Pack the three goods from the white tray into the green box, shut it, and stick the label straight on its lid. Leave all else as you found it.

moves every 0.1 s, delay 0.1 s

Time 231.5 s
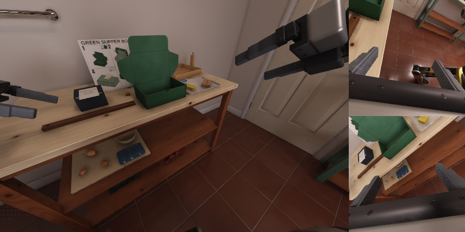C536 R547519326453557567588537530110e620541279 L422537313582548531545478414110e377552237

hold
R500498500 L500498500
R500494500e500494500 L500494500e500494500
R500488500e500489501 L500488500e500487500
R500482500e500482500 L500482500e500482500
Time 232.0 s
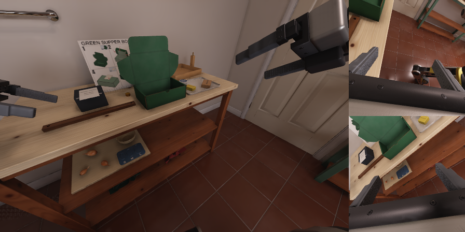C536 R547518326453557567588537530110e620541278 L422537313582548531545478414110e377553237

R500477500e501476498 L500477500e500479501
R500474500e502472497 L500474500e500477502
R500477500e501475498 L500477500e500478501
R500480500e500479500 L500480500e500479500
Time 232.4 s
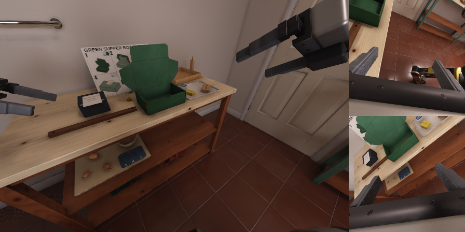C536 R547517326453557567588537530110e621539278 L422535313582548531545478414110e377552238

R500480500e500480501 L500480500e500480500
R500481500e500481500 L500480500e500481500
R500481500e500482501 L500482500e500481500
R500482500e499483501 L500483500e500482499
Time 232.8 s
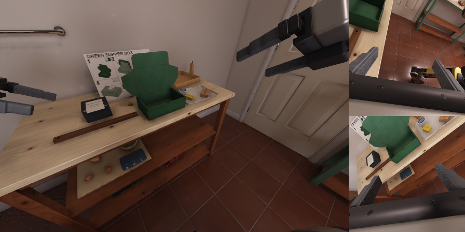C536 R547517326453557567588537530110e621538278 L422535313582548531545478414110e377551238

R500481500e500481500 L500481500e500481500
R500481500e500481500 L500481500e500481500
R500481500e500481500 L500481500e500481500
R500481500e500481500 L500481500e500481500
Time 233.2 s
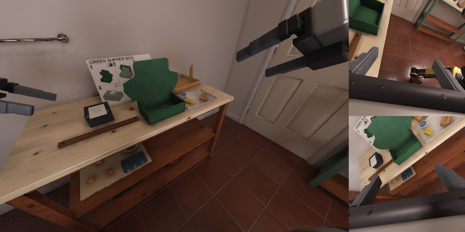C536 R547517326453557567588537530110e621540278 L422535313582548531545478414110e377553238

R500481500e500481500 L500481500e500481500
R500481500e500481500 L500481500e500481500
R500482500e500482501 L500482500e500481500
R500483500e499483501 L500483500e500482499
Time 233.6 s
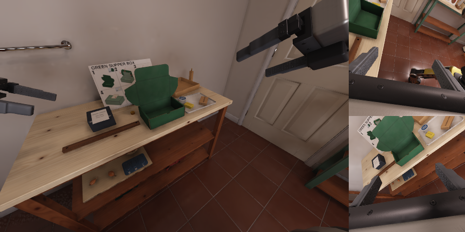C536 R547517326453557567588537530110e621538278 L422535313582548531545478414110e377551238

R500484500e499485502 L500484500e500482499
R500487500e498490503 L500487500e500484498
R500492500e498495503 L500492500e500490498
hold
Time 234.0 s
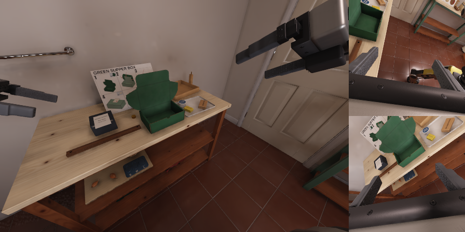C536 R547519326453557567588537530110e620541279 L422537313582548531545478414110e377552237

L500500500
hold
hold
hold
B501500498
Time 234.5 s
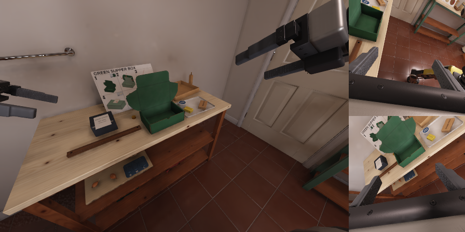C536 R547519326453557567588537530110e620541279 L422537313582548531545478414110e377552237

B502500493
B504500486
B507500479
B509500471
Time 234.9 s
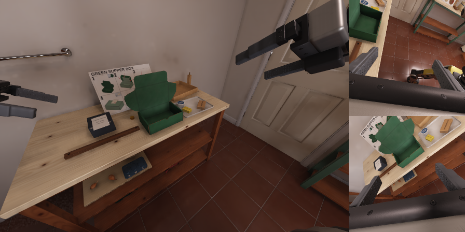C536 R547518326453557567588537530110e620541278 L422537313582548531545478414110e377552239

L500500501 B511500464
R501500500 B513499457
L501500501 B516499450
B518499444
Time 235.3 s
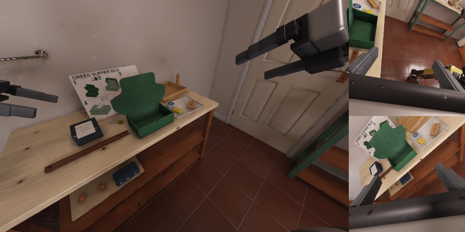C536 R547518326453557567588537530110e621541278 L422537313582548531545478414110e377552241

B519499439
B520499434
R501500499 B522499430
B523498426
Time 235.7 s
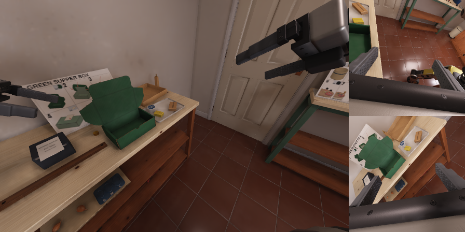C536 R547518326453557567588537530110e621542277 L422537313582548531545478414110e377552242

B524498422
B525498419
B526498417
B526498416
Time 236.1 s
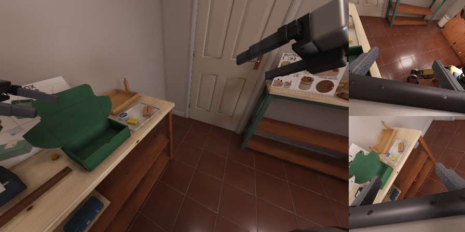C536 R547518326453557567588537530110e621542277 L422537313582548531545478414110e377552243

B526498415
B526498415
B526498416
B526498417
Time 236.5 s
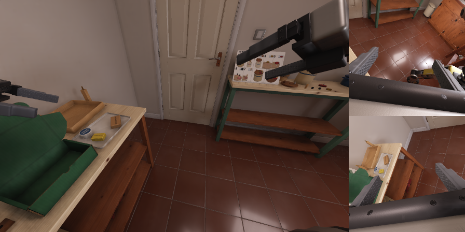C536 R548518326453557567588537530110e620542279 L422537313582548531545478414110e377552238

B525498419
B524498422
B523499425
B522499429
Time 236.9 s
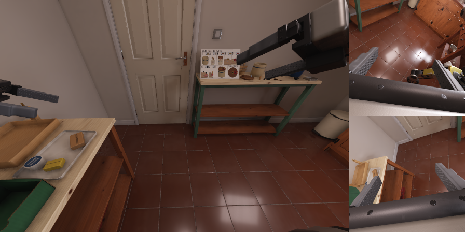C536 R548518326453557567588537530110e621542277 L422537313582548531545478414110e377552242

B521499434
B520499439
B518499444
B515499449
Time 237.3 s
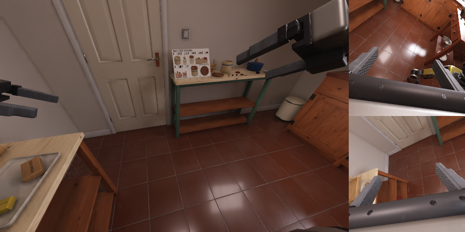C536 R547518326453557567588537530110e621542277 L422537313582548531545478414110e377552241

R500500500 B513499456
B512500463
R499500500 B510500470
B507500477
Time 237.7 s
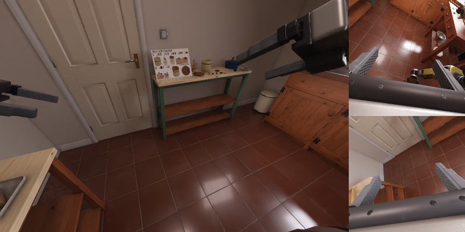C536 R547518326453557567588537530110e620542279 L422537313582548531545478414110e377552238

L499500499 B504500485
R500500500 L499499498 B502500493
L499500499 B501500500
B501500506
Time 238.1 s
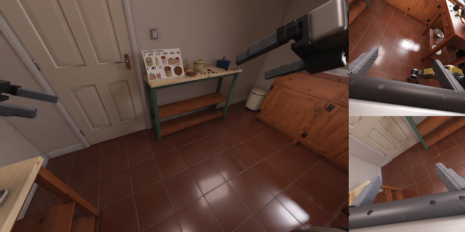C536 R547519326453557567588537530110e620541279 L422537313582548531545478414110e377552237

B501500512
B502500519
B502500526
R499500500 L499500500 B503500532
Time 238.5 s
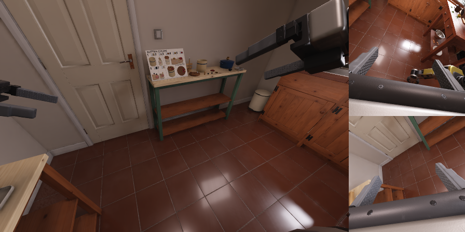C536 R547519326453557567588537530110e620541279 L422537313582548531545478414110e377552237

R499500500 B504500537
B504500543
R499500501 B504500549
L500500499 B505500554
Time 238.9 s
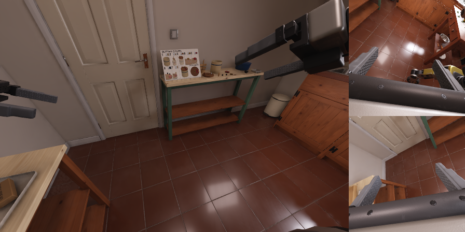C536 R547519326453557567588537530110e619541281 L422537313582548531545478414110e377552235

L499500499 B506500559
B506501563
B506501568
B506501572
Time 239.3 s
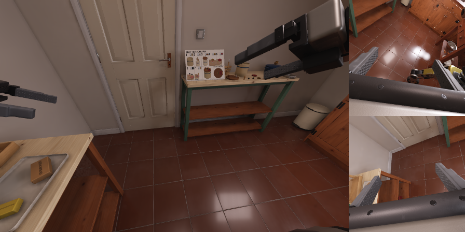C536 R547519326453557567588537530110e618541282 L422537313582548531546478414110e376552234

B507500575
B507500577
B507500580
B507501583
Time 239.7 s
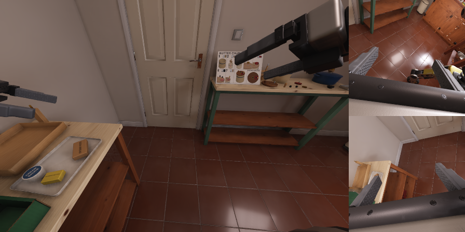C536 R547519326453557567588537530110e620541279 L422537313582548531546478414110e377552237

R499499500 B508501585
B508501585
R500500500 B508500586
L500500499 B508500586
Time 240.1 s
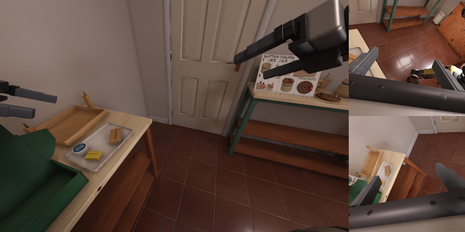C536 R547518326453557567588537530110e618540283 L422537313582548531546478414110e376552233

B508501586
B508501585
B507501584
B507500582
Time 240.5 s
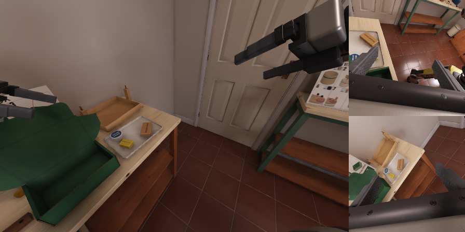C536 R547519326453557567588537530110e620540278 L422537313582548531546478414110e377552237

B507500580
B507501578
B507501574
L500500500 B507500571
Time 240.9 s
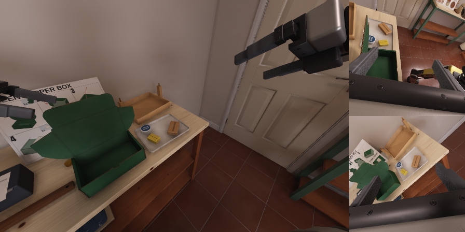C536 R547519326453557567588537530110e620540278 L422537313582548531546478414110e377552237

B506500567
B505500563
B505501558
B505500553
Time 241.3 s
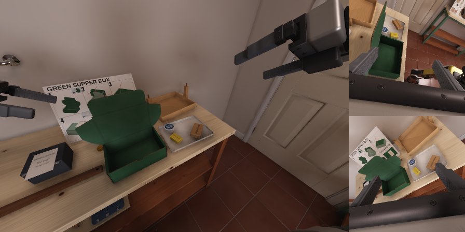C536 R547519326453557567588537530110e619540281 L422537313582548531546478414110e377552234

R501500500 B505500547
L501500501 B504500542
B503500537
B503500531
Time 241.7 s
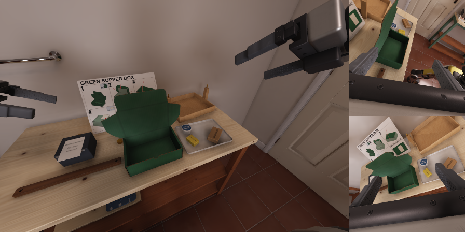C536 R547519326453557567588537530110e619541280 L422537313582548531545478414110e377552235

B502500524
B502500518
R501500499 L501500500 B501500512
hold
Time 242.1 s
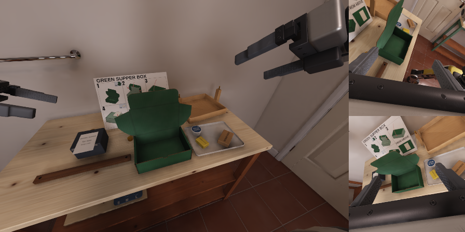C536 R547518326453557567588537530110e620541279 L422537313582548531545478414110e377552237

hold
hold
hold
hold
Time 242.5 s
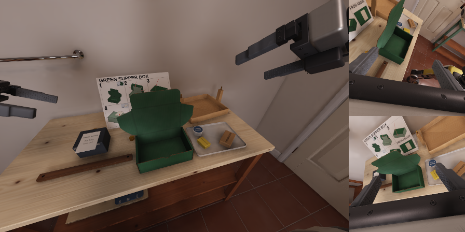C536 R547519326453557567588537530110e620541279 L422537313582548531545478414110e377552237

R505515506500497498500
R510532512501493495500
R514548518501490493500
R517557521501488491500e476565490
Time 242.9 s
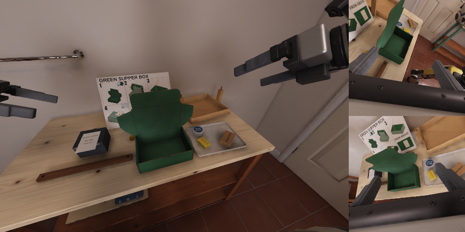C536 R551530330451559564587531539110e613559282 L422537313582548531545478414110e377552237

R519562522501487491500e484552473
R520564523501487490500e490539467
R520563523501487490500
R519562523501487490500
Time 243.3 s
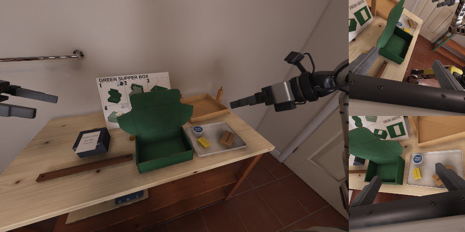C536 R559557340447566554581519555110e607578271 L422537313582548531545478414110e377552237

R519563523501487490500
R520563523502487490500
R520562523502487491500
R519560522501487491500
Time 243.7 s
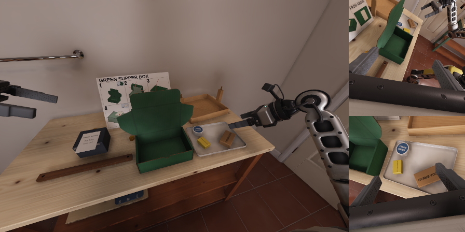C536 R567584350447572545570508571110e605583265 L422537313582548531545478414110e377552237

R517553520501488491500e497501505
R514542516502491493500
R507523509501495496500
R503508503
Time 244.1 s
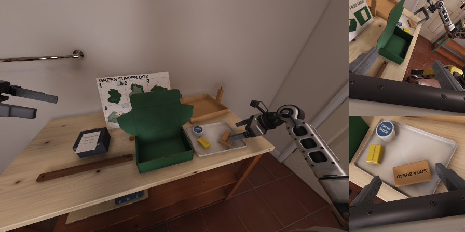C536 R573603357448576539561501580110e604583267 L422537313582548531545478414110e377552237

hold
R500499500
hold
hold
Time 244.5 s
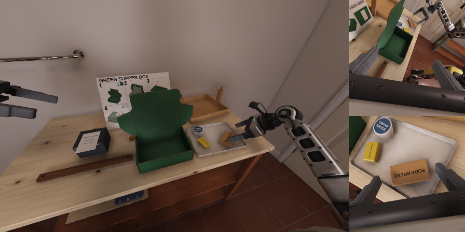C536 R573603357449577539561500579110e604583267 L422537313582548531545478414110e377552237

hold
R500499501
hold
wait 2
R496513503
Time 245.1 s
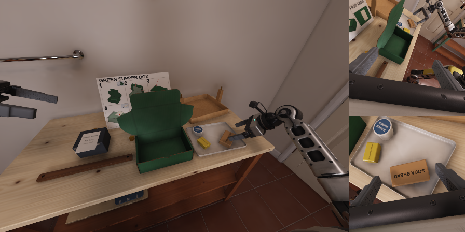C536 R573602357449577539561500579110e604583267 L422537313582548531545478414110e377552237

R492525506
R491528506
R493523505
R495519504
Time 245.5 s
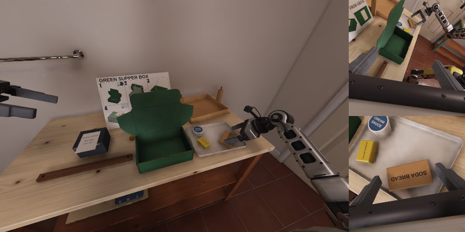C536 R570612359449577539561501580110e601586267 L422537313582548531545478414110e377552237

R496515503
R497509502
hold
hold
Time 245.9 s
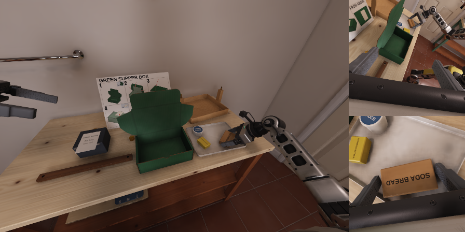C536 R569617360449577539561500579110e600587268 L422537313582548531545478414110e377552237

R501500500500499500485
hold
hold
hold
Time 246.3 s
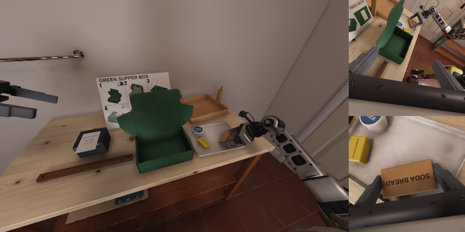C536 R569617360448577538560500580098e600587268 L422537313582548531545478414110e377552237

hold
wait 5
R500489499e500500501
R499477499
R495466500501501500500
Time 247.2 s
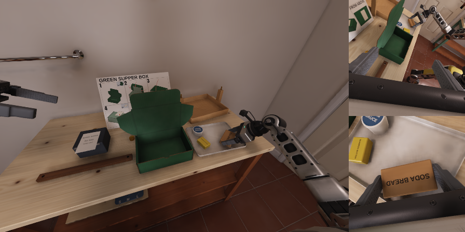C536 R569614360448577538560500580098e600587268 L422537313582548531545478414110e377552237

R488462499500503500500
R469468496500506500500e497500506
R451477493500510500500e488509506
R440484491500512500500e482513508
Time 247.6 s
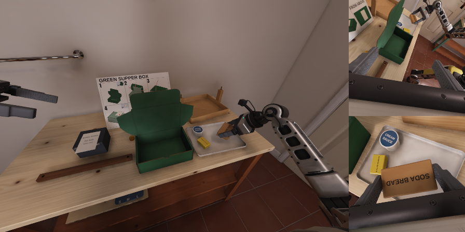C536 R556599358452577543567500574098e599586271 L422537313582548531545478414110e377552237

R437487491500512500500e477513514
R437489491500512500500e470514518
R437492491500513501500e462514520
R437495491500513501500e456514520
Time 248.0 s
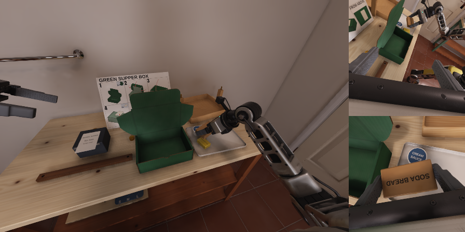C536 R529595355461577551579500561098e587592278 L422537313582548531545478414110e377552237

R436497490500513500500e452511521
R436498490500513500500e459502526
R437500490500512500500e467491532
R440502490500511501500e474480539
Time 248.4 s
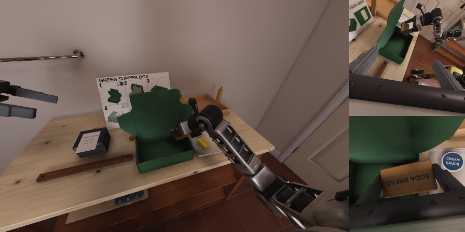C536 R505594351470577557589499546098e572594286 L422537313582548531545478414110e377552237

R443503491499511501500e476469545
R450503492499510500500e473467541
R457502493500509500500e469472531
R472502494500506500500e476483517
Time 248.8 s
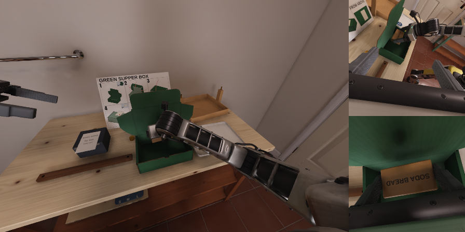C536 R482595347480576561595499532098e560583303 L422537313582548531545478414110e377552237

R489501497e490493506
hold
R500500500
R500501500
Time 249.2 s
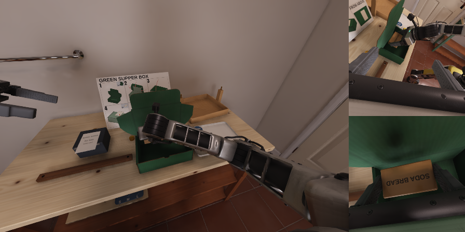C536 R477595346482576562596499528098e554579307 L422537313582548531545478414110e377552237

R499514503e504500500
R498531508e508499501
R498541509e509497502
R499542507e508495503
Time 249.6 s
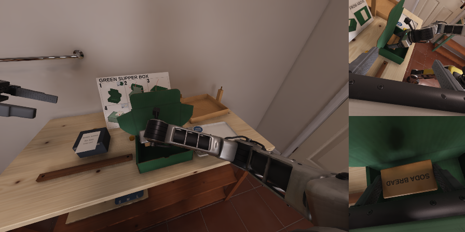C536 R477604348482577562596500528098e556579307 L422537313582548531545478414110e377552237

R499534503e505495503
R500523501500500501512e503496503
R500511500
hold
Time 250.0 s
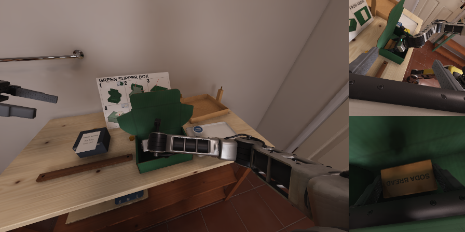C536 R476617350481576562596500528110e558577309 L422537313582548531545478414110e377552237

hold
R500500500
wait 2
R501484498e501486509
R501467495e501478515
R503455495e501478514
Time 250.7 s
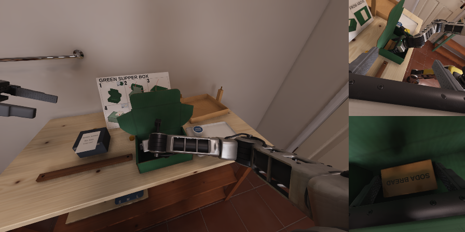C536 R477615349482576562596500528110e558575310 L422537313582548531545478414110e377552237

R508455494499499499491
R523459496499497499500
R540469499498495499488
R556484503497492499500
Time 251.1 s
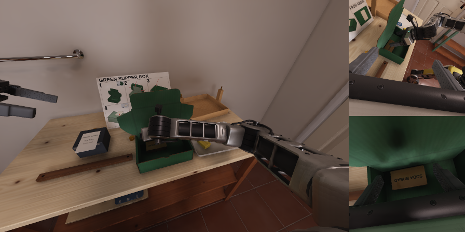C536 R481596347481577561595500530101e563566315 L422537313582548531545478414110e377552237

R565495504497491499488
R569500504497490498500
R569501505497490498487
R568504505497491499500
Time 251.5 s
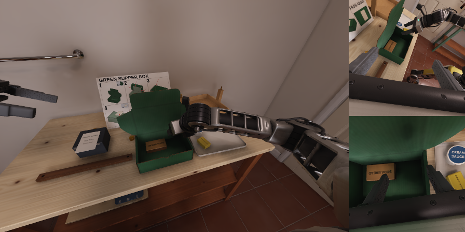C536 R507592348475580555591500542076e591559307 L422537313582548531545478414110e377552237

R566509504497491499495
R553520503498493499500
R537528502498495499500
R519521500
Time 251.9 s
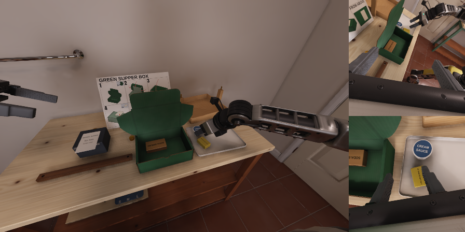C536 R534596350469582548585500553058e613547289 L422537313582548531545478414110e377552237

R507508500
hold
hold
hold
hold
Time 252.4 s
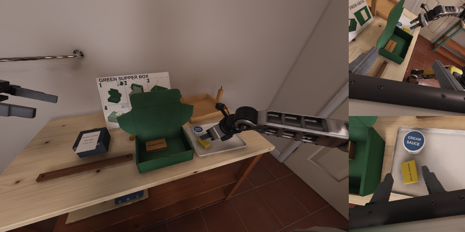C536 R539601350469583546583501555058e616545286 L422537313582548531545478414110e377552237

R498513503
R497526506500501500500e492510508
R497529507500502500500e492511508
R497523506
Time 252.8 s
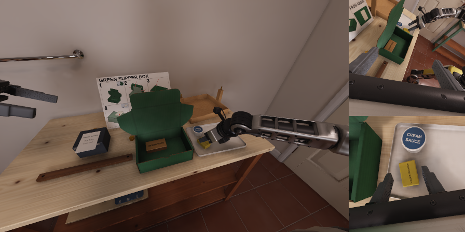C536 R538610352469583547584500554058e614549288 L422537313582548531545478414110e377552237

R497519504
R498514504
R499508502
R500503500
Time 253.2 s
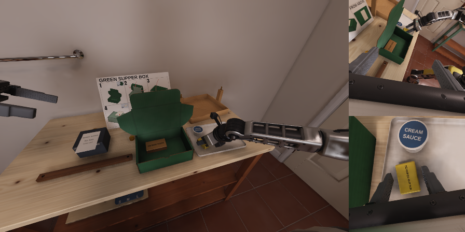C536 R537616353470583547584500554058e612552289 L422537313582548531545478414110e377552237

hold
R500500500500500500477
hold
hold
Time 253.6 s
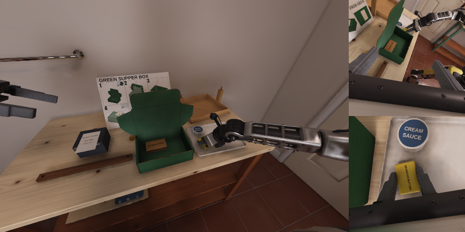C536 R537616353470583547584500554039e612552289 L422537313582548531545478414110e377552237

hold
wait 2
R500488500
R499475500
R498464499
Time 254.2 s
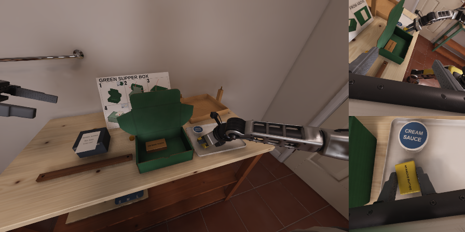C536 R537613353470583547584500554039e612552289 L422537313582548531545478414110e377552237

R494459498500501500500
R480458493500503500500
R464464487500505500500
R449480482500507499500e467518534
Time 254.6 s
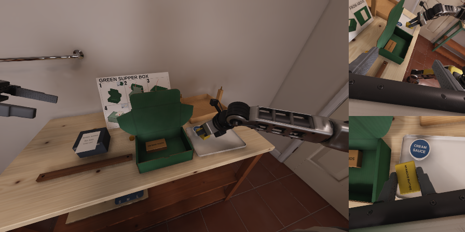C536 R528594350471583548586500550039e609550294 L422537313582548531545478414110e377552237

R441494480500508500500e452525539
R437501478500508500500e441528538
R437503477500508500500e433525534
R438503477500509500500
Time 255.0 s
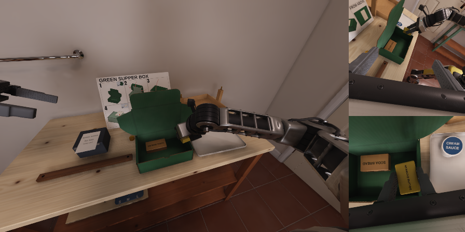C536 R502593341478583551592500540039e585560310 L422537313582548531545478414110e377552237

R439502477500509500500
R446501480500507500500e436500517
R457501483500505500500e451485515
R476501491500503501500e473485509
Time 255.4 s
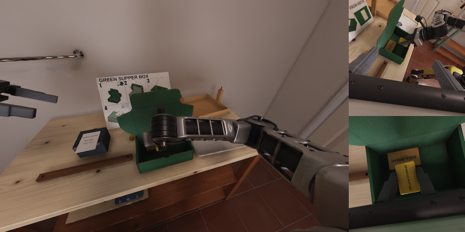C536 R482594334484583554595499530039e563564316 L422537313582548531545478414110e377552237

Re492496502
R500500500
hold
R500503500
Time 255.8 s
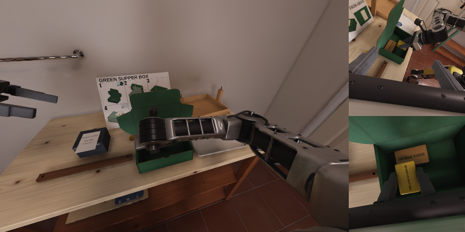C536 R478594332484583554596500528039e556560318 L422537313582548531545478414110e377552237

R500519501
R500536502
R500543502
R499540502
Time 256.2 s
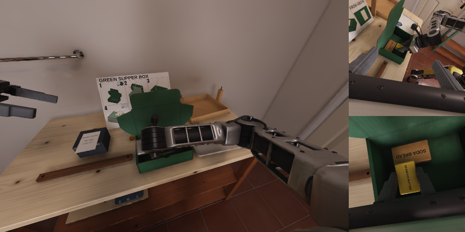C536 R478607333484583554596500528039e557566315 L422537313582548531545478414110e377552237

R499530501
R500519500500500500515
R500509500
R500503500
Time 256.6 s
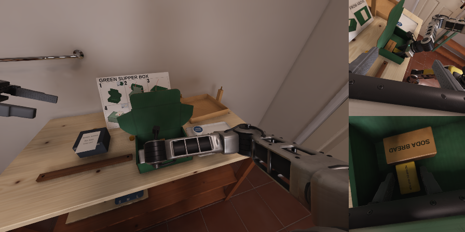C536 R478616333484583554596500528054e558569313 L422537313582548531545478414110e377552237

hold
hold
hold
R501483498
R502466496
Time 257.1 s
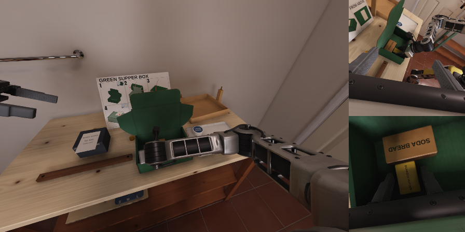C536 R478614333484583554596500528054e558569314 L422537313582548531545478414110e377552237

R504454495e500480510
R510453498500500499505e504473512
R526462509500501499500e523472509
R544475522500502500510
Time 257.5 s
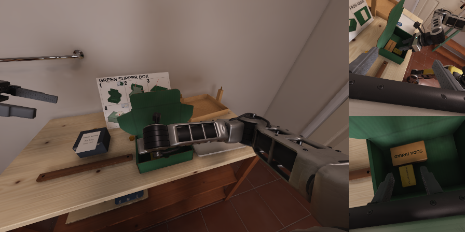C536 R483595333485583554596500528059e562559318 L422537313582548531545478414110e377552237

R556488531500503500500
R561496535500503500505
R562500537500503500500
R562500537500503500507
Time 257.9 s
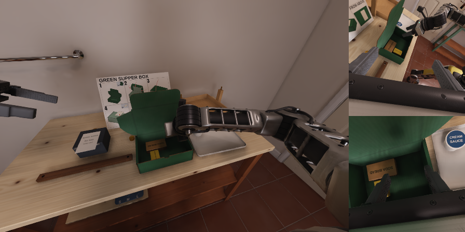C536 R505592345486583555597500524069e581554314 L422537313582548531545478414110e377552237

R561504538500503500500
R556509540500502500500
R540518539500502500500e519494486
R523524533500502500500
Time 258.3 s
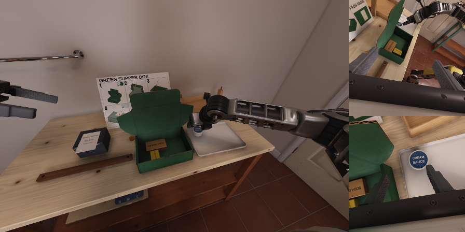C536 R530595362488583555598500521076e601549303 L422537313582548531545478414110e377552237

R510517520
R503507506
hold
hold
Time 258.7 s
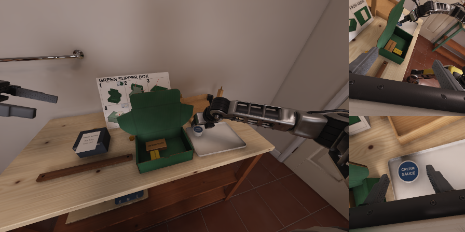C536 R534601369489583555598500520076e602549302 L422537313582548531545478414110e377552237

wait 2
R499500500
hold
R499500501
hold
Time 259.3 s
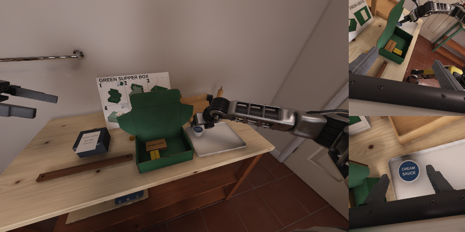C536 R534601369489583555598500520076e602550302 L422537313582548531545478414110e377552237

hold
hold
R499514504
R498526508
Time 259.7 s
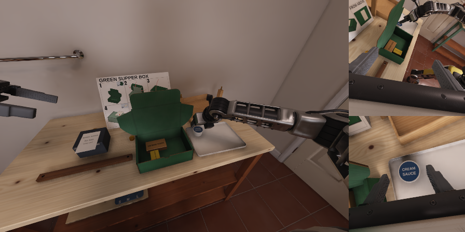C536 R533601369489583555598500519076e601550302 L422537313582548531545478414110e377552237

R498530508
R499524507
R499519505
R499515504
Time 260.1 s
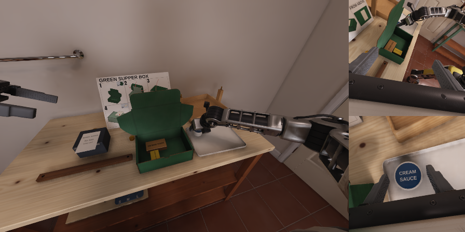C536 R533613373489583555598500520076e598555304 L422537313582548531545478414110e377552237

R500509502
hold
hold
R499499500500500500477
hold
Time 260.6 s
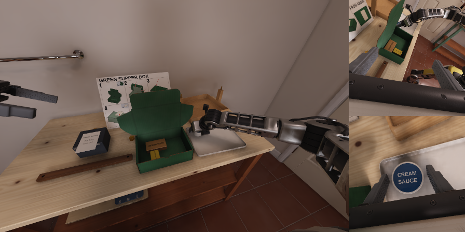C536 R533616373489583555598500520076e597556304 L422537313582548531545478414110e377552237

hold
hold
hold
hold
R501490496
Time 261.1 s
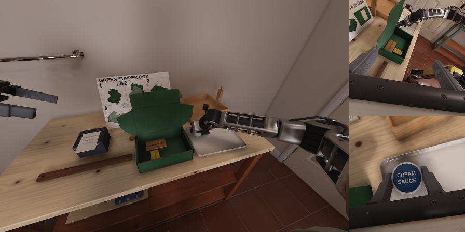C536 R532615373489583555598500519056e597556304 L422537313582548531545478414110e377552237

R502479493
R503468489
R502463485
R495461477500499500500e508483498
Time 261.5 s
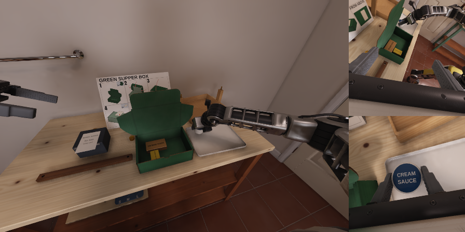C536 R533606370489583555598500520056e600553303 L422537313582548531545478414110e377552237

R485463470500498500500
R469475465500497499500
R456489463499496500500
R448499464499496500500
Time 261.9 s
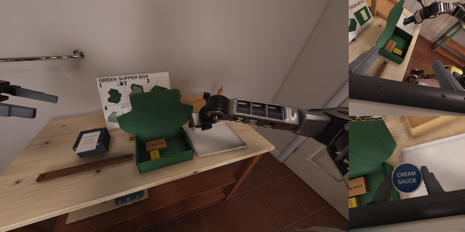C536 R521592354487583554597500524056e598549305 L422537313582548531545478414110e377552237

R448502466500497500500
R454503470500497500500e461510520
R463503477500497500500
R479501487
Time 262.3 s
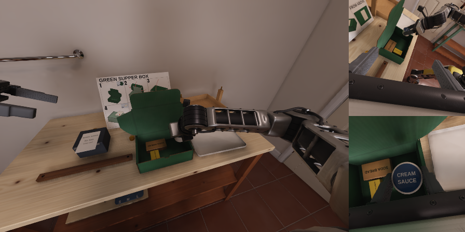C536 R504593343485583554596500528056e585554312 L422537313582548531545478414110e377552237

hold
R500500500
hold
hold
hold
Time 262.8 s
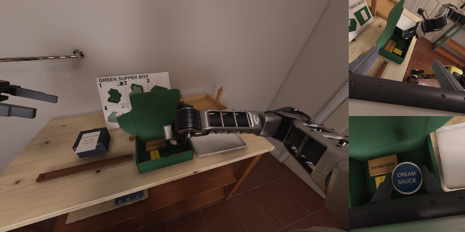C536 R500594341484583554596500528056e580555314 L422537313582548531545478414110e377552237

hold
R501500501
hold
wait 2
R500519500
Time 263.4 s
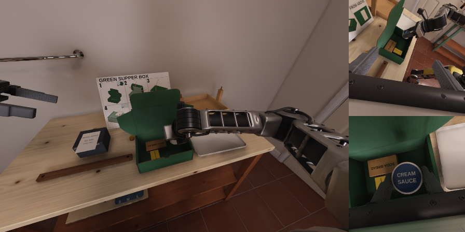C536 R500594341484583554596500528056e581555314 L422537313582548531545478414110e377552237

R499538501
R499545502
R499540502
R499530501
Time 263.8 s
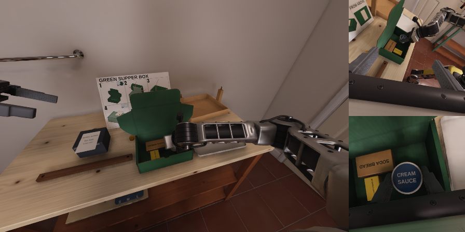C536 R500611342484583554596500528056e580562311 L422537313582548531545478414110e377552237

R500519500500500501516
R500509500
hold
hold
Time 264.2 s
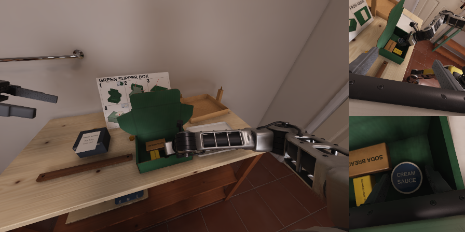C536 R500616342484583554596501528072e580564310 L422537313582548531545478414110e377552237

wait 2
R501488499 L507505510490494492493
R501476497 L515510521480488484483
R500468495e500485507 L521514529472484478500
R497467492501500500521 L524515531467482475489
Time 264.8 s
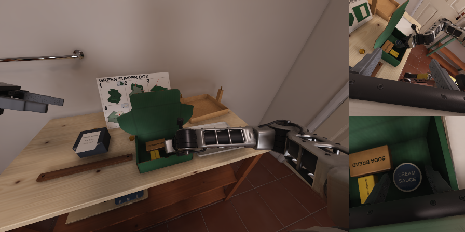C536 R500609341484583554596501528072e581561312 L426540319585542532550455425093e379555241

R486474482505500501500 L525517532463481472500
R475483473507500502525 L525519532461482470490
R472493471508500502500 L524520530461484469500
R476499475507501502500e468507506 L524520528461485469490
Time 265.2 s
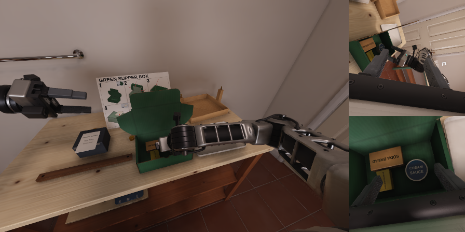C536 R493599333482578560596500529110e571562315 L437547333590523537533409477072e384562246

R484506483505500501500e478501505 L523520526460487469500
R492510493e489498503 L522520524460489469493
R498513498e497498501 L520519521465491471500
R500512500e500498501 L516516516471493476500
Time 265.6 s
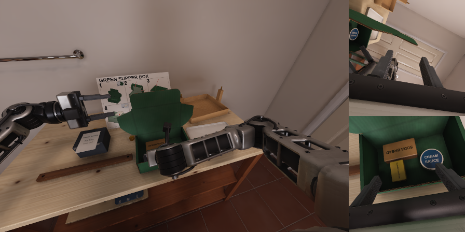C536 R487602327481574564596500528110e565562316 L447556343589505545488407535055e390569249

R500508500e500499500 L509509509483496486500
R500503500 L503503503
hold
hold
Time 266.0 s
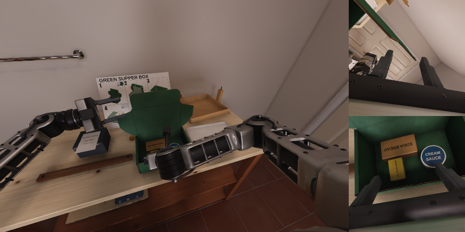C536 R487605327481574564596500529110e565562316 L450559347587500549470420552055e391571249

L512500507
L524500513501500501500
L527500513508500505500
L520501509518500510500
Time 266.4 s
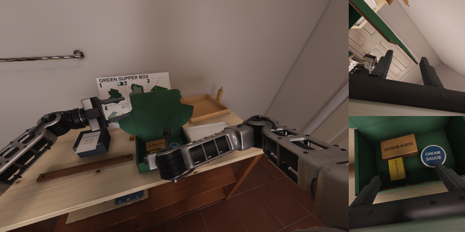C536 R487605327481574564596500529110e565562316 L455560349587500549471420552055e393571253

L512502502527500515500
L507503497532500518500
L505505493535500520500
L504508491536500520500
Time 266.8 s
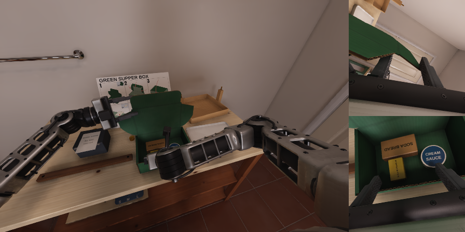C536 R487605327481574564596500528110e565562316 L462560351587500549492401514056e398576255

R500501499500500500500 L504511490536499521500
L504516490535499520500
L503522492526500515500
L503528495514500509500
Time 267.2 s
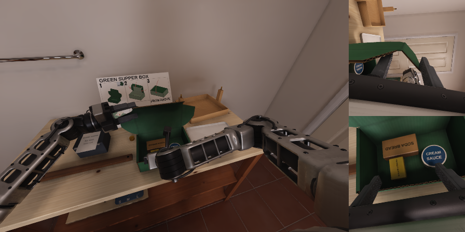C536 R487605327481574565596500528110e565562316 L463564346587499549519409464053e401582250

L501532498499500501500
L501529500487500494500
L500525501480500490500
L499521501480500490500
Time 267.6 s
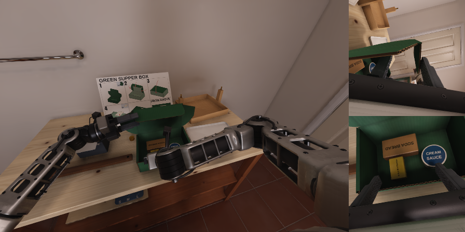C536 R487605327481574564596500528110e565562316 L463574345587499549519408465056e403585248

L499515501486500494500
hold
hold
hold
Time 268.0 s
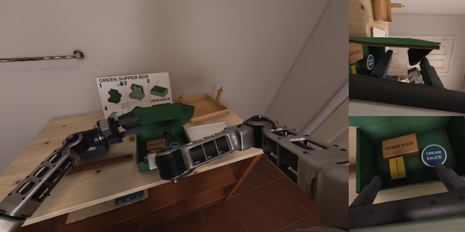C536 R487605327481574564596500528110e565562316 L464579345588499548509402482056e403585248

R500489499e498488506 L500496502509501506500
R501477499e498477510 L502488503519502511500
R505470503500498500500e506474508 L502476504519502511500
R512472509500495500491 L500468504511501507500
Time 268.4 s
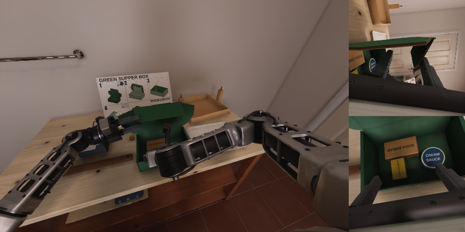C536 R487600326481574564596500528110e565557318 L464576346588499547516406469056e404585249

R524479522500490500500 L497468505493500497500
R535487534501486501493 L491477503479500489500
R541491540501484502500 L473487491482500491500
R543492541501483501492 L455496477494500498496
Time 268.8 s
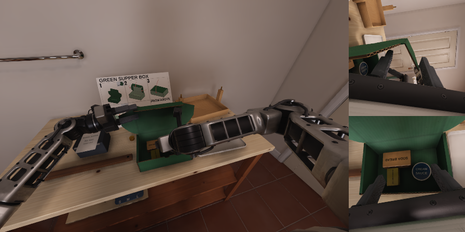C536 R497591335472574561591501541094e583548315 L462564347589500546514405473055e400579253

R542491541501482501500 L454502467506504508500
R542492541501482501492 L465506465514509518494
R540493539501483501500 L483508471520513524500
R537493536501483501482 L496510479522515527494
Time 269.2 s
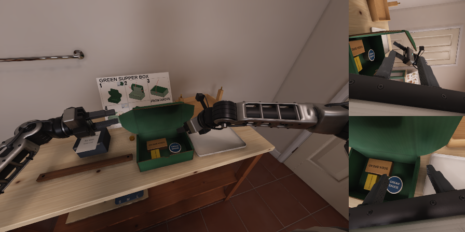C536 R517587355455573552576502565078e609539297 L444564334591510540525410466045e389574242

R529492529501482501500 L502510489521514526500
R519490521501479502500 L500508499518512523500
R512489516501477502500 L498507504516511520500
R508489513501475502482 L496507509517511520494
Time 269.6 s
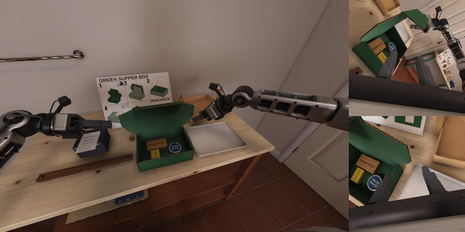C536 R529583366441571538556502583060e611537295 L444568330590533529544437436039e388569246

R502486508502469502500 L493509519521512525500
R496483504502463503487 L489510529524514529495
R494483501502462503500 L488509532523515529500
R494485500502468503500 L489508529520513526500
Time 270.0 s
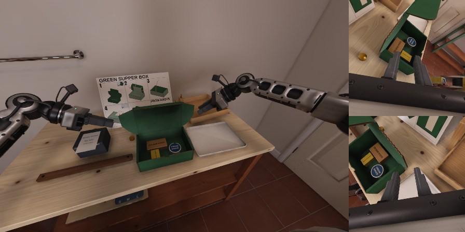C536 R529577370427568508512502599028e602539304 L440572339578557526545479413028e391561258

R496490499501481502500 L494504518512507516500
L498501506
L499500500501500501500
hold
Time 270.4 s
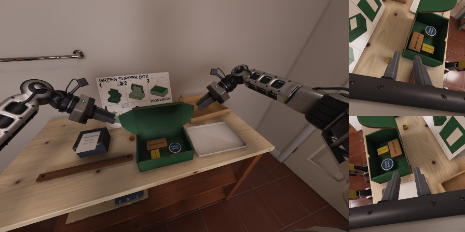C536 R528573369426566491488500599028e597540308 L438573346568567528539500408028e393559262

hold
R490511500499500499500 L510510506498500499500
R479520500498501499493 L520519512497499499494
R476523501498506499500 L523522513498496499500
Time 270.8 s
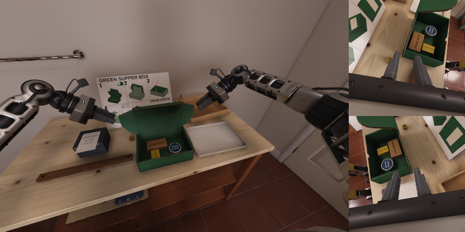C536 R525576369426567490488501599028e595541310 L441576347569567528538499408028e395560264

R481518500500512499488 L518518510500489500486
R489511497500524499500e521495485 L511511504500476501500
R497505496500534499500 L505505499500466501500e487513476
R500500493501534499500 L504500494500467501500e490513478
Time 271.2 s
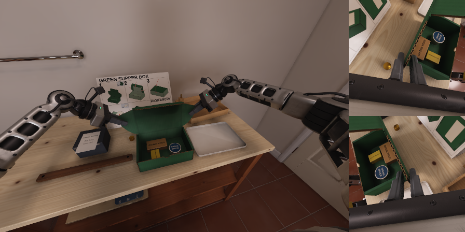C536 R518583369427568504508503600013e598541307 L447583351562568539555498416013e395563262

R500499492501528500500 L504500493500472500500e497512486
R499499492500525500500 L505500494500474500500
R498500492499525500500 L506500494500475500500
R497500492500524500500 L506500494500476500500
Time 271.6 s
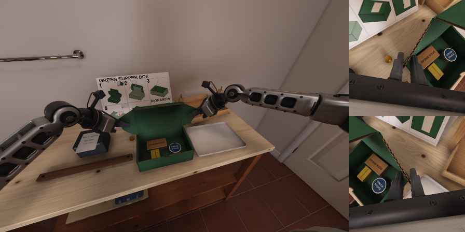C536 R519583365438569538553501585014e608535299 L449583348536568564588499452014e393569255

R496500492500524500500e498507501 L506500495499476500500
R495499492500522500505e495514504 L509500495499478500504
R491499489500518500500e492510508 L514500494500482500500
R486499486500512500515e489505511 L520500493500488500511
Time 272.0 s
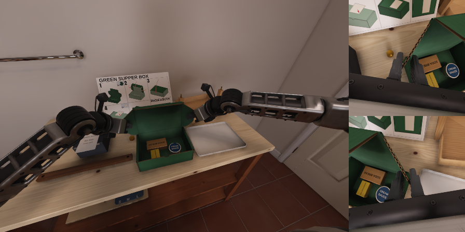C536 R517583361454569556578501563020e606539300 L452582345513568572598499483019e399573258

R482499484500506500500e489505511 L524501494499494500500
R480500486 L525500497
R478500489 L525501501
R480501493 L521501503
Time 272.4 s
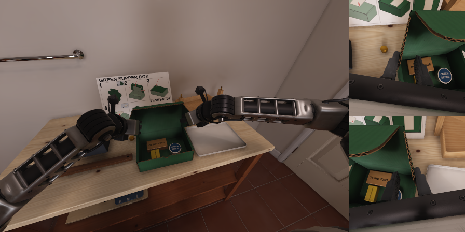C536 R511582356458568560582501557030e603540303 L460582343507568573600499491031e404574263

R488501497 L512501502
R496500499 L504500501
hold
hold
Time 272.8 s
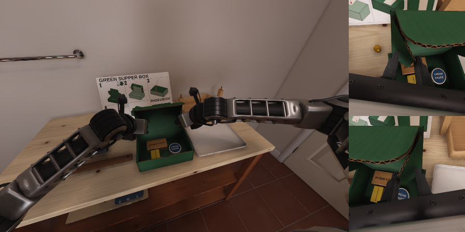C536 R506582354459568560583501556030e599541306 L465582344507569572600499491030e408575265

hold
R510501500502500500500 L491501496502501501500
R521501502503500501500 L480501492503502501500
R526501508502499501500 L473501495502502501500
R525498512 L473498499501502500500
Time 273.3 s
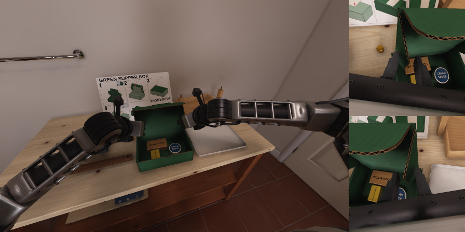C536 R510582354458567562583500556030e603541303 L461582342507567574599500490030e405575262

R525488501 L478489490
R524479487499499501518 L484479478500501498517
R522479487495496508500 L485478479499504490500
R518485498490493516535 L484485489499506482537
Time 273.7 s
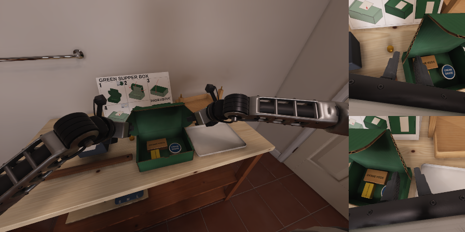C536 R520578354456566561582501558033e611538294 L452578337510566575599499488031e396573255

R512492509488493520500 L486492501499507478500
R506496514489493519500 L489497508499507479500
R503500515490494518517 L490499512499507479517
R500499515490493519500 L492500513499507479500
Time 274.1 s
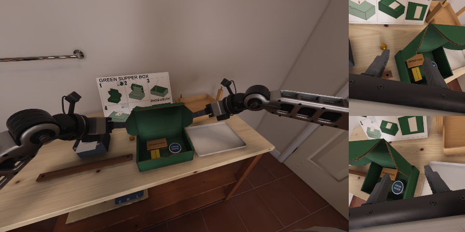C536 R526574356435560546572530563068e617536285 L447573336535560571593471478068e389572245

R496499514488493520500e493515509 L495499515500507477500
R493498515488492521514e489522514 L498499516500507476514
R488499516486491524500e482529520 L502498520499508473500
R481496518485490528511e474532526 L508497525499510469511
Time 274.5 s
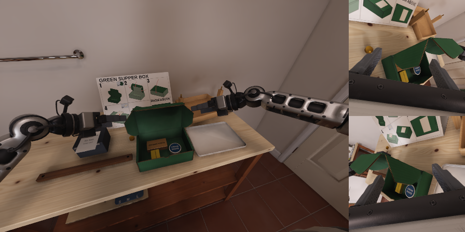C536 R525573363416545530553558562099e614541289 L444573342560545566576442470099e390575242

R478496518485490528500e467534528 L511496527499511468500
R479495518486491526500 L512497526499510469500
R486497512490494518500 L508497517500506479500
R494499505495498508500 L504499507500502491500
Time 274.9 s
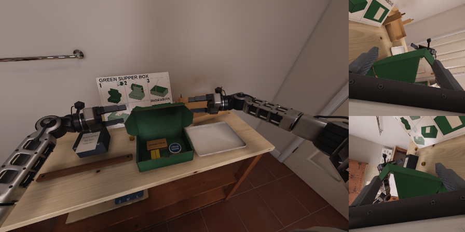C536 R516572371401509508512586549110e598557302 L448572354584509553533414462110e406582255

hold
hold
hold
hold
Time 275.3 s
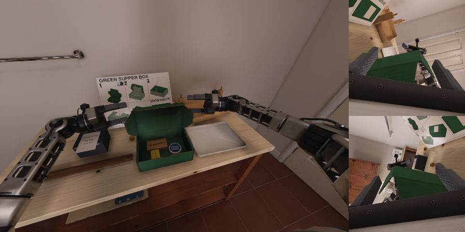C536 R515572371400506507508588547110e598558302 L449571355585506553530412462110e406582255

R483499495500493501500 L517499503500507499500
R466498489500486503500 L534498506501514498500
R460499488501484503500 L541499508502516498500
R465500487502485503500 L538501505503515498500
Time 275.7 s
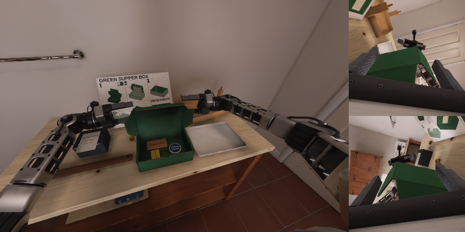C536 R504571368400503491498588548110e589560308 L460571357592503539521412456110e412579264

R469501486503488502500 L534502502504512500500
R472504487504491501500 L530503501504509501500
R477503488503494500500 L525503500502505501500
R482501490 L521501500501502500500
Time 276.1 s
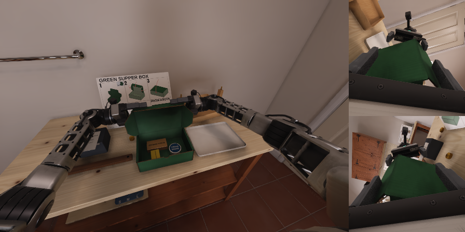C536 R492572362403501477489585551110e579562312 L473572358597501526515415450110e420576271

R485501492 L517501500500501500500
R488501494 L513501501
R493500497 L507500501
hold
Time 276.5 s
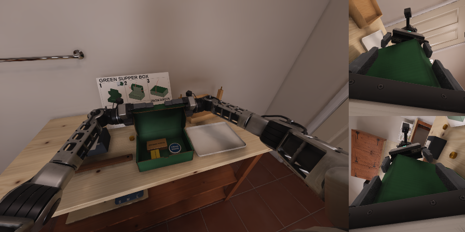C536 R488572360403502477489585551110e579562312 L477572358597501525514415449110e422576272

hold
R497500490507500502488 L507500493507500502488
R499501483515500504476 L509501485515500504476
R500503478519500505500 L510503480519500505500
R501505479519500505488e517505488 L510504480519500505488
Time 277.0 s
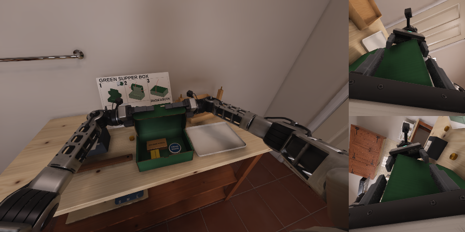C536 R489572356403501477486577563086e583564309 L478572354597502525517423438086e420581267

R501506479519500505500 L510506481519500504500
R501508479519500505488 L510508481520500505488e504518483
R500509479519500505500 L510510482520500505500
R500511480519500505488 L510511483519500505487
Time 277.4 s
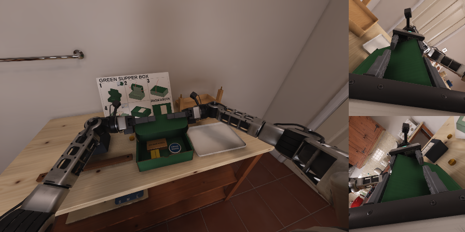C536 R491575348403501477482555581063e590567304 L480575345597501525522445419063e420588260

R500512481519500506500 L509513483519500505500
R500514482519501505500 L509515485519499505500
R500517483519501504500 L509517486519499506500
R499518484520500503500 L509519487518499507500
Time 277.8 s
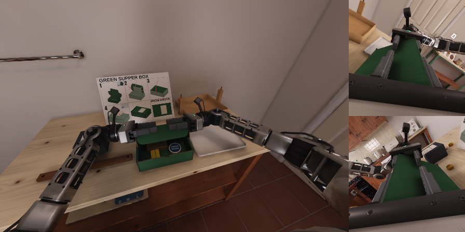C536 R493579342403501477479532592052e593569300 L482578339597501525524468408051e420592255

R499520486519500501500 L508521489517500508500
R499520488518500500500 L507521491516500509500
R498520489518500500500 L507521492516499509500
R499518491517501500500 L505519493514498509500
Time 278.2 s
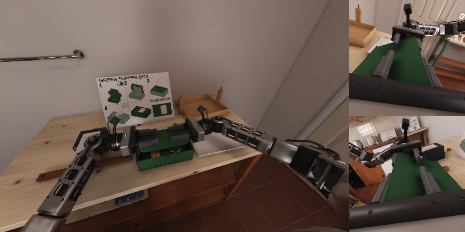C536 R495587336403505477477505597051e595573295 L483586333597505524524495403051e421595249

R504514492511501497500 L499514492509498509500
R510510493505502492500 L494510490502498509500
R512509497496502485500 L491508492491498511500
R511507500489501480500 L490506496482498512500
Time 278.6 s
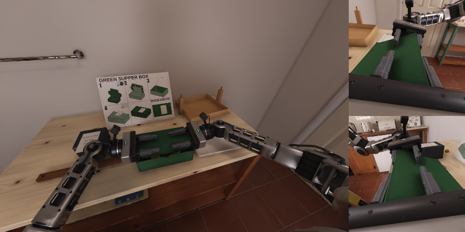C536 R497592332403513478477489597051e599571293 L483592329596514526524511404051e417596245

R508507502487500476500 L491507499478499514500
R506509501489500475489 L494509499478500517490
R505512498496499476500 L496511497484500520500e489483518
R503513497503498478480 L498513497493501521489
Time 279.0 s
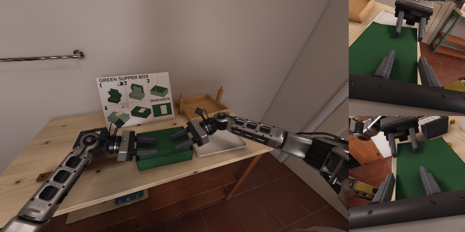C536 R499594332410536475477510597051e600564297 L481594328591536519524490404041e411590249

R500513504510499482500 L499513503501501520500
R497513510514499486494 L497512510506501519495
R498511506512499489500 L498510507505501515500
R501507498507500492500e501491503 L500507499502500510500
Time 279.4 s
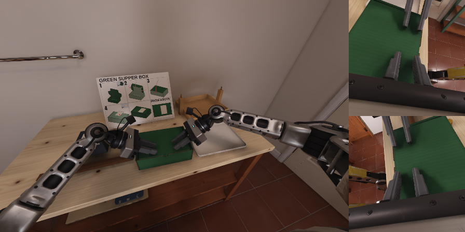C536 R499600334424562480478505597025e598558302 L480600329576562518526496404025e409585255

hold
R501504499 L500503498
hold
hold
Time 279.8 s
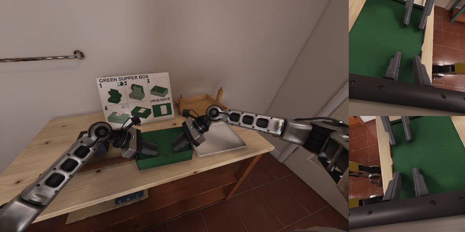C536 R500601334428568484478499598025e598556303 L480601329571568519526500403025e409584257

R502493500 L497490498
R504482503500500499493 L492477496500500501500
R509479513501500499500 L477470492504500501500
R515485522502500498485 L459476488509500503508
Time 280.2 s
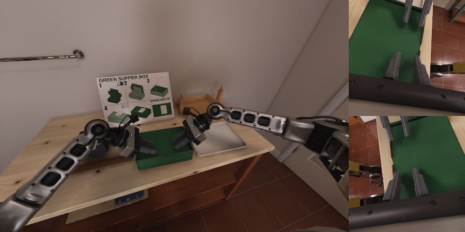C536 R500598334429568484478500598025e599554302 L479596328570568520526501404025e407582257

R518490528502500498500 L444489492516500505500
R519493528502500498482 L436500497521500506510e469497455
R517494525503500499500 L431505499523499507500e473498450
R515495521502500499500 L431505500524499508506
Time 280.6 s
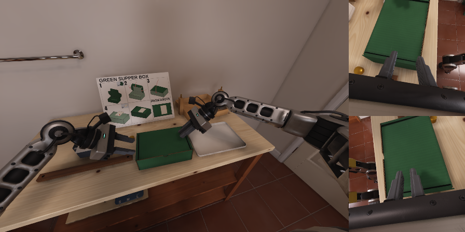C536 R509592346431571486478497597003e599552304 L453591324565566538526527407039e391579238

R509497513501500499500 L431505500524499508500
L431505500524499508505
L431505499524499508500
L433504499524499508504
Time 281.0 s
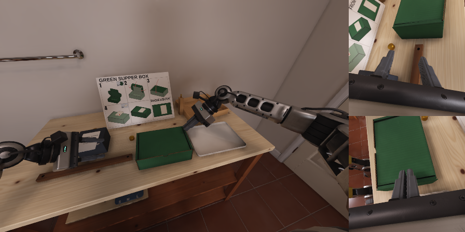C536 R512591350431572487478496597003e598551304 L423593324557556561522561424050e385575218

L441503499521499507500e506507478
L453503499517499506500
L474502499510500503500
L491501500
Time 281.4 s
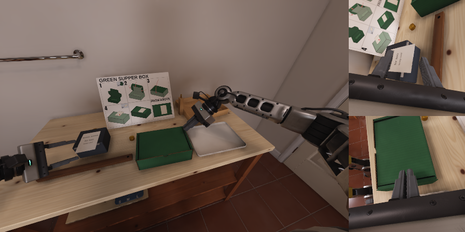C536 R512591350431572487478496597003e598551304 L400594323551541575517581444054e387578212

hold
hold
hold
hold
L501500500
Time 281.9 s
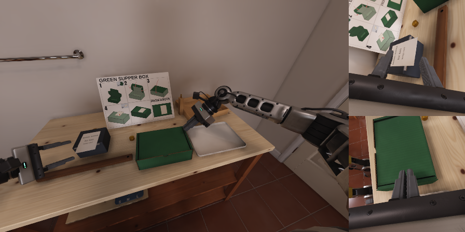C536 R512591350431572487478496597003e598551304 L399594323552540576517582445054e387579212

hold
L501500500
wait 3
L506505509
L512509517
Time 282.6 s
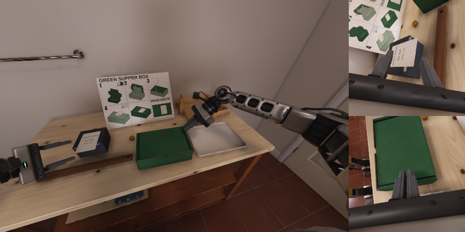C536 R512591350431572487478496597003e598551304 L400594323552540576517582445054e387579212

L513510519
L510508515
L508506512
L506505509
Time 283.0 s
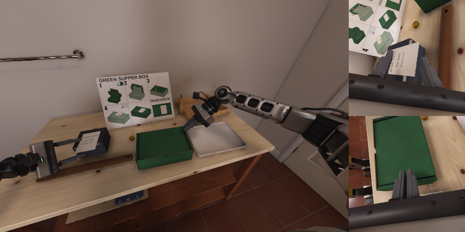C536 R512591350431572488478496597003e598551304 L405598331552540575516582445054e390582219

L504503505
hold
hold
L500500500500500501460
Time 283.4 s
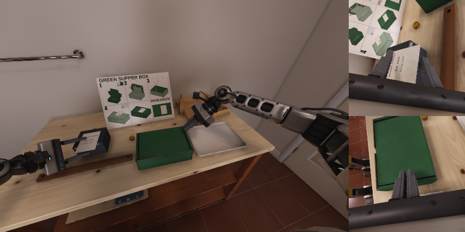C536 R512591350431572488478496597003e598551304 L406599333552540576517582445054e391582220

L500500500500500501460
L500500500500500500460
L498498503501499500476
hold
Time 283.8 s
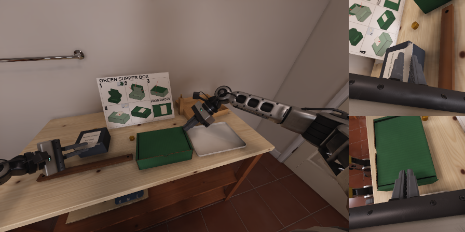C536 R512591350431572488478496597003e598551305 L407599332552541575516582445013e390582220

L500503501
hold
hold
L500492502
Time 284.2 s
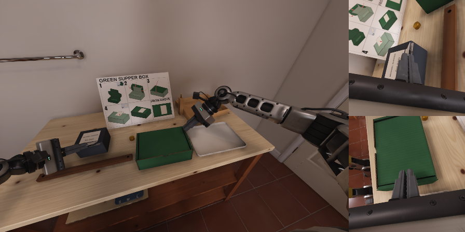C536 R512591350431572488478496597003e598551305 L406598333551540576516582446000e390582220

L499480504498500499500
L498466507497500499500
L499461508496501499500
L505457509495501499500
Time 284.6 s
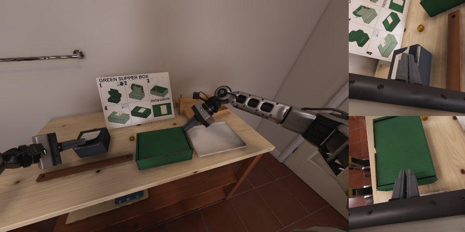C536 R512591350431572487478496597003e598551304 L406588335552542574517580443000e386577224

L515459510495500498500
L538474508496500499500
L559491506497501499500
L569501505498502499500e513512518
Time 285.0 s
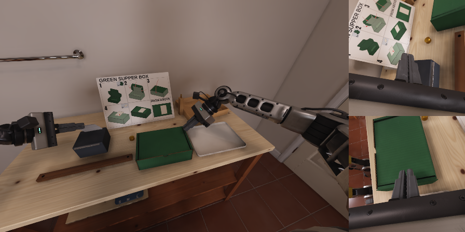C536 R512591350431572488478496597003e598551304 L413575338553546572518576438000e384573230

L570503504e517515521
L570503504499501500500e520515524
L570502504499502499500e525515528
L569502504498502499500
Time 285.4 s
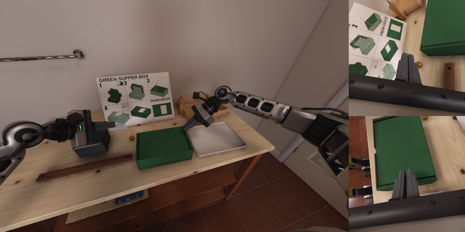C536 R512591350431572488478496597003e598551304 L447576340555547569517575436000e394580243

L569504503
L569503504499501500500
L568503504499502499500
L559502504499501499500
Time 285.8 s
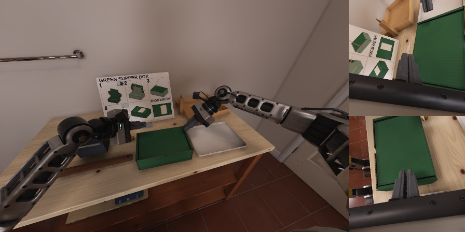C536 R512591350431572488478496597003e598551304 L473577342556548567516573434000e405584253

L547502502499501500500
L527501501
hold
L500501500
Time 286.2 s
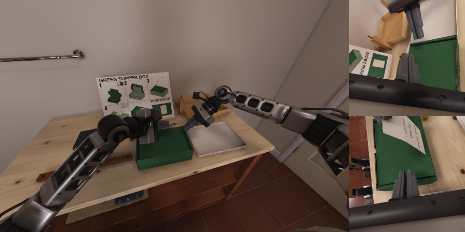C536 R512591350431572487478496597003e598551304 L494578343557549566515572433000e418586261

hold
L500500500
hold
L499500500
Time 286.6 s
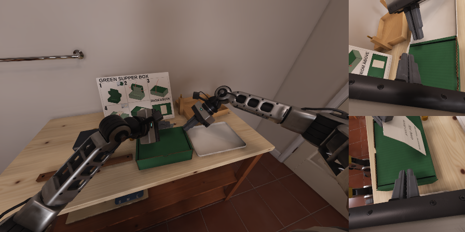C536 R512591350431572487478496597003e598551304 L494578343558549565515572433000e418586261

L498500500
hold
hold
hold
R494501499 L501513498e503507493
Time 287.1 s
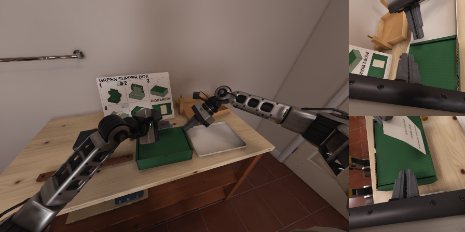C536 R512591350431572487478496597003e598551304 L493578343558549565515572433000e418586261

R488503497 L501525495e502513486
R483505496 L502529488e500514481
R482505496 L503526484e499513480
R484504496 L504525485
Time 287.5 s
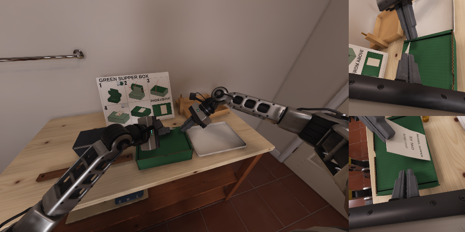C536 R506593349431572487478496597003e595552306 L494587339558549565515572433000e418591254

R487504497 L503525489
R481505496 L501521493
R472508493 L500516497
R471512493 L500509499
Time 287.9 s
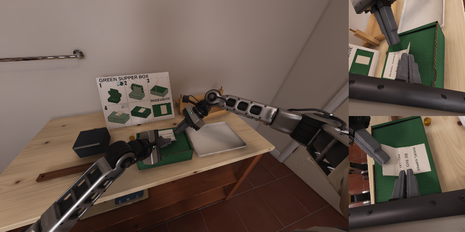C536 R498595347431572487478496597003e591554309 L495597335558549566515572433000e418594248

R477516494 L500504500499500500500
R486516497
R493513499 L500503500498500500512
R498508500 L500502501
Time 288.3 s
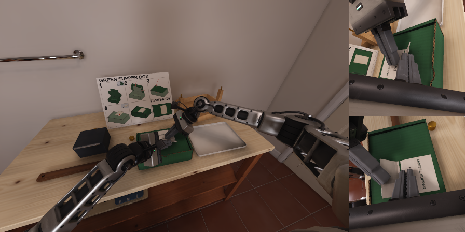C536 R490600345431572488478495597003e586557311 L495598336558548566515573433000e418594248

L500501502
L500498503
hold
hold
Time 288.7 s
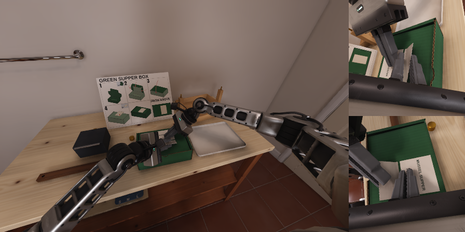C536 R490600346431571488478495597003e586558311 L495598336558549565515572432012e418594249

hold
hold
hold
L495497496
L491493491
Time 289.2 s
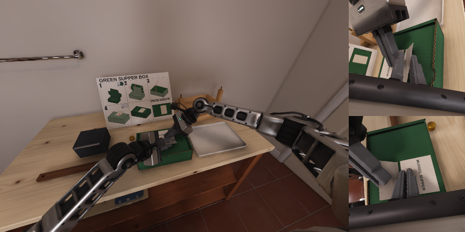C536 R490600346431571488478495597003e586558311 L494597335558549565515572432012e417594249

L488492488
R499506499500500499511 L488491489499500500507
R500500499 L486492492495500499500
R500495496499500499533 L485493497490500498512
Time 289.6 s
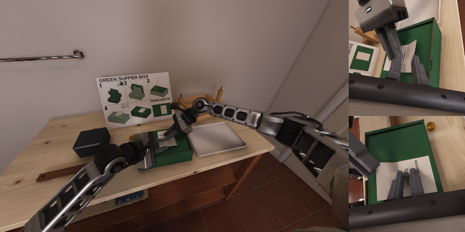C536 R490600345431572488478495597014e586557311 L489593331558551564516570430019e412592246

R500493496498500499500 L485496504484500497500
R501495497498500499527 L487499509480500496513
R501501499498500500500 L487499512478500495500
R501505500498500500500 L487499511478500496513
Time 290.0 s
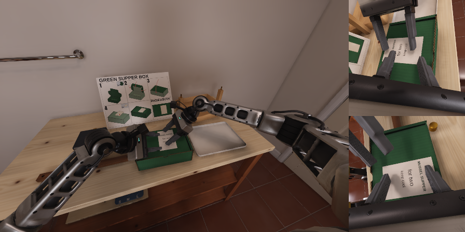C536 R490599344432572486478498598070e586557311 L483592333561563548519547414045e410586254

R500508500 L487499511478500496500
R500509500 L488499511478500496512
R500507500 L491500512480499496500
R500507500501500500500 L495503513482499496500e513489520
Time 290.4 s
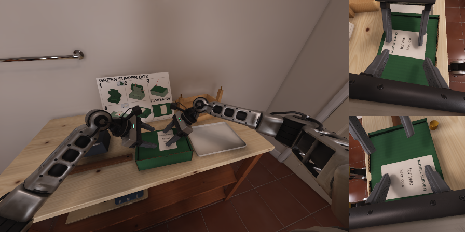C536 R490600345431571486478498598070e586558311 L478592338565571527521517404069e412579264

R501507500504500500500 L503507511488500497500
R501506500506500500500 L510510509494500499500
R505500501502500499500 L513511507
R510495503498499498500 L513511507499500500500
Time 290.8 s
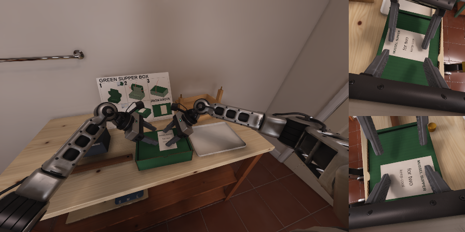C536 R490600344430571490478493597070e588558310 L480595342567572518522504403069e416578268

R514496505497500499500 L515511506499500500500
R515501504497500499500e506495498 L515511504498500500500
R510507503 L510512502
R503509502 L503511501
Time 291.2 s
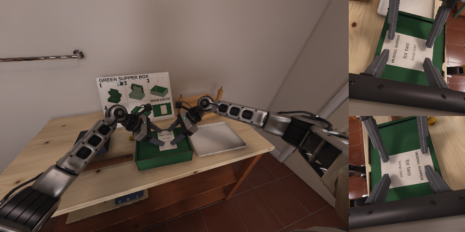C536 R496600346432572486478498598070e589556309 L487600344567572516522502402069e422578271

R500507499502500501500 L500507500503500500500
R500505499504500501492 L499504500504500501493
R500501499502500500500 L499500500
R500496501499500499468 L499495501499500501466
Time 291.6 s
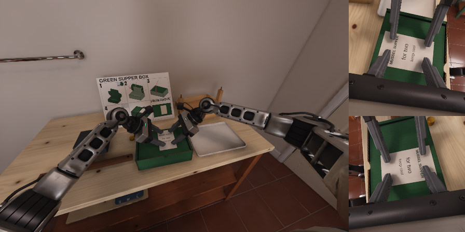C536 R496600346431571489478494597062e591556308 L487600344567571519522506403062e421579270

R500495500 L499494501
R499496500
hold
R500500500500500500483 L500500500500500500483
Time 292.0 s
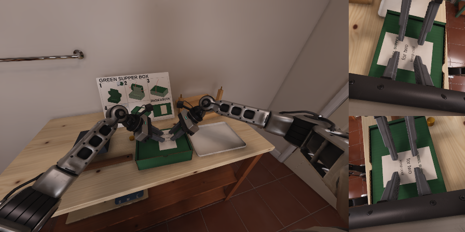C536 R496599346431572488478496597030e590556309 L487599344567572518521505402030e421578270

R500502500 L500502500
R500505500 L500505500
R499508500 L500508500
R500508500 L500508500
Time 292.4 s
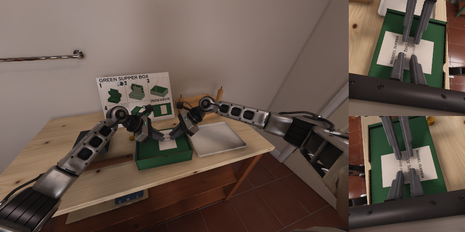C536 R496600346431572488478496597013e590556309 L487600344567572518521505402013e421578270

hold
R501504500500500499500 L500503500
R502493500 L498492500
R505479501500500499509 L495478498499499500509
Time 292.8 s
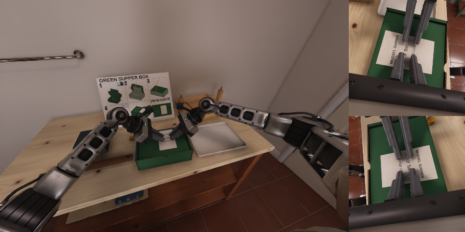C536 R496600346431572487478496597013e591556308 L486600344567572518521505402013e421578270

R515466502 L486466495e490492502
R526464501500500500522 L476464490500500500516
R540466503 L463466485
R548468503500500500511 L455468482500500500512
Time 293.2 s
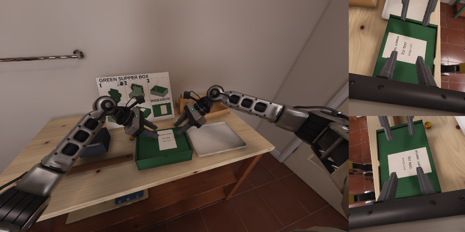C536 R507585347431572488478495598039e598549305 L476585340567572519522504403038e414575269

R546472502 L457473483
R537478502 L466479486
R521488502 L481488492
L494496497
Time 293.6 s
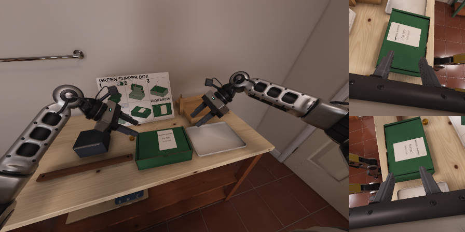C536 R523576348431572488478495598050e606544299 L462576334567572519522505403050e404571265

hold
hold
hold
hold
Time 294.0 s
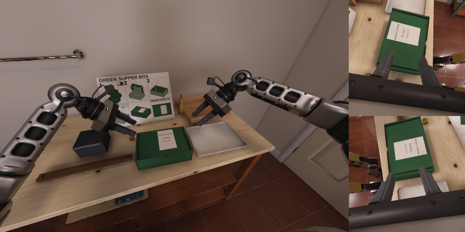C536 R523576348431572488478495598050e606544299 L462576334567572519522504403050e404571264

hold
hold
hold
hold
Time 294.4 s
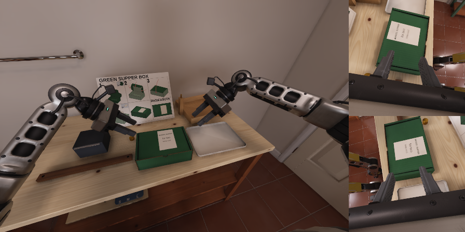C536 R522576348431572488478495598050e606544299 L462576334567572518522504403050e404571264

hold
hold
hold
hold
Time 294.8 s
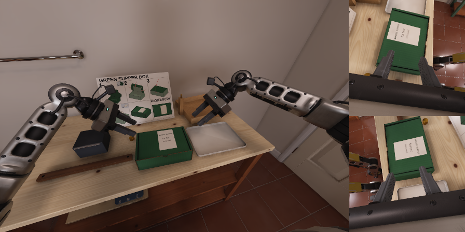C536 R522576348431572488478495598050e606544299 L462576334567572518522504403050e404571264

done
